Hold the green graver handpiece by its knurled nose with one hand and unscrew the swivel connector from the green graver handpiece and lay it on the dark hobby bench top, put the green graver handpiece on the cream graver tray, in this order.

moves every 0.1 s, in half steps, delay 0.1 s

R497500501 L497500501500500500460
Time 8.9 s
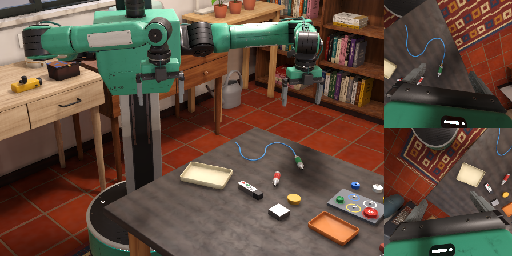C527 R474648583500600500599500517110e382607600 L590670632500600499599500516110e603633723

L497514489500502500460
L496536467500502500460
R497502501 L495552450500504500470
L494560441500506500500
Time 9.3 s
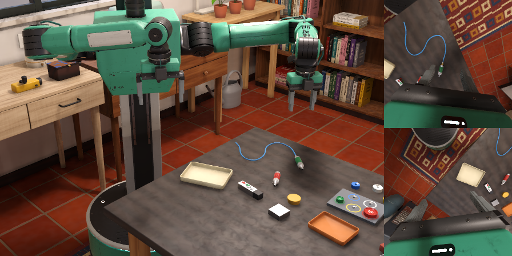C527 R474647583500600500599500517110e382606600 L590677625500600500599500514051e603629717

L493564439500506500500e497488432
L493566439498506499500
L495566439498506499500
L495564439498504499500
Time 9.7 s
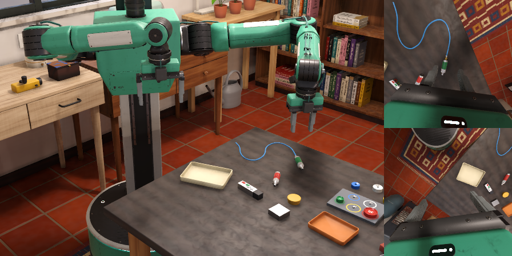C527 R474647583500600500599500517110e382606600 L589691611500600500600500510051e602627703

L493558443500504500500
L495550450498504499500
L496532467498504499500
hold
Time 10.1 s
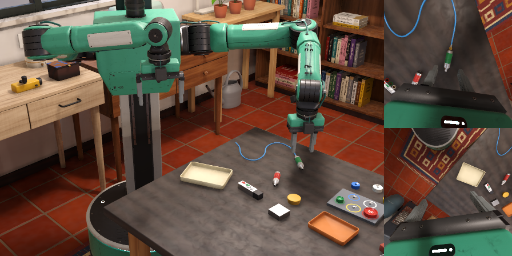C527 R474648583500600500599500517110e382606600 L589702601500600500600500507051e599627691

L498500499
L499500504
hold
R497502501
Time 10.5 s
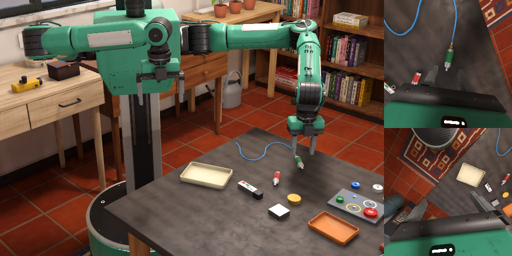C527 R474647583500600500599500517110e382606600 L589702600500600500600500506051e599627691

L497500501
L497500503
hold
hold
L497504501500500500490
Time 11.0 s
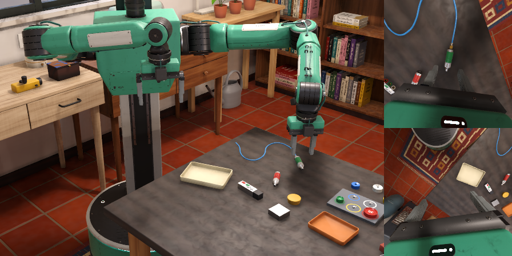C527 R474647583500600500599500517110e382606600 L589702601500600500600500506051e599627691

L496522499
L497542497e495500484
L499546497
L500538500
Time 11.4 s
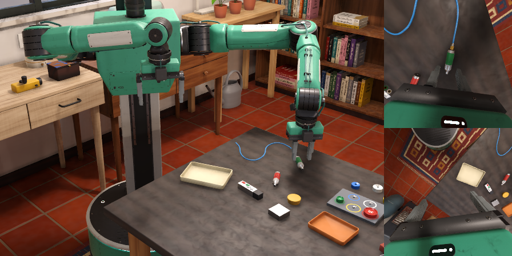C527 R474648583500600500599500517110e382607600 L588709600500600500600500506041e599628688

L499532504
L497526503
L497514501
hold
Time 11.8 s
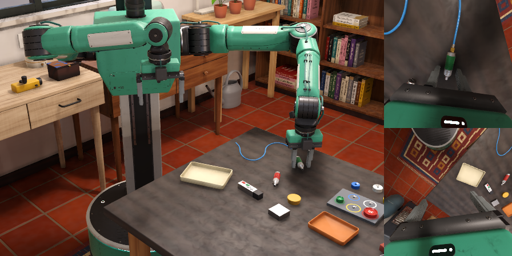C527 R474647583500600500599500517110e382607600 L589714600500600500600500506041e598630687

hold
L497500503500498500460
hold
hold
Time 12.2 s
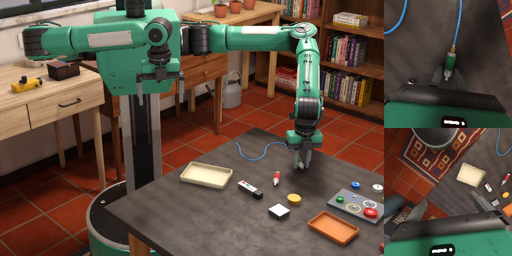C527 R474647583500600500599500517110e382607600 L588714600499600500600500507020e598630687

hold
L497496501
L498484499
L498470499
L494452500
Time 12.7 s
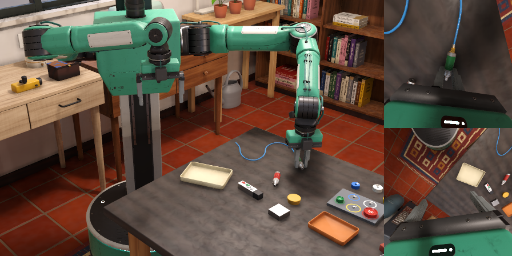C527 R474648583500600500599500517110e382607600 L588712600499600500600501507019e599629688

L488440498
L482436498
L480442498e496476494
L486464498
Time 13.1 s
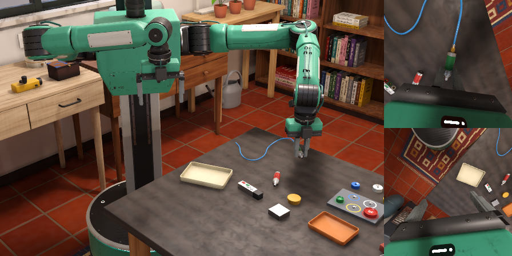C527 R474647583500600500599500517110e382607600 L586700599500600500600500507019e599625689

hold
hold
hold
hold
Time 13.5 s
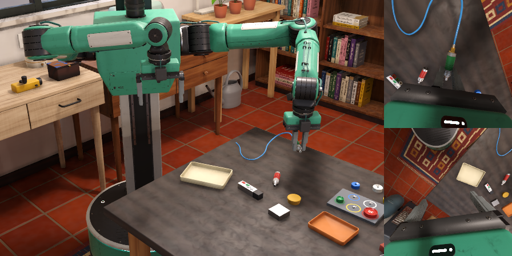C527 R474648583500600500599500517110e382607600 L585697599499600500600501507019e598624689

R498492499506514502500 L485466499495512496500
R501486496510528503460 L474432496491524495500
R503482497511534504460 L470412496489530494500
R503482497513534504460 L468408496489532494500
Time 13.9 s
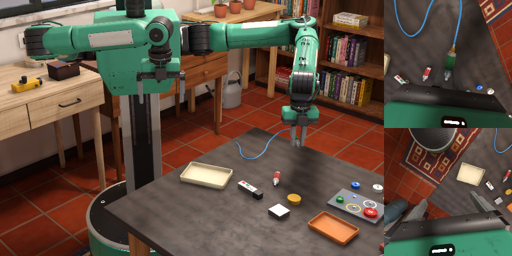C527 R474645582499600505600501503098e385606601 L582687598502600496600498496019e599622692

R503482497513534504460 L466404493487532494500e496472505
R501482496513534506466 L466406493487532494500e496468507
R504482495513534506500 L464402494487534494500
R506482496511532504500 L464406494489532494500
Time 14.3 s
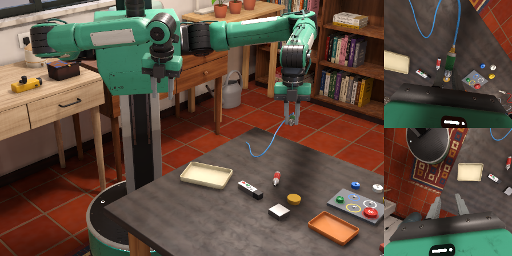C527 R475641581497599516597506477034e390604602 L575666597504599485596491472019e598617694

R504484495511532504500 L464410494489532494500
R503484497513534504500 L462414494487532494500
R503482497513534504500 L462422494487532494500e492472498
R504482495511534506500 L460428495487534494500
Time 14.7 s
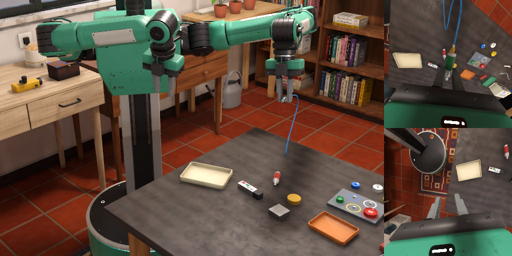C527 R477637579499597526588513455034e393604602 L567647595504597475585484451019e597612694

R506482496511534506500 L458440495487534494500
R505482497513534504500 L456452494487532496500
R506482496513532504500 L454462493487532496500
R506482496513534504500 L451470495487534494500
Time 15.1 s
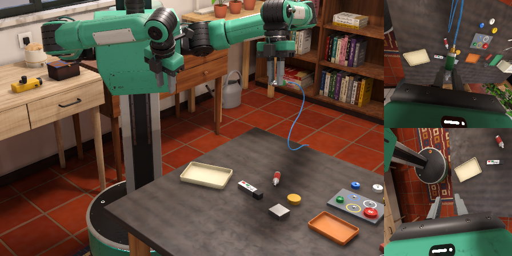C527 R479633578503594535573522435034e397604603 L559635594501594465570475433019e596609693

R506482496511534504500 L449482496487532494500
R504482495511534506500 L447490495487532494500e496490494
R506482496513532506500 L447494495487534494500
R506482496513532504500 L449496496487532494500
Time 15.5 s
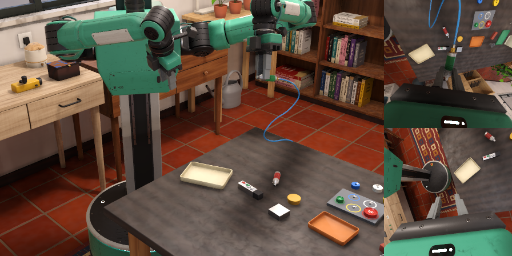C527 R481629576509590542554531421034e400603604 L548631592496590457550464421019e595608692

R506482496511534504500 L449498496489532496500
R506482494511534504500 L446496497489532496500
R506482494513534504500 L444496496487532494500
R506482496513534504500 L444496496485534493500
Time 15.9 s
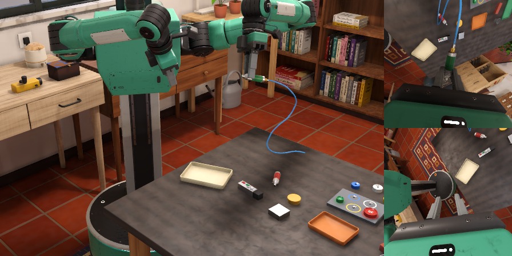C527 R483624574518586547531541414034e402603604 L537630591488586451528455415019e595608690

R506482496511532504500 L446498497487534494500e494494487
R506482494511532504500e513492506 L446496497487532494500e494492487
R506482494513534504500 L446496497487532496500e493496483
R506482494513534506500 L446496497487532496500e494498481
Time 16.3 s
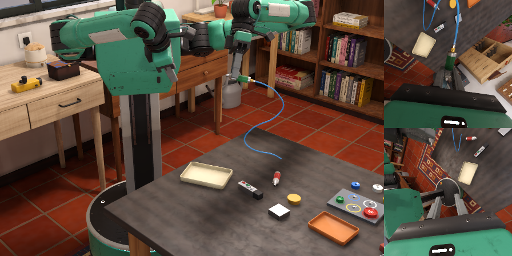C527 R485620573527582550508550414034e402602605 L525630590480582447504446416019e594607688

R506482494513534506500 L446496497487534494500
R506482494511534504500 L446498497487534494500
R504482493511534504500 L446498499487532494500
R504482493513534504500 L446496499487532494500
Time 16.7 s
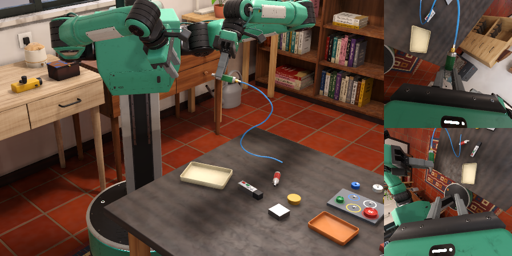C527 R487616570537579549484558420034e401601605 L514629589470578445480439423019e593607683

R507482492513534504500 L446496499487532496500
R507482492513534504500 L446498499487532496500e489496475
R507482492511534504500 L446498499487534494500e486494472
R508486496511532504500 L446496499487534494500e485496470
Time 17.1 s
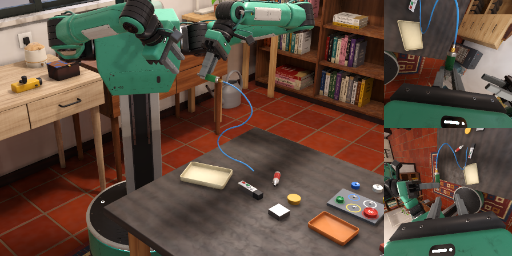C527 R489612568546575547462564434034e399600605 L503628588460575447460434437019e590607678

R519504506511530504500 L446498499487532494500e485500468
R530524516510526503500 L452498499489528496500e487502470
R536542525506514502500 L470500501492518498500
R535546528502504501500 L489500503
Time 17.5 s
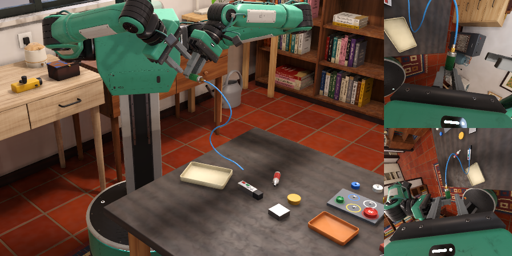C527 R494614569553573542448568448034e396601604 L492628587451572451445431453019e588607673

R522532522
R503512509
L497500501500500500500
hold
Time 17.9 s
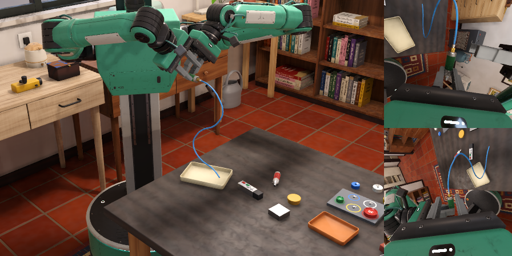C527 R499619572553573542447568449034e396602603 L492628587451572451444431454019e588607673

hold
hold
L497500503
R496500505
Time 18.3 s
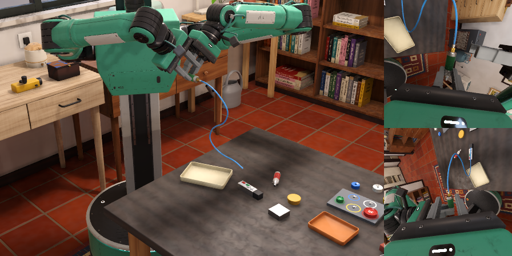C527 R499619572553573542447568449034e396602603 L492628587451572451444431454019e588607673

hold
hold
hold
hold
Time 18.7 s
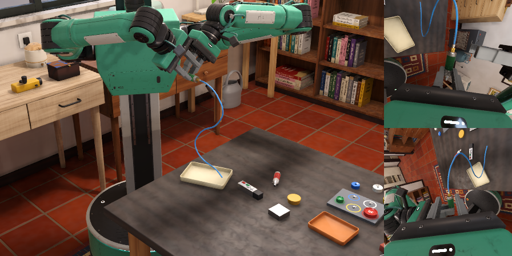C527 R498619573553573542447568449034e395602603 L492628587451572451444431454019e588607673

hold
hold
hold
hold
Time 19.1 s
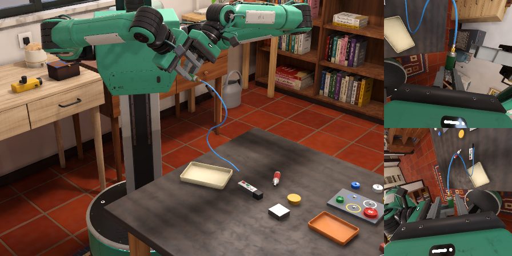C527 R499619573553573542447568449034e395602603 L492628587451572451444431454019e588607673

hold
hold
hold
hold
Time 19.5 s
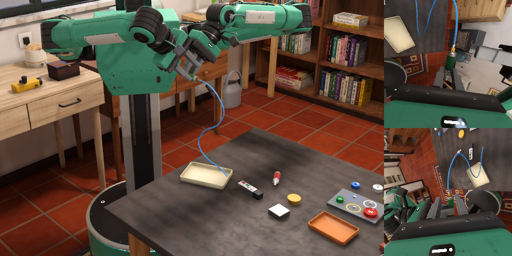C527 R499619573553573542447568449034e395602603 L492628587451572451444431454019e588607673

hold
hold
hold
hold
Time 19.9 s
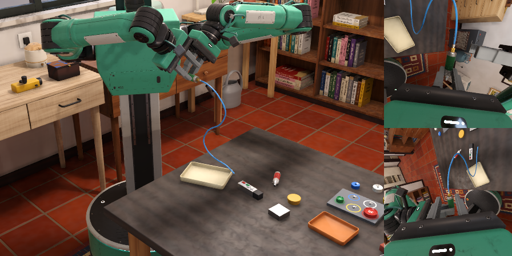C527 R499619573553573542447568449034e395602603 L492628587451572451444431454019e588607673

hold
hold
hold
hold
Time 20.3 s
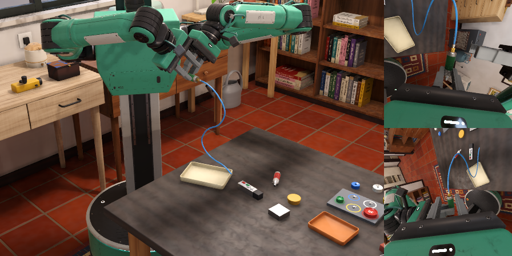C527 R499619573553573542447568449034e395602603 L492628587451572451444431454019e588607673

hold
hold
hold
hold
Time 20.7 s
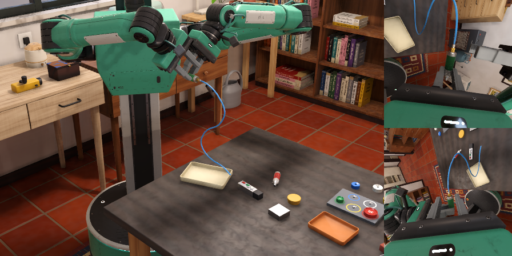C527 R499619573553573542447568449034e395602603 L492628587451572451444431454019e588607673

hold
hold
hold
hold
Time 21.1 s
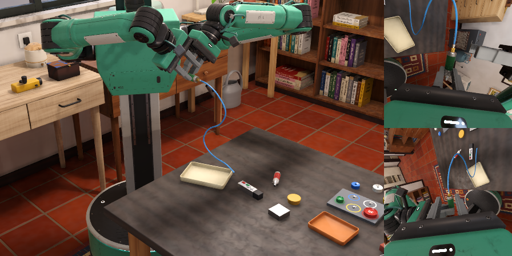C527 R499619573553573542447568449034e395602603 L492628587451572451444431454019e588607673

hold
hold
hold
hold
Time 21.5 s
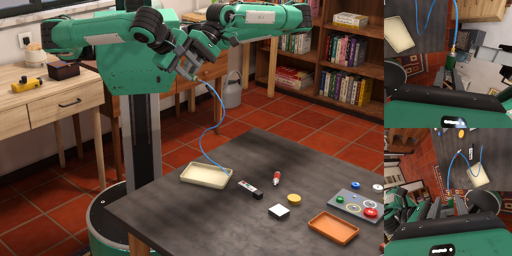C527 R499619573553573542447568449034e395602603 L492628587451572451444431454019e588607673

hold
hold
hold
hold
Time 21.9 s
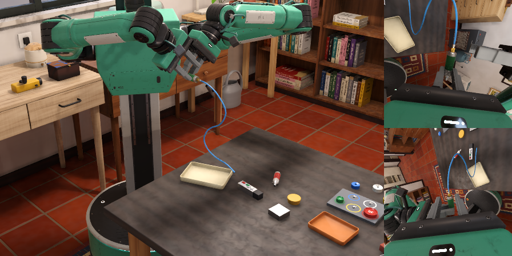C527 R499619573553573542447568449034e395602603 L492628587451572451444431454019e588607673

hold
hold
hold
R504518512500500500487
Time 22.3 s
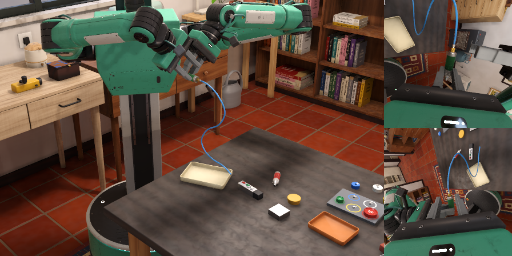C527 R499619573553573542447568449034e395602603 L492628587451572451444431454019e588607673

R513534519
R517534518
R514526515
R512522514
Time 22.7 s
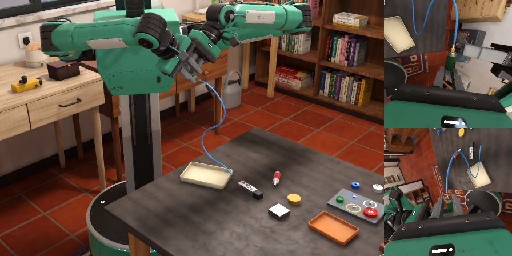C527 R502625575553573542447568449021e395605602 L492628587451572451444431454019e588607673

R508518513
R503510509
R499504504
hold
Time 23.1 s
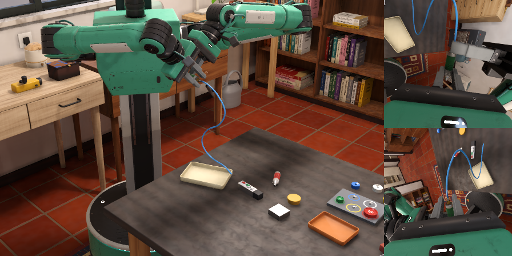C527 R504628577553573542447568449021e395606602 L492628587451572451444431454019e588607673

R497500503498500499478
R497500503
hold
hold
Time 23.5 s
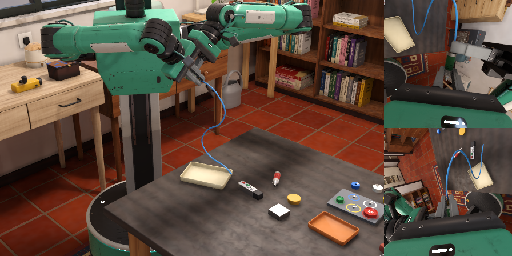C527 R504628577553574542447567448008e395606602 L492628587451572451444431454019e588607673

R497500501506500494500 L497500501494500506500
R497500501516498482500 L497500501484502518500
R499500504524498472500 L497500501476502528500
R499500504527498469500 L497500501473500531500
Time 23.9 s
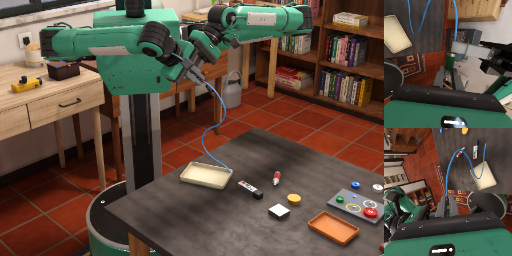C527 R504628577559565548454576454008e392612599 L492628587444563446450423461019e592613677

R499500504527498469500 L497498503474500529500
R497498503526498471500e489556488 L497496503474500529500e519538532
R497498503526498471500 L497496503473502531500
R497500503525498470500 L497496503473502531500
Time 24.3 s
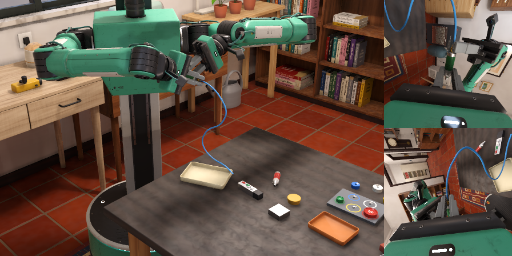C527 R504627577570540559473592470008e389625596 L491627587432538437469408479019e597623684

R497500503525498468500 L499498504474500529500
R497500503527498469500 L499498502474500529500
R495500503524496472500 L499498502476500528500
R497500503518498477500 L499498504480500523500
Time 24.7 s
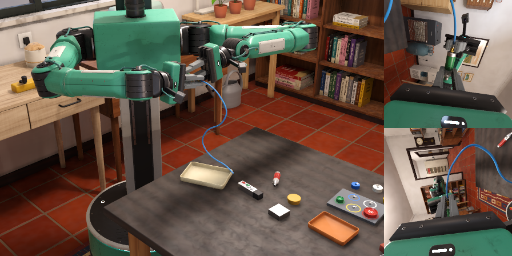C527 R504627577575511565495599489008e388639596 L491627587426509434490401498019e599630688

R497500503514498482500e508524502 L497496503484500518500e502556494
R495500503514498483500e510532503 L494498504486500518500
R495502503514498482500 L497500503486502518500
R497504501517498480500 L497500503484502518500
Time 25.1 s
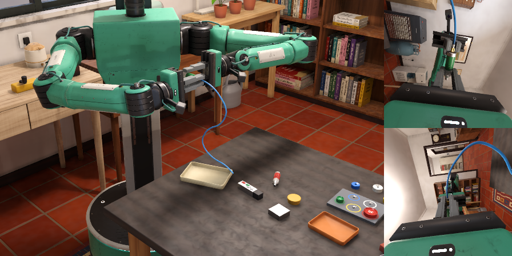C527 R504627578575493566508600500008e388647596 L491626587425491434504401510019e598646687

R497498501514498482500 L497496503483500520500
R497502503518498478500 L497498503480502523500
R497500501521498473500 L497496503476502528500
R497500501525498470500 L495496503475502530500
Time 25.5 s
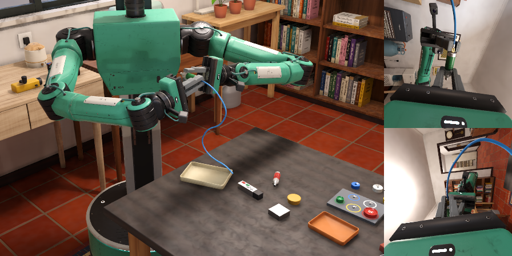C527 R504626577571473565524596514008e391657598 L492626587427471438519404523019e593669686

R497500503527498469500 L497498503474502529500
R497500503527498469500 L497496503474502529500e454576479
R497500503525498470500 L495496503473502531500
R497500503518500478500 L495498503480502523500
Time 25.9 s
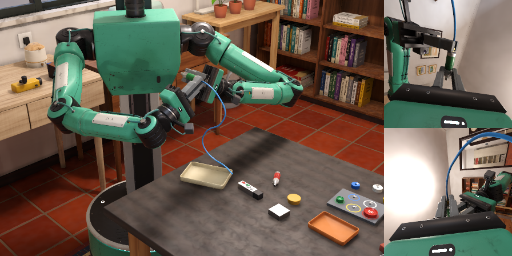C527 R504626577561446558544584533008e397671602 L492626587437444446539417540019e583688683

R497502503508500490527 L495498503489502509500
hold
R497500503500500500500
R497500503
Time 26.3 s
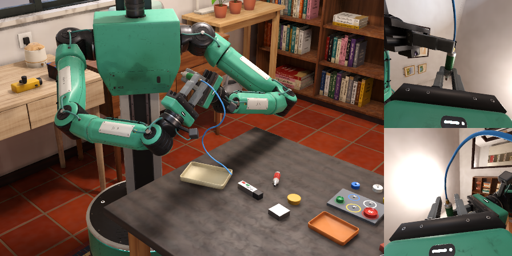C527 R504626577557438554549578537035e398673603 L492625587440436451545423545019e582690682

hold
hold
hold
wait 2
R497498503481500519487 L496500501520500479500
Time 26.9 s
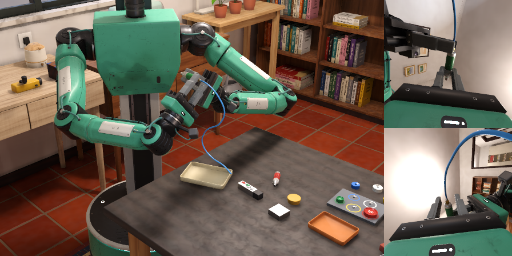C527 R504626577557438554549578538035e398673603 L492626587440436451545423545019e582690682

R497498501464502539500 L494502500535498459500
R495496503464504539500 L494502504534498461500
R497502503475502530500 L495504503526498471500
R497504501479502525500 L497504501521498473500
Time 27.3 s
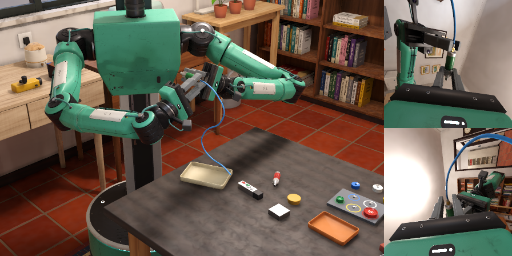C527 R504626578569465564530594519022e392659598 L491626587429463440525407527019e592671685

R497504501479502525500e489442488 L497502501521500475500
R497502503481502519500 L497502503517500480500
R497500503485502514500 L497502503512498483500
R497502501489500513500 L495502503511498487500
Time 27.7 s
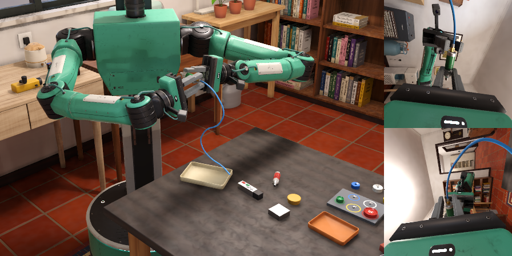C527 R504626577574486566515599505022e389649596 L491626587426484435509401514019e598651687

R497500501489500513500 L495502503511500487500
R497502503489502513500 L495502503511500487500
R497500503488502511500 L497500503511500487500
R497502503488500511500 L492502504511500487500
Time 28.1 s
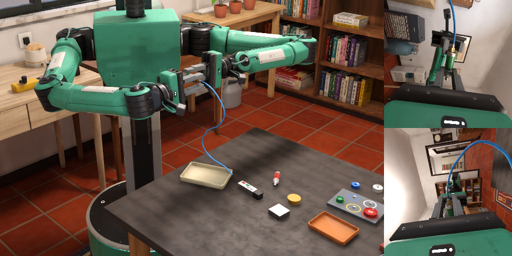C527 R504626577575498566505600497022e388643596 L491627587425496434500400506019e599633688

R497502503489500513500 L497500503511498487500
R497502503489500513500 L493502502511498487500
R497500503487502513500 L495502503511500485500
R497502503487502513500 L495502503511500485500
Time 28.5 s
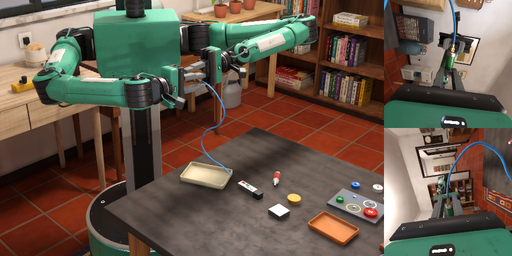C527 R504627577575511566495599489022e388637596 L491627587426508434491400498019e596613689

R495500503487500513500 L499500502511498485500
R497502501489500513500 L499502502511498485500e451386507
R499502502489502513500 L500502500511498485500e449398507
R497502501487502513500 L499502502513498485500e454418506
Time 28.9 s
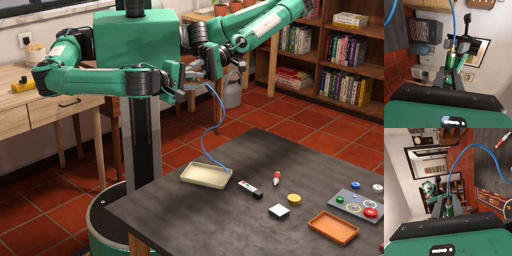C527 R504627577574524563486597480022e388631596 L491627587427522435481402489019e587589692

R495500503487502513500 L497502503513498485500e463442503
R497502503489500513500 L497502503511500487500e473462499
R499502502490500511500 L497502501510500489500e480474498
R499502502490500511500 L497502503510500489500e484480497
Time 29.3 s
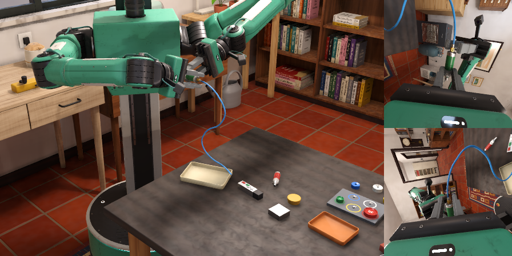C527 R504627577571536560476593472022e389625597 L491627587431534437471406481019e581580693

R495502503490502511500 L497502501510498489500e487484496
R495500503490502511500 L497502501510498489500e485480495
R496500501490500511500 L499502502510498489500e480478496
R497502501490500511500 L499502502510498489500e480478496
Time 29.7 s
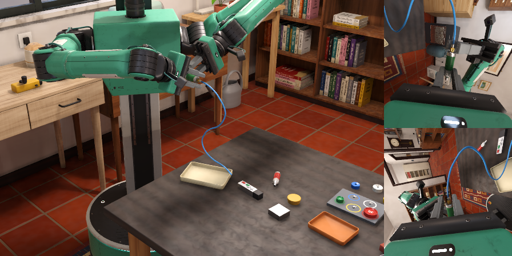C527 R504627577568547557468588466022e390619598 L491627587435545439464411474019e578576693

R497502503491502510500 L499500502508498488500
R497502503481502519500 L497500503515500480500e463462490
R495502503467502536500 L496502505531498464500e435440481
R497500503470502534500 L501500504531496464500
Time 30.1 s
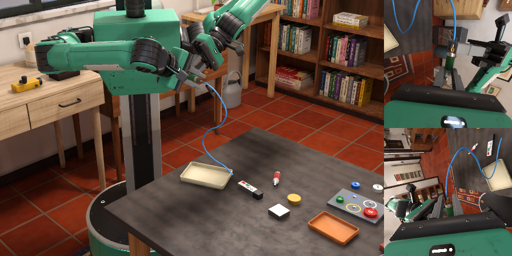C527 R504628577561561550457579456022e393610600 L492628587442559444453420464019e570567692

R495500503484502518500 L499498504517498480500
L497502501
hold
hold
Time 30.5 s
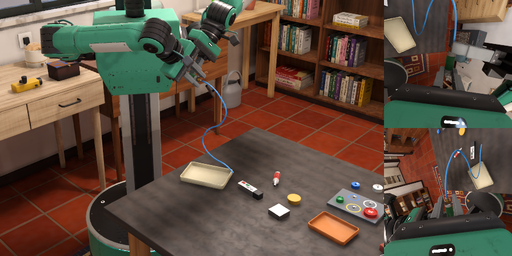C527 R504628577554573542447568449022e395606602 L492628587451572451444431454019e564563690

hold
L496498505
R496500505 L494500504
hold
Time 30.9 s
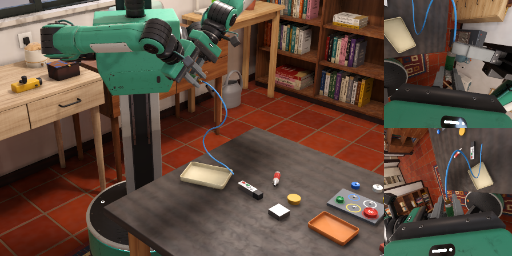C527 R504628577554573542447568449022e395606602 L492628587451572451444431454019e564563691

R497500503
hold
hold
hold
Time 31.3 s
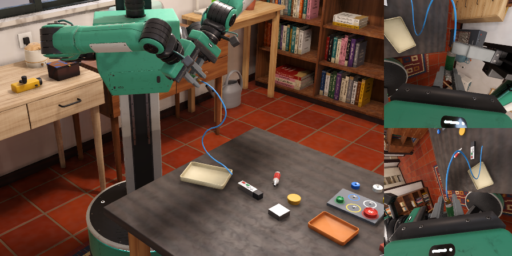C527 R504628577554573542447568449022e395606602 L492628587451572451444431454019e564563691

hold
hold
hold
hold
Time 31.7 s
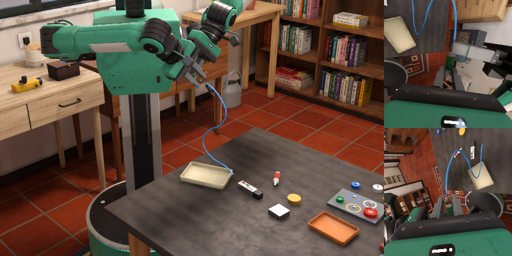C527 R504628577554573542447568449022e395606602 L492628587451572451444431454019e564563691

R501502503 L497500503498502499500e508510494
R503502503500500500478 L499500504497502497500e513514494
L499500502
R499502502
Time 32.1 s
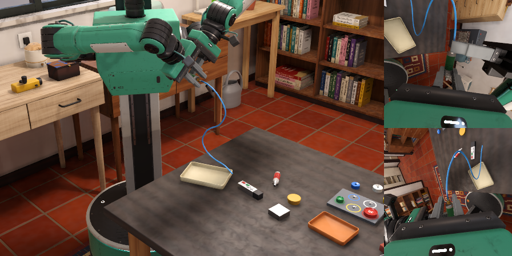C527 R505628577554573542447568449009e396606602 L492628588451572451442431456019e566564690

hold
R497500503501500498500 L497500501497502501500
R498498499510502489500 L499496502490506511500e546544494
R501494498518506478500 L501494498480510523500e583588491
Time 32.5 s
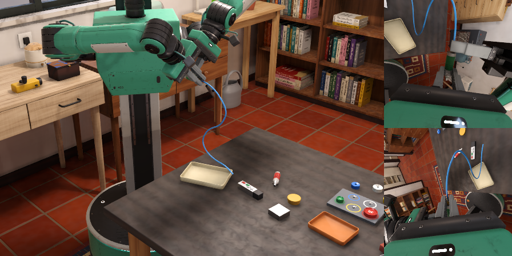C527 R504628577555572542448569450008e395607601 L492627587450571450443430457019e570568690

R502494494522508471500 L501494496476512528500e594614489
R503492497522508471500 L503492499478512529500e583620489
R499490496522508471500 L500490500478512529500e568614491
R499490497523508470500 L499490502477512530500e555610493
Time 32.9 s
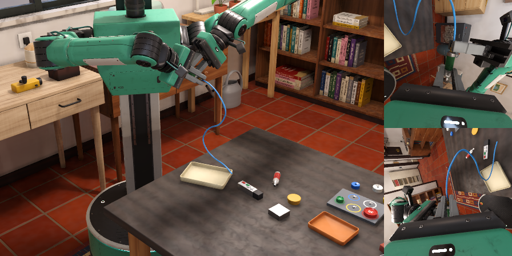C527 R505626576570552549461585465008e388617598 L493626586433550445456414475019e588593689

R499492497521508469500 L500492500479512531500
R499492496521508469500e480550491 L500492500480512529500
R500490494521508469500e485550493 L500492500480512529500
R499490496518508470500e489558494 L500492500482512530500
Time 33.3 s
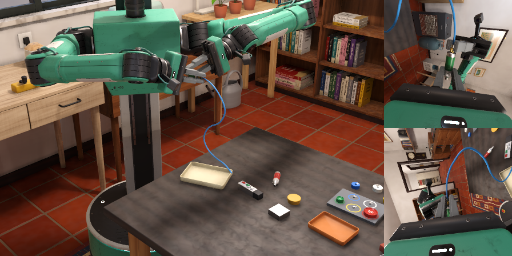C527 R506624574582527551480596481008e382628596 L494624586419525446475403492019e596616688

R499492496518508470500e490564497 L502492501484512530500e509562490
R498490493516508470500 L502490501484510530500e506592483
R496490494517508468500 L500490500483510532500e504616476
R498492493518508466500 L502494501482512536500
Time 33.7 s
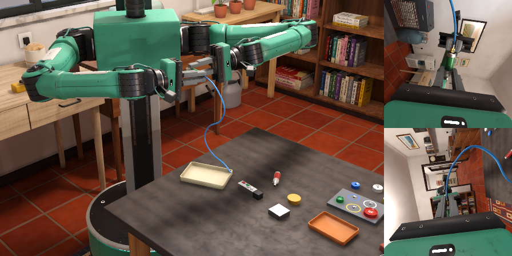C527 R506621573588501548501600494008e379642595 L495621585413502451495400505019e598634685

R501492492516508465500 L507492498481514540500
R500490494516508465500 L504492499484514537500
R497490495516508465500 L502492501486512535500
R495488496514508465500 L500490500486512535500
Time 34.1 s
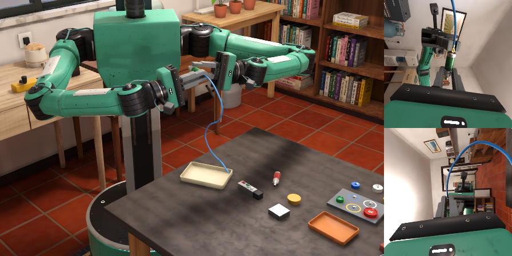C527 R506620571588474541526596506008e381658597 L497619584412473462522404518019e595656681

R497490495514510465500 L503492499486512535500
R499490496512508464500 L503492499489512534500
R499490497512508464500 L503492499489514534500
R497490497511508466500 L503492499489514534500
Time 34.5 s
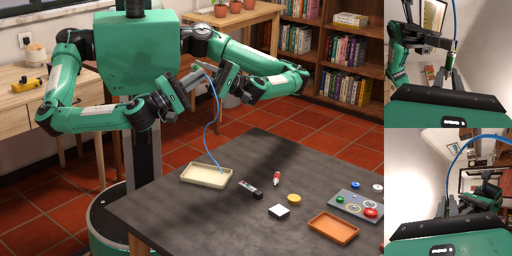C527 R506617570580448531550585513008e388675602 L499617584419447473547415524019e588672675

R497490497509508465500 L503492499491514535500e455554464
R499488497509506465500 L503492499491512535500e454550466
R498492499507504477500 L500496500494508523500
R497498501503502490514
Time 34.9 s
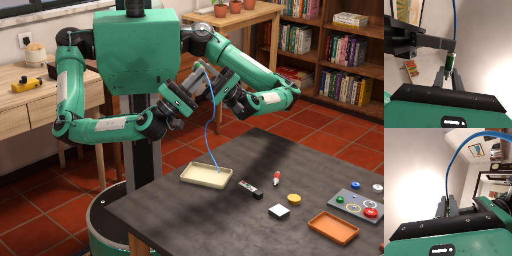C527 R506615568566428522570569516008e398685609 L500616583434426485569432525019e580683670

hold
hold
hold
R499500504499500502500 L496500501499500497500
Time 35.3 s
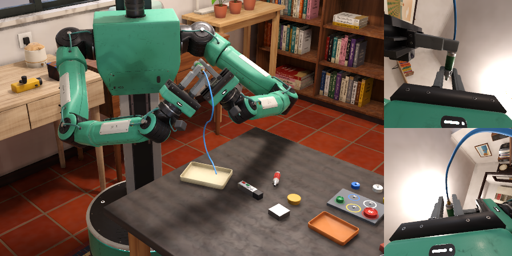C527 R506615568565427521572568515022e398685609 L500616583435426485570433524019e580683670

R501500504493500523500 L494500500504500476500
R501502504485502552500 L493502502513500447500
R497504503482504568500 L494502504519498430500
R497506503481504572500 L494502504519496428500
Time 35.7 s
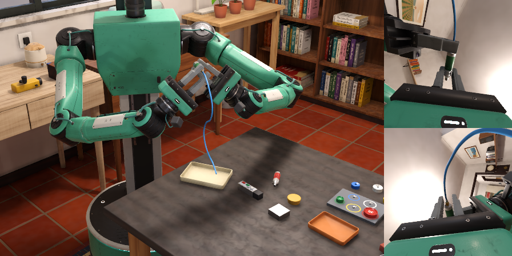C527 R507615569581447525553584510022e384670601 L499616582418445481551416520019e590665673

R497506501481504570500 L497504503517496430500
R498506499481504570500 L501506503517496430500e518384508
R497506501481504570500 L502506501519496430500
R496504501479504569500 L499506502519496428500
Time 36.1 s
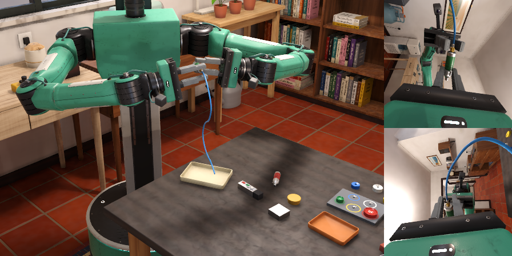C527 R508617569596497527504600496022e372633596 L499617583404495474503400508019e595639677

R496506501481504572500 L499504502518496426500
R496504499481504572500 L499502502517496428500
R496502499481504572500 L501502503519496428500
R496504501481504572500e595384556 L501504503519496428500e450398458
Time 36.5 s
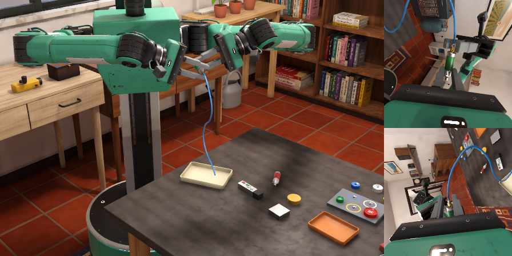C527 R507618568584549521453587483022e381599602 L500618583416549474451413494019e591617672

R495502503486504550500 L500502500512496449500
R496500505493502521500 L497498501505498478500
hold
hold
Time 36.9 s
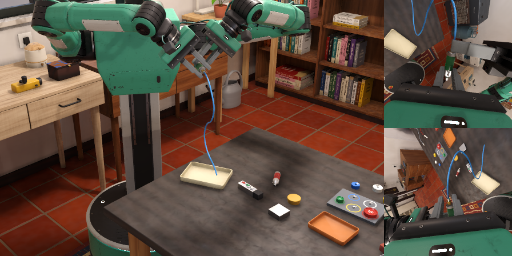C527 R507618568567573514430568478022e390589608 L500618583435573477428432485019e585607668

hold
hold
hold
L497500503
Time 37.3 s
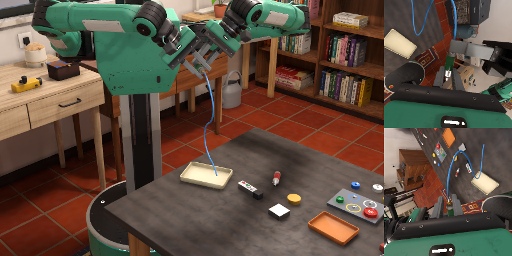C527 R507618568566573514430568478022e390589608 L500618583435572478429431486019e585607668

R499502502
hold
hold
hold
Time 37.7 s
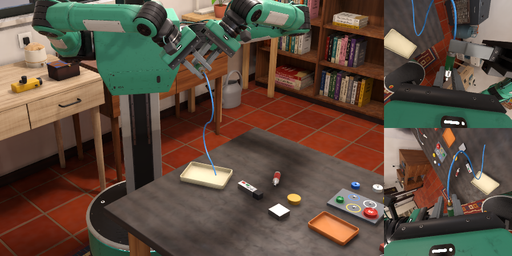C527 R507619568567573514430568478022e390590608 L500618583435572478429431486019e585607668

hold
hold
R493500502
R489500503500500500478
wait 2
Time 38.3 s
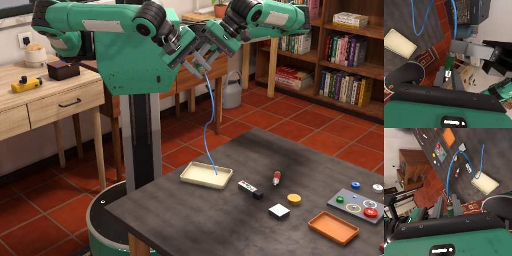C527 R506618568567573514430568478008e389589608 L500618583435572478429431486019e586607668

hold
R497500503499500497500 L499500502499500502500
R497500503503498484500 L497500501495502515500
R497498503508498469500 L495500503490502530500
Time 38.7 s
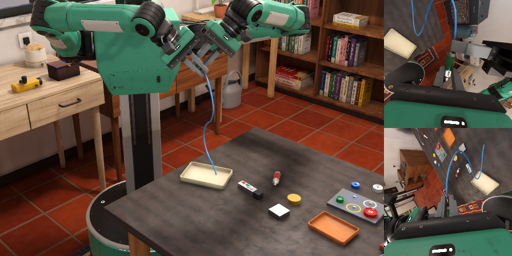C527 R506618568570570515433571478008e387591607 L500618583431569477432428487019e587609669

R497500501511498461500 L496500501489500539500
R499498502511498461500 L496498501489500539500
R499498504511498461500 L497498503489502539500
R499498504511496461500 L497498503490502537500
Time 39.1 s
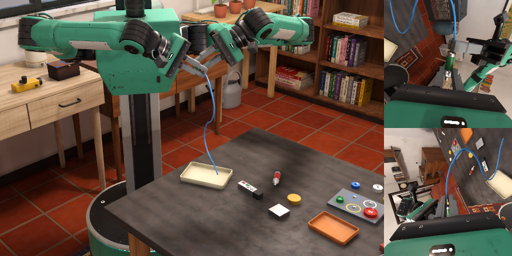C527 R507618568586547520456588483008e377604601 L500617583414544474455411495019e592621673

R497498503511496459500 L495498503489500539500
R497498503511498459500 L495498503489500539500
R497500503511498461500 L497500503489502539500e508548509
R499498504511498461500 L497498503489502539500
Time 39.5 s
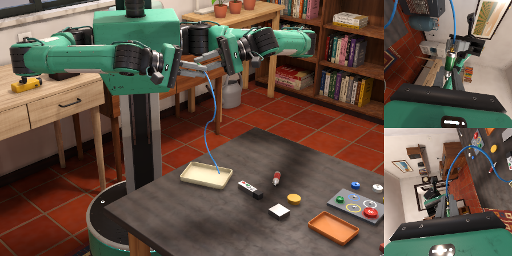C527 R507617569595518525484598490008e372623597 L500617583405516473482402503019e595633676

R499498504511498461500 L497498501489500539500
R497498501509498461500 L497498501490502537500
R497498503509498459500 L497500501489502539500
R497498503511498459500e526598504 L497498503491502539500
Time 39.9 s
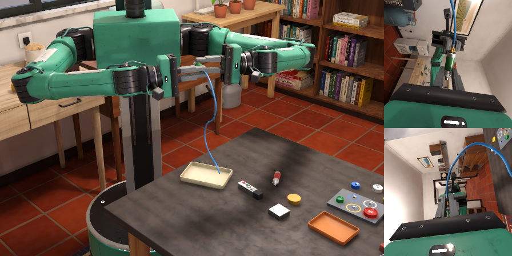C527 R507616568596489526512599498008e372644596 L500616583404487474511401511019e595646677

R499498504511498459500 L497498503491502539500
R499496504509498459500 L497498503489502539500
R499498502509498461500 L497500501489504539500
R497498501511498461500 L496500501491504539500
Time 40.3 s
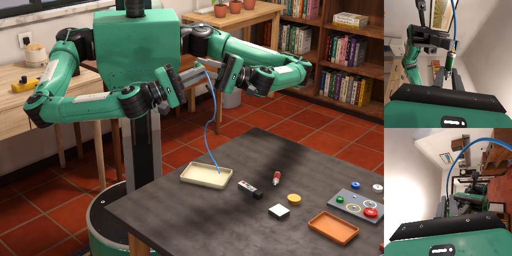C527 R507616568588460526540591506008e380665599 L500616583412458478538409518019e591662675

R497498503511498461500 L496498501491504539500
R498496506509498461500 L495498503489504539500
R498496506509496461500 L497498503489504539500
R499498504510496463500 L497500501491502535500
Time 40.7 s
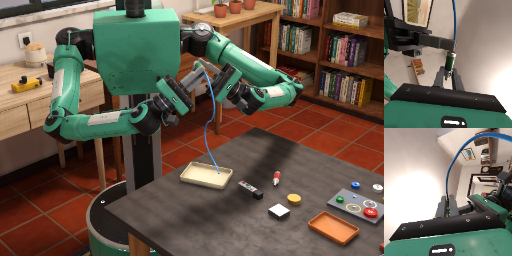C527 R506616568572435523564575513008e393681606 L500616583428433483563426523019e582680671

R499498504506498477500 L497500501495502522500
R498498506501500492514
R498496506
hold
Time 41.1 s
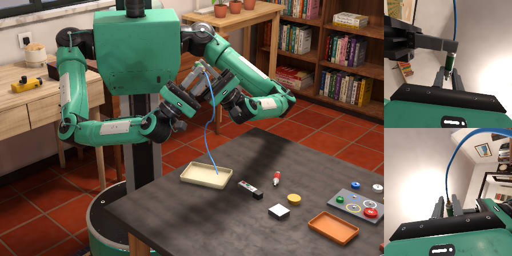C527 R506615568564427522572568515022e398685609 L500616583435426485570433524019e578686670

hold
R499500504498500506500 L495500503499500496500
R501500504493500529500 L492500504506500470500
R499502504486502556500 L491500503514500444500
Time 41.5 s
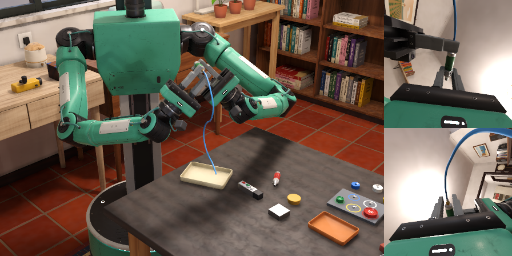C527 R507615568571433523565574514022e394682606 L500616583429432484565427523019e581681670

R495502503481504570500 L494502504517498428500
R495506503481504570500 L497504503518496426500
R497506501479504569500 L499504502519496428500
R496506499479504569500 L501506503519496430500e519382506
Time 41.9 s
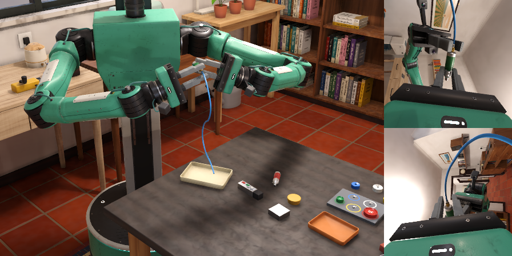C527 R507616569594480527521598500022e375651596 L499616583405479476518402512019e594650676

R496506501481504570500 L501506503517496430500
R494506500481504572500 L500504500517496430500
R494504500481504570500e532322531 L499502502519496430500
R494502500481504572500 L499504502520496427500
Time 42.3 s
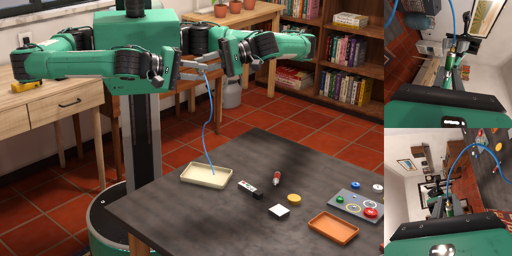C527 R507618568591533524469594486022e374612599 L499617583409532474467405498019e594628674

R495502503481504572500 L501504503517496428500
R495504503480504567500 L501502503516496432500
R496502501487504546500 L499500502511496455500
L497500501504498482500
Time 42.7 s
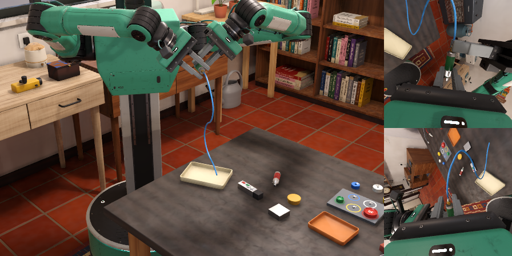C527 R506618568567572514431569478022e389589608 L500618583434571477430430486019e586610668

hold
hold
hold
hold
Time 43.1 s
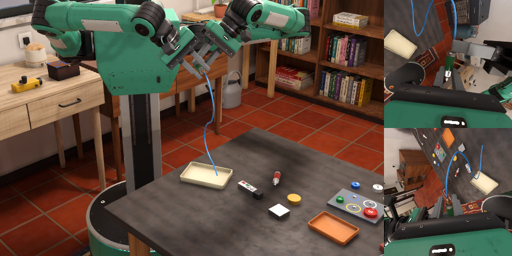C527 R506618568566573514430568478022e390589609 L500618583435572477429431486019e586609667

hold
hold
R497502503498500499478
hold
R497500503500500500500
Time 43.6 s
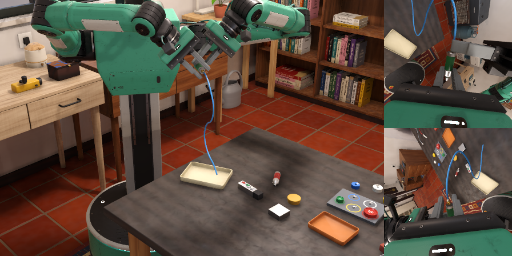C527 R506618568567573514430568477008e389589609 L500618583435572477429431486019e586610667

hold
R497500501502500494500 L497500503499500504500
R497500501504498480500 L495500503496502520500
R497498501509498467500 L495498503491502533500
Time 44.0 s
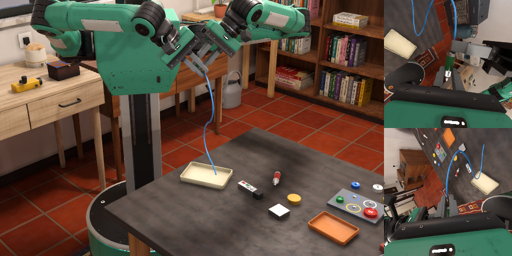C527 R506618568569571515432570478008e387591607 L500618583433570477431429487019e587612668

R499500502511498461500 L496500501490502537500
R499500502511498461500 L495500503490502537500e520548517
R499500504511498461500 L495498503489502539500
R497498503511498461500 L495498503489502539500
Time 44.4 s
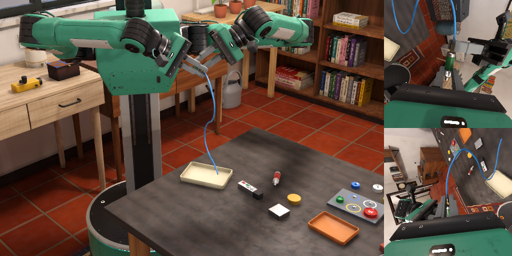C527 R507618568585548521455588483008e377604601 L500618583415547474453412494019e592623673

R499498504511498461500 L497498503489500539500
R499500504511498461500 L497498503490500537500
R499498504511498461500 L497498503490502537500
R497498501511498461500 L497498503489502539500
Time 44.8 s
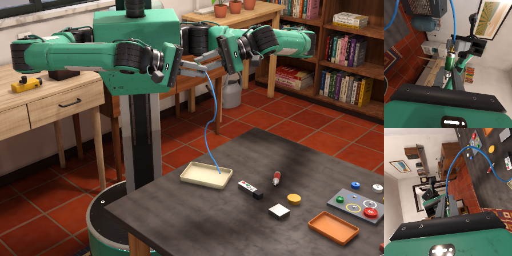C527 R507617569595520524482598490008e371623597 L500617583406519473480402501019e595635676

R497498501509498461500 L497500501489502541500
R497498501509498459500 L497500501489502541500e495562496
R497498503511498459500 L495498503489502539500
R497498503511498461500 L495498503492502537500
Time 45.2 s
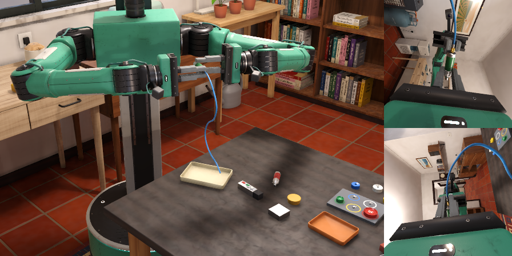C527 R507616568596491526510599497008e373645596 L500616583404489474509401510019e594649676

R499498504509498461500 L497500503491502539500
R499496504509498461500 L497498501489504539500
R499498504509498459500 L497500503489504539500
R499498504509496459500 L495500503491504539500
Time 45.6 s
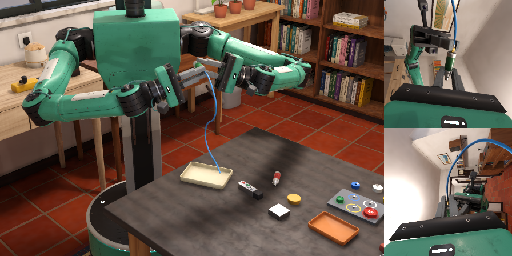C527 R507616568589462526538592505008e380666599 L500616583411460477537409517019e590666674

R499496504511496459500 L495500503491504539500
R499496504511498461500 L495498503490504537500
R499496504511498461500 L495498503490504537500e450570473
R499496504509498467500 L497498501491504533500
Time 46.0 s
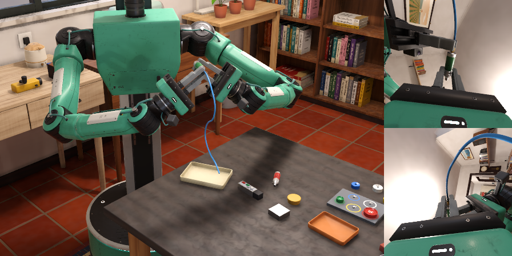C527 R506616568573436523563576513008e394682607 L500616583427434483562425523019e580683671

R501496504504500480500 L497500501496502518500
R501496504500500494514
hold
hold
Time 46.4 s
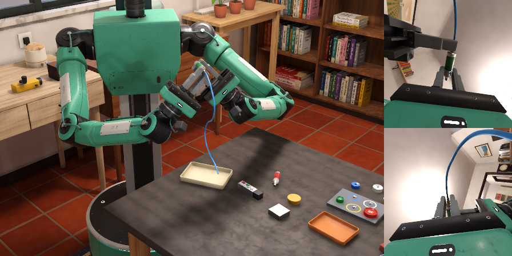C527 R506615568564427522572568515022e399685609 L500616583435426485570433524019e576688670

R497502503
R499502504497500510500 L495500503501500492500
R499502504491502535500 L492500504507500465500
R499500504485502558500 L491502503514500439500
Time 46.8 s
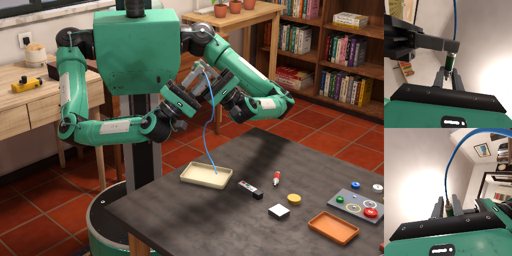C527 R507615568569431523567572514022e393681606 L500616583431430484567429523019e581681671

R497504503481504570500 L494502504517498428500
R497506503481504572500e411330452 L497504503519496428500
R496506501481504570500 L501506503519496428500e537368516
R494506498481504570500 L499506502517496430500
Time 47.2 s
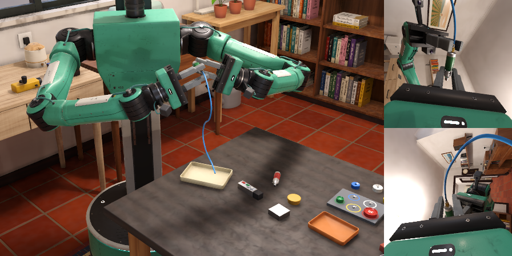C527 R507616569593476527524597501022e374648596 L499616583406475476522403513019e594651676

R496506501481504570500 L500506500517496430500
R496504501479504571500 L500504500519496428500
R494506500479504571500 L499504502519496428500
R494502500481504572500 L499502502517496428500
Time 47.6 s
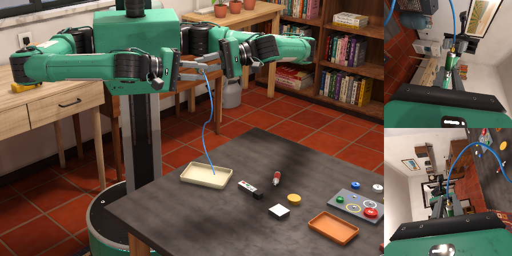C527 R507618568593529524473595487022e375610599 L499617583408528474471404499019e593628674

R493504502481504572500 L501502503517496428500
R495502503483504566500 L501500503517496434500
R495500503489504539500 L499500504511498461500
L497502503502500488500
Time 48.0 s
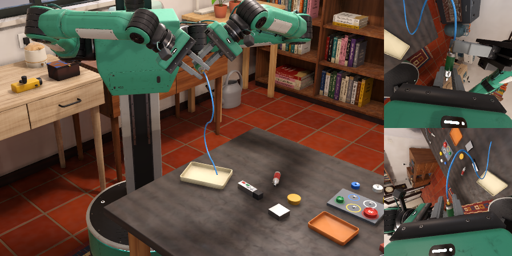C527 R506618568568572515432570478022e389590608 L500617583433571477430430487019e586611667

R498504499499500502500
L496500501500500500500
hold
hold
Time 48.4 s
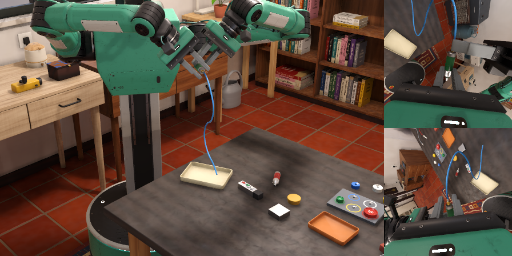C527 R506618568567573514430568478022e389590608 L500618583435572478429431486019e586611667

R496500505500500500478
hold
hold
hold
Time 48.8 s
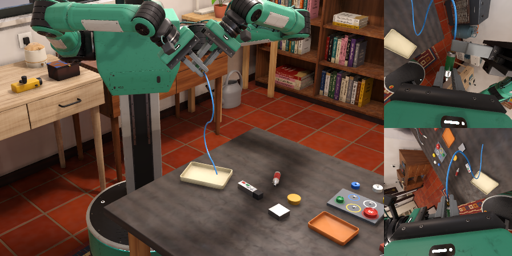C527 R506618568567573514430568478007e389590608 L500618583435572478429431486019e586611667

R497500503499498496500 L497500501499500504500
R499500504504498482500 L495500503494500517500
R499500504508498469500e463538477 L495500503492502531500
R499500502511498461500 L496500501490502537500
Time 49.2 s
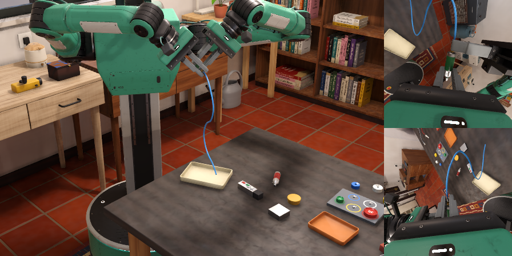C527 R506618568573567516436574479007e384594606 L500618583429566476435425488019e589616669

R499498502511498461500 L496498501489502539500
R497498503511498461500 L495498503489502539500
R499498504511498461500 L495498503489500539500
R499500504511498461500 L495498503490500537500
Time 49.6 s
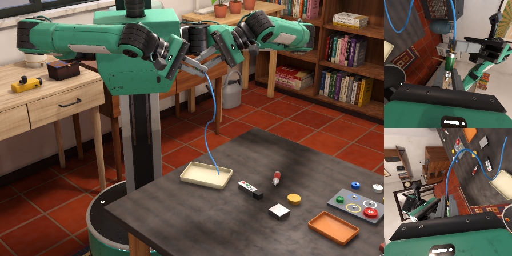C527 R507618568588542521461591484007e375608600 L500617583412540474459409496019e593628673

R499500504511498461500 L497498503489502539500
R499500504511498461500 L497498501489502539500
R499498502511498461500 L497498501488500538500
R497498503511496461500 L497498503488500538500e499552502
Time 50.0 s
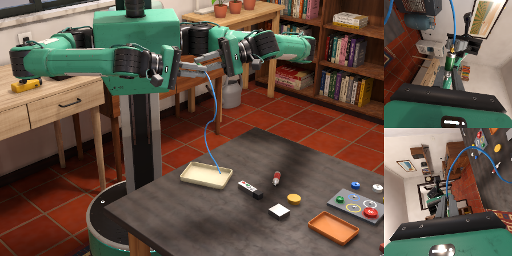C527 R507617568596514525488599491007e371628596 L500617583404512473487401503019e595640676

R497498503511496459500 L497500503489502539500
R497498503509498459500 L497498503490504537500
R497498501509498461500 L496500501491504539500
R499498504509498461500 L496498501491502539500
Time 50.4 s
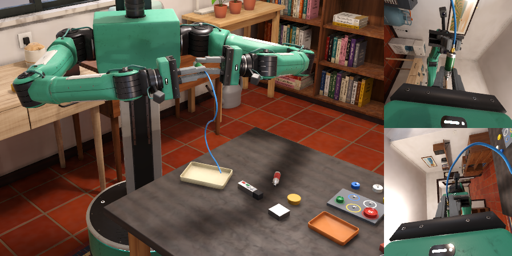C527 R507616568595484527517599499007e374650596 L500616583405483475515402512019e593654676

R499498504509498461500 L497500503491502539500
R499496504509498461500 L497498503491504539500
R499496504509498459500 L495498503489504539500
R499498504511498459500 L496500501490504537500
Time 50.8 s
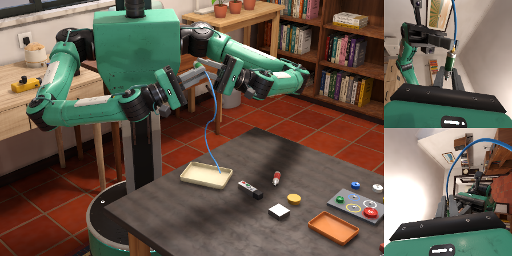C527 R506616568586456526544589507007e383670601 L500616583414454478543412519019e587671673

R499498504511498461500 L495500503492504537500
R499496504509498461500 L495498503491504539500
R499496504507498465500 L495498503491504535500
R501498504505498478500 L496500501494502519500
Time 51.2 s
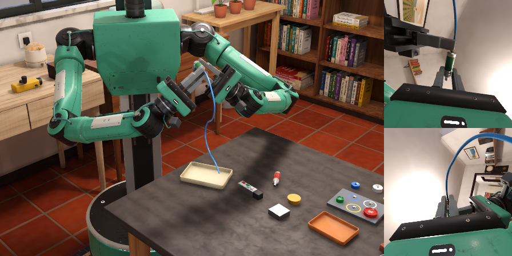C527 R506616568569431522568572514007e397684608 L500616583431429484567429524019e576689670

R500498506502500494515 L495500503
L494498504500502500500
hold
R499500502
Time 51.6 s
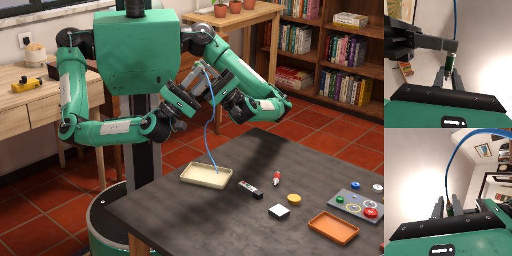C527 R506615568565427521572568515022e398685609 L500615583435426485571433524019e574690669

R499500502498500506500e489480488 L496500501501500492500
R501500504490500530500 L493502502507500466500
R499502504483502558500 L491502503515498442500
R497504503481504570500 L492502504519496428500
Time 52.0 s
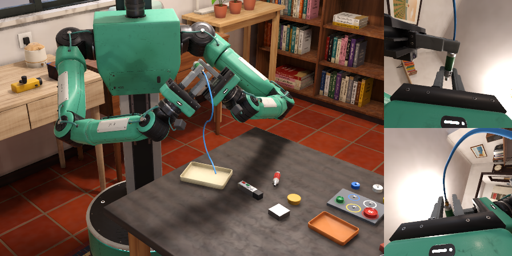C527 R507615568575439524560579512022e387674602 L500616582424438483559422522019e584677672

R495506503481504572500 L497504503517496428500
R496506501481504572500 L501504503517496428500
R496506499481504570500 L501506503519496430500
R496504501481504570500 L499504502519496430500
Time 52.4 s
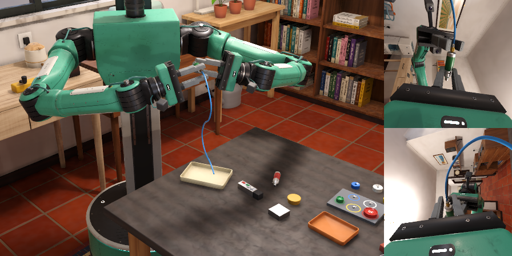C527 R507617568596488527513599498022e372639595 L499616583404487474511401510019e594646676

R495504503481504570500 L499504502519496428500
R494504500481504572500 L499504502520496427500
R494506500479504571500 L501504503517496428500e473394468
R494504500479504571500 L502502501517496430500
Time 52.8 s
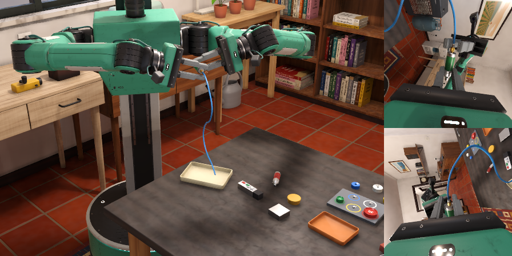C527 R507618568588541522462591485022e378603601 L500618583412540474459409495019e592623672

R495502503483504566500 L501500503517496434500
R495500503488502542500 L499500504512498458500
hold
R497504501499500502500
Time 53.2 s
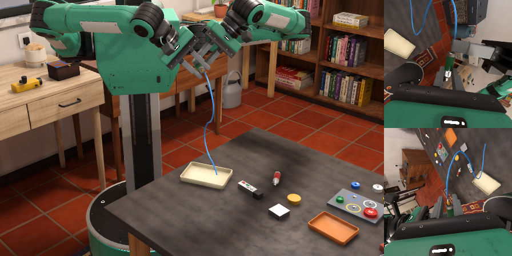C527 R506618568567573514430568477022e389590608 L500618583435572477429431486019e586610667

hold
hold
hold
R497500503500500500478
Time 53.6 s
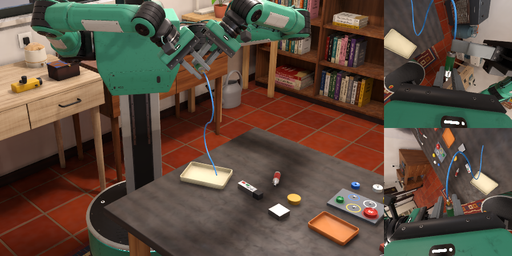C527 R506618568566573514430568477022e389589608 L500618583435572478429431486019e586610667

hold
hold
hold
R499500504503500490500 L497500501498500508500
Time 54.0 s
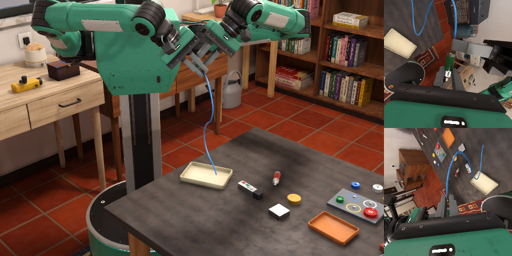C527 R506618568566574514430568477008e390590608 L500618583434572478429431486019e586611667

R499500504506500475500 L496500501493502523500
R499500504509498465500e458544476 L494500500489502534500
R499500504511496461500 L494498500489500539500
R501498504511498461500 L497496503489500539500e519546519
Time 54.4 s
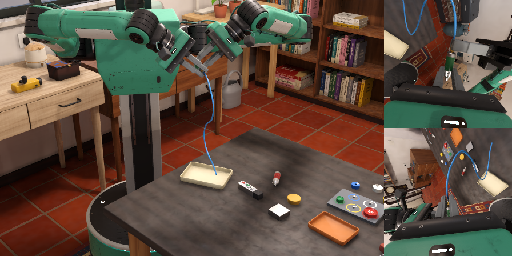C527 R506618568579559518444581480008e381598604 L500618583422558475443418491019e590620671

R499498504511498461500 L497498503489502539500
R497498503511498461500 L495498503488502536500
R497500503511496461500 L496498501489500539500
R499500504511496461500 L496498501489500539500
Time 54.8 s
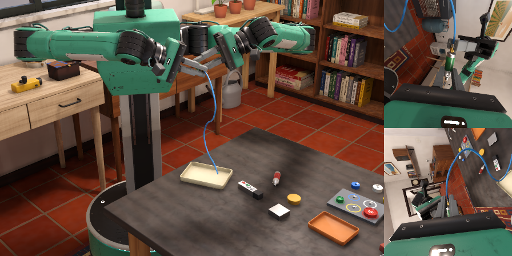C527 R507617568592532523470594487008e373614598 L500617583409531473468405498019e594631675

R499500504511498461500 L499498502489502539500
R499498504511498461500 L499498504489502539500
R497498503509498461500 L497498503489502539500
R497498503509498459500 L496500501489502539500
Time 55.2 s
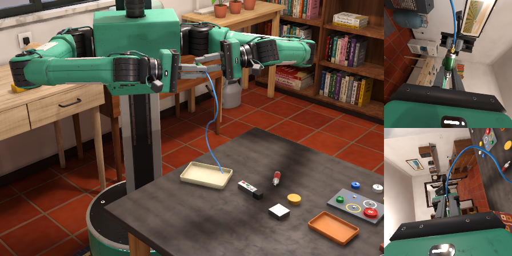C527 R507617568596504526498600494008e371635596 L500617583404501473497400507019e595644676

R497498503511498459500 L496500501489502539500
R499498504511496461500 L497500501491502539500e486566491
R499496504509496461500 L497498503491502539500
R499496504509498459500 L497498503491502539500
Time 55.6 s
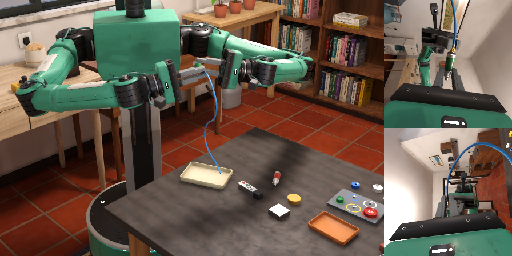C527 R507616568593474527526597502008e376657597 L500616583407472475525404514019e592659676

R499498504509498459500 L496500501492504537500
R499496504511498461500 L496500501490504537500
R499496504511498461500 L495500503489504539500
R498496506509498459500 L495498503489504539500
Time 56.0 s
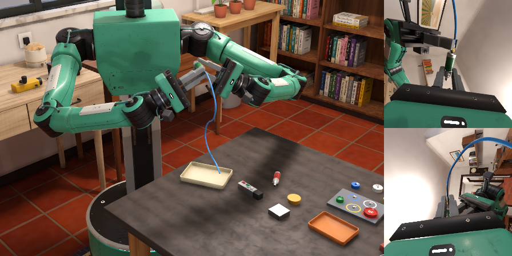C527 R506616568581447525552585510008e387675603 L500616583419445480551417521019e584677672

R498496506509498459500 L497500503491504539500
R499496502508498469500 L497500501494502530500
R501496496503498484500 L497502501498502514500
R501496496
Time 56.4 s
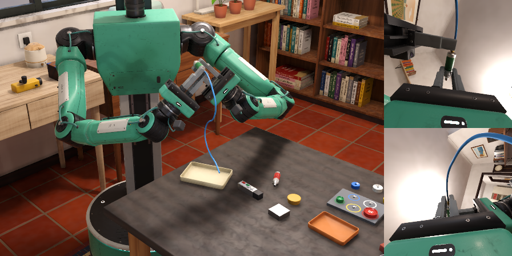C527 R506616567565427521571568515008e399684609 L500615583434426485570433524019e575689669

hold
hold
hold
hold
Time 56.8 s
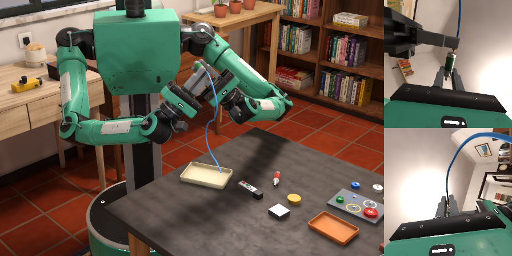C527 R507615567564427522572568515008e399684609 L500616583435426485570433524019e575689669

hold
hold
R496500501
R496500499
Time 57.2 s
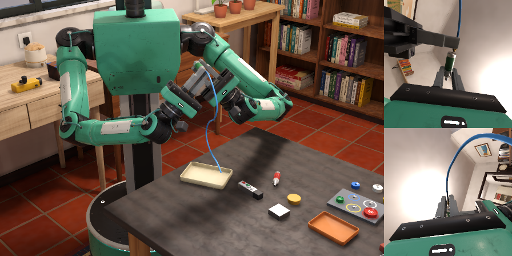C527 R507615567565427522572568515008e399684608 L500616583434426486570433524019e575689669

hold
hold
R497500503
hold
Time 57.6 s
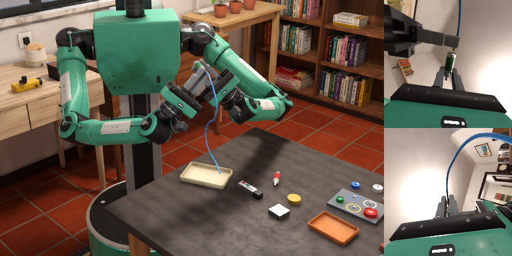C527 R507615566565427522572568515008e399683608 L500616583434426486570433524019e575689669

R497500501 L497502503501498498500
R501502490499500502500 L494514506508498490500
R505504478499500504500 L493528508517496480500
R507518477497500516500 L496536505521494473500
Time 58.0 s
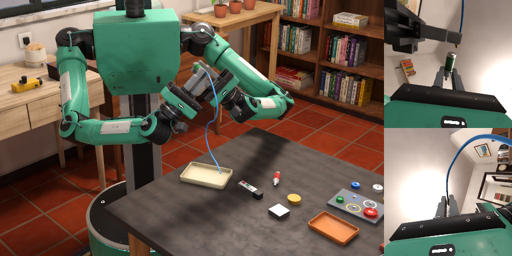C527 R507615564566428522571569515008e400681608 L500619583430432480565427521019e579686673

R508532484493500529500 L497540503524494472500
R502540488491502535500 L496540501524496472500
R499540491490502537500 L496540499524496472500
R500542494490500537500e458446474 L498542499524494472500
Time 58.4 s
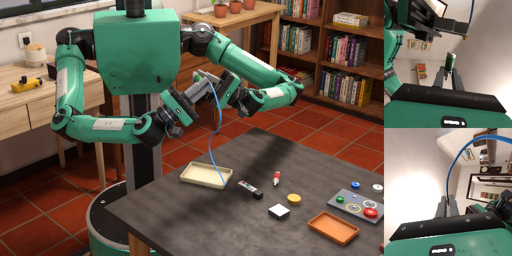C527 R509623560581447525553584510008e392674603 L499627583419452466548413508019e589675681

R501540496490500537500 L499542502522494471500
R499540496490500537500 L499540502522494471500
R497542495490500537500 L499540502524494472500
R497542495490502537500 L499542502525494470500
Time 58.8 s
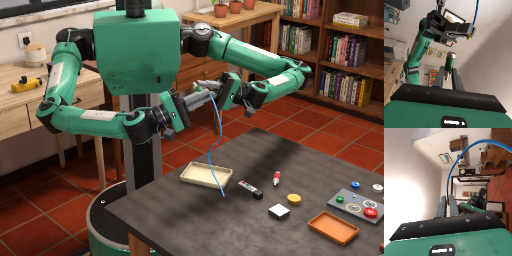C527 R510632559592472528528596503008e384663598 L500636583414476456529404494019e596661686

R497542495489502534500 L502542501525496470500
R497542495491500535500 L503542503524496472500
R497542495490500537500 L503544503524494472500
R496540494490500537500 L503544503524494472500
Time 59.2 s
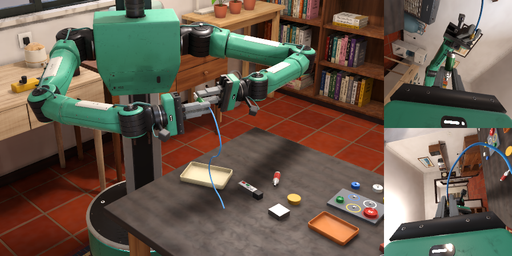C527 R510641557596500529502600496008e381651596 L501645583413503450510403477019e599647688

R494542494490502537500 L503542505524494472500
R494542492490502537500 L504542506525494470500e496424492
R494542494490500537500 L505542504525494470500e492422485
R493540496491500535500 L505540504524494472500e489430482
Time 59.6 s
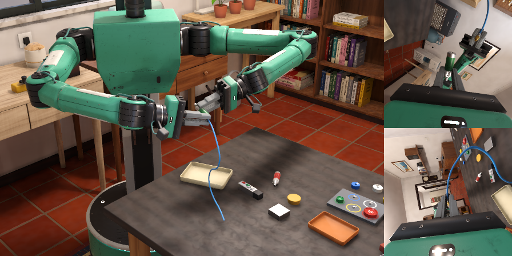C527 R509650555592528527475596489008e382639595 L502655583419530449491409460019e599631688

R494540494491500535500 L504540506524494472500e487434481
R494542494490500537500 L506542506524494472500e482430477
R492540493488502536500 L506540506524494472500e476430471
R490540492489502534500 L508540507525494470500e473436468
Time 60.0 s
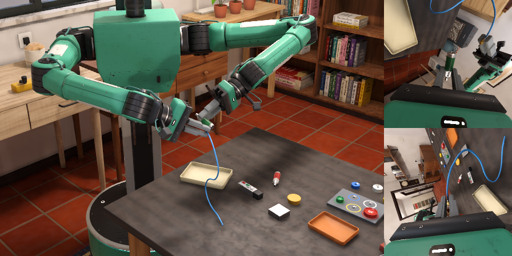C527 R508659553582553524450585482008e387629596 L504663584430554453477421444019e595617684

R485542493491500535500 L508540507525494470500e473450466
R482546492490500537500 L508540507524494472500e476464465
R478550491490502537500 L508540507524494472500e476474463
R471552491490502537500 L506538508524494472500e475480460
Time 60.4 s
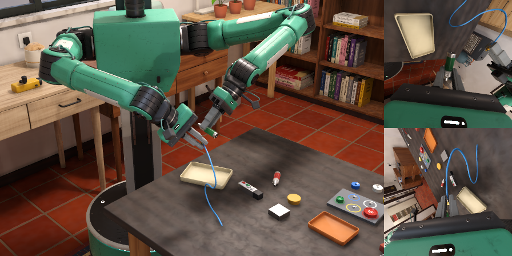C527 R505669551565574518430567477008e395622598 L506672585445575462464439430019e590609677

R465556491490500537500 L506536508524494472500e474486458
R459556491491500535500 L508536509524494472500e474490456
R458562493491500535500 L508536509524496472500e473496453
R455562489488502536500 L508538509524496472500e470498450
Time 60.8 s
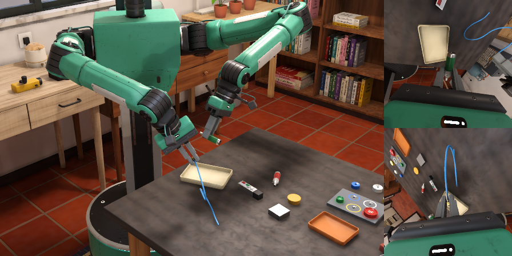C527 R497682548543589512415545474008e400620599 L508680586464590476457461419019e585606668

R453564489490500537500 L510536509524494472500e466490451
R453562489490500537500 L509534511522494471500e459484451
R453566491490500537500 L507534511522494471500e460494449
R453572491489502534500 L508532509524494472500e462506448
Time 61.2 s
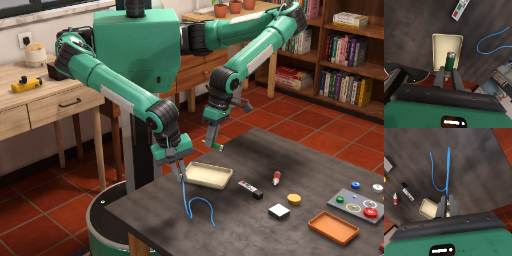C527 R487696545517598505406517471008e408621601 L510688588485598491456485412019e577605658

R456578492490502530500e530544504 L508530509521494475500e463506452
R468576496495500522500e521558499 L504520508514498483500e474502470
R480564498499500510500e511558497 Le489500488
R489548501499500504500e507546498
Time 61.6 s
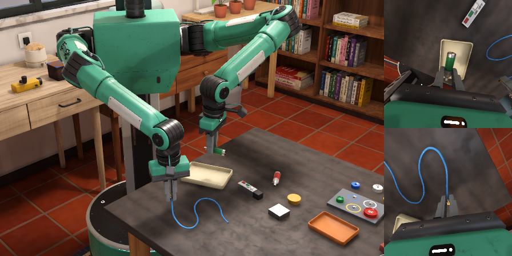C527 R481712544501600501404501472008e411630601 L512692589497600502457500410019e572605652

R493534502
R496518501
R497506501
hold
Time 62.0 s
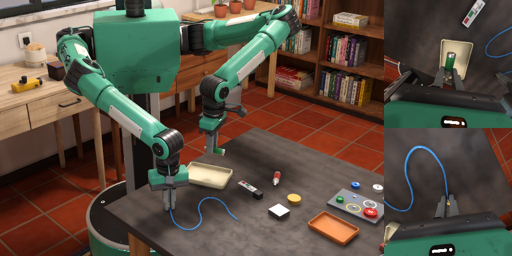C527 R480716543500600501404500472008e411634600 L512692589497600502457500410019e572605651

hold
hold
hold
L501502498
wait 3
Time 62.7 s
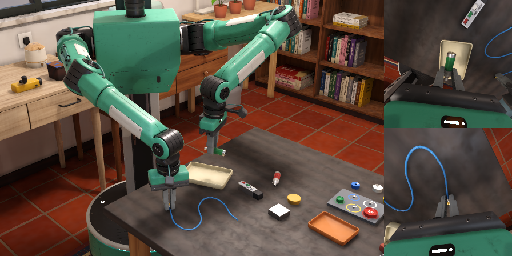C527 R480716543500600501404500472008e411634600 L512693589497600502457500410019e572605651

R497502503498500499514
hold
hold
hold
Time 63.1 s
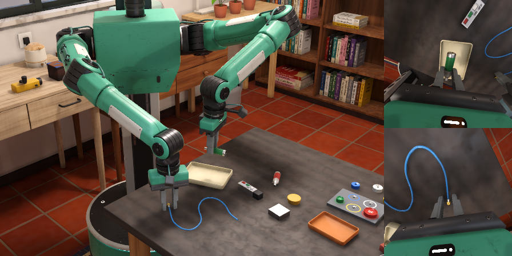C527 R480716544500600500404500472022e411634600 L512693589497600502457500410019e572605651

R499482502 L490514499
R499448502 L477536493
R497418501 L468556489499498497500
R496406501 L468562489
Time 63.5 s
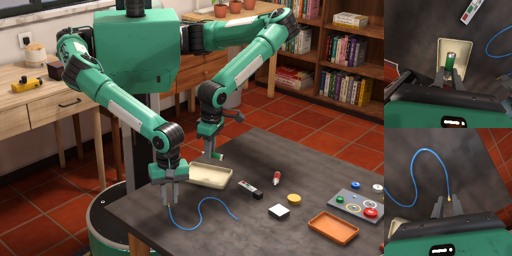C527 R480707543500600500404500472022e409628600 L508699587497600502457501410019e569608647

R497408501 L475560494
R499418502 L486552498498500499500
R499444504 L496540501e499532489
R497474503 L497530501e508536496
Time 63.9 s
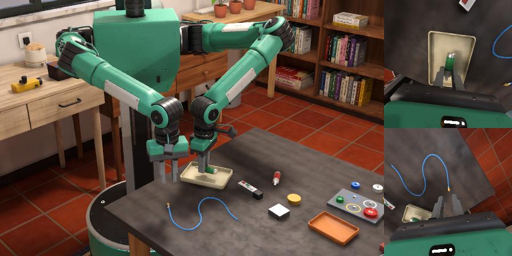C527 R481689543500600500404500472022e408618601 L505711586498600501457500410019e566615642

L499518502e505526497
R497502501
L497500501
hold
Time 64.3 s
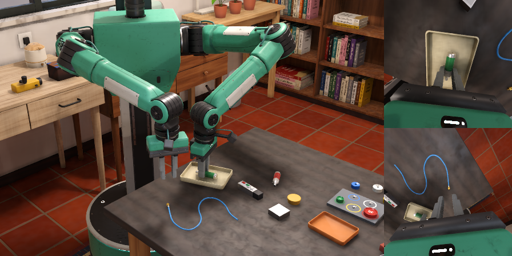C527 R480689543500600500404500472022e408618601 L505713586498600501457500410019e567618642

hold
hold
hold
L499500502500500500517
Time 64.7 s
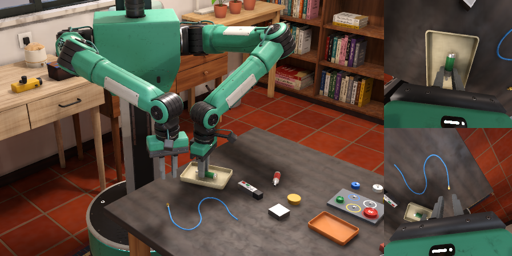C527 R480689543500600500404500472022e408618601 L505713586498600501457500410019e567618642

hold
hold
L497502501
L497496501
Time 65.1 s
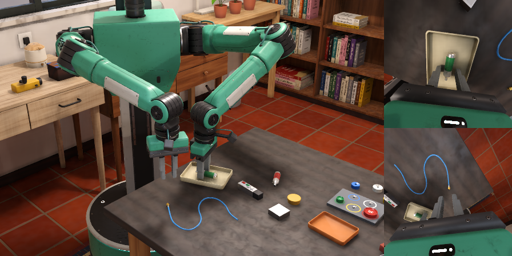C527 R481689543500600500404500472022e408618601 L505713586498600501457500410036e567618642

L497482501
L497466501
L499454502
L497442501
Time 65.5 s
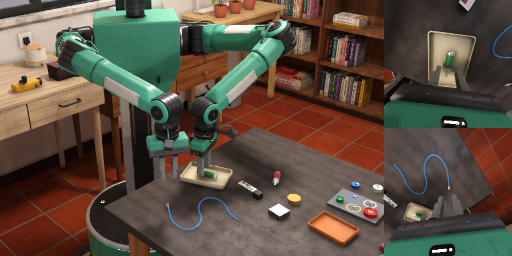C527 R481689543500600500404500472022e408618601 L505706586498600501457500410036e568615643

L497428501
L497424501
L497432501
L497452501
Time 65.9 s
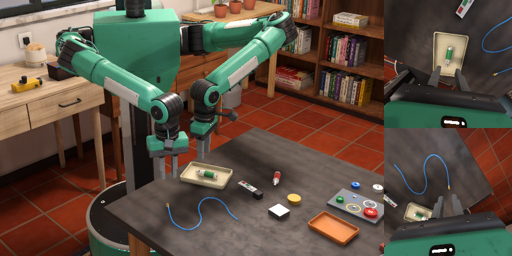C527 R480689543500600500404500472022e408618601 L505691586498600501457500410036e569608647

L497480501
hold
hold
hold
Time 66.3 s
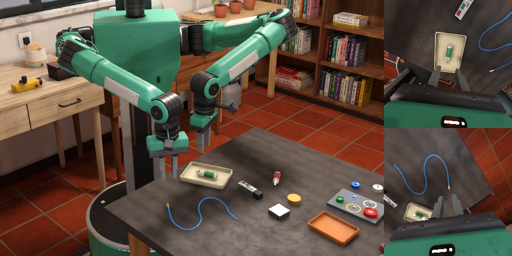C527 R481689543500600500404500472022e408618601 L505688586498600501457500410036e569607647

hold
hold
L499500502
hold
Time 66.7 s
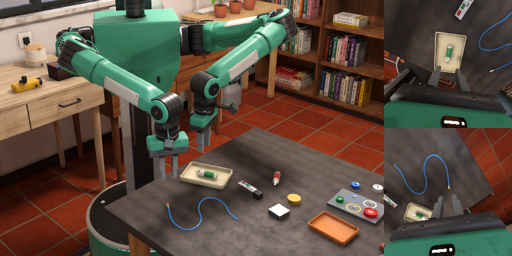C527 R481689543500600500404500472022e408618601 L505688586498600501457500410036e569607647

hold
hold
hold
hold
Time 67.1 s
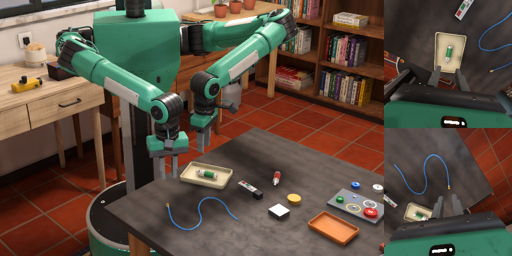C527 R481689543500600500404500472022e408618601 L505688586498600501457500410036e569607648

done
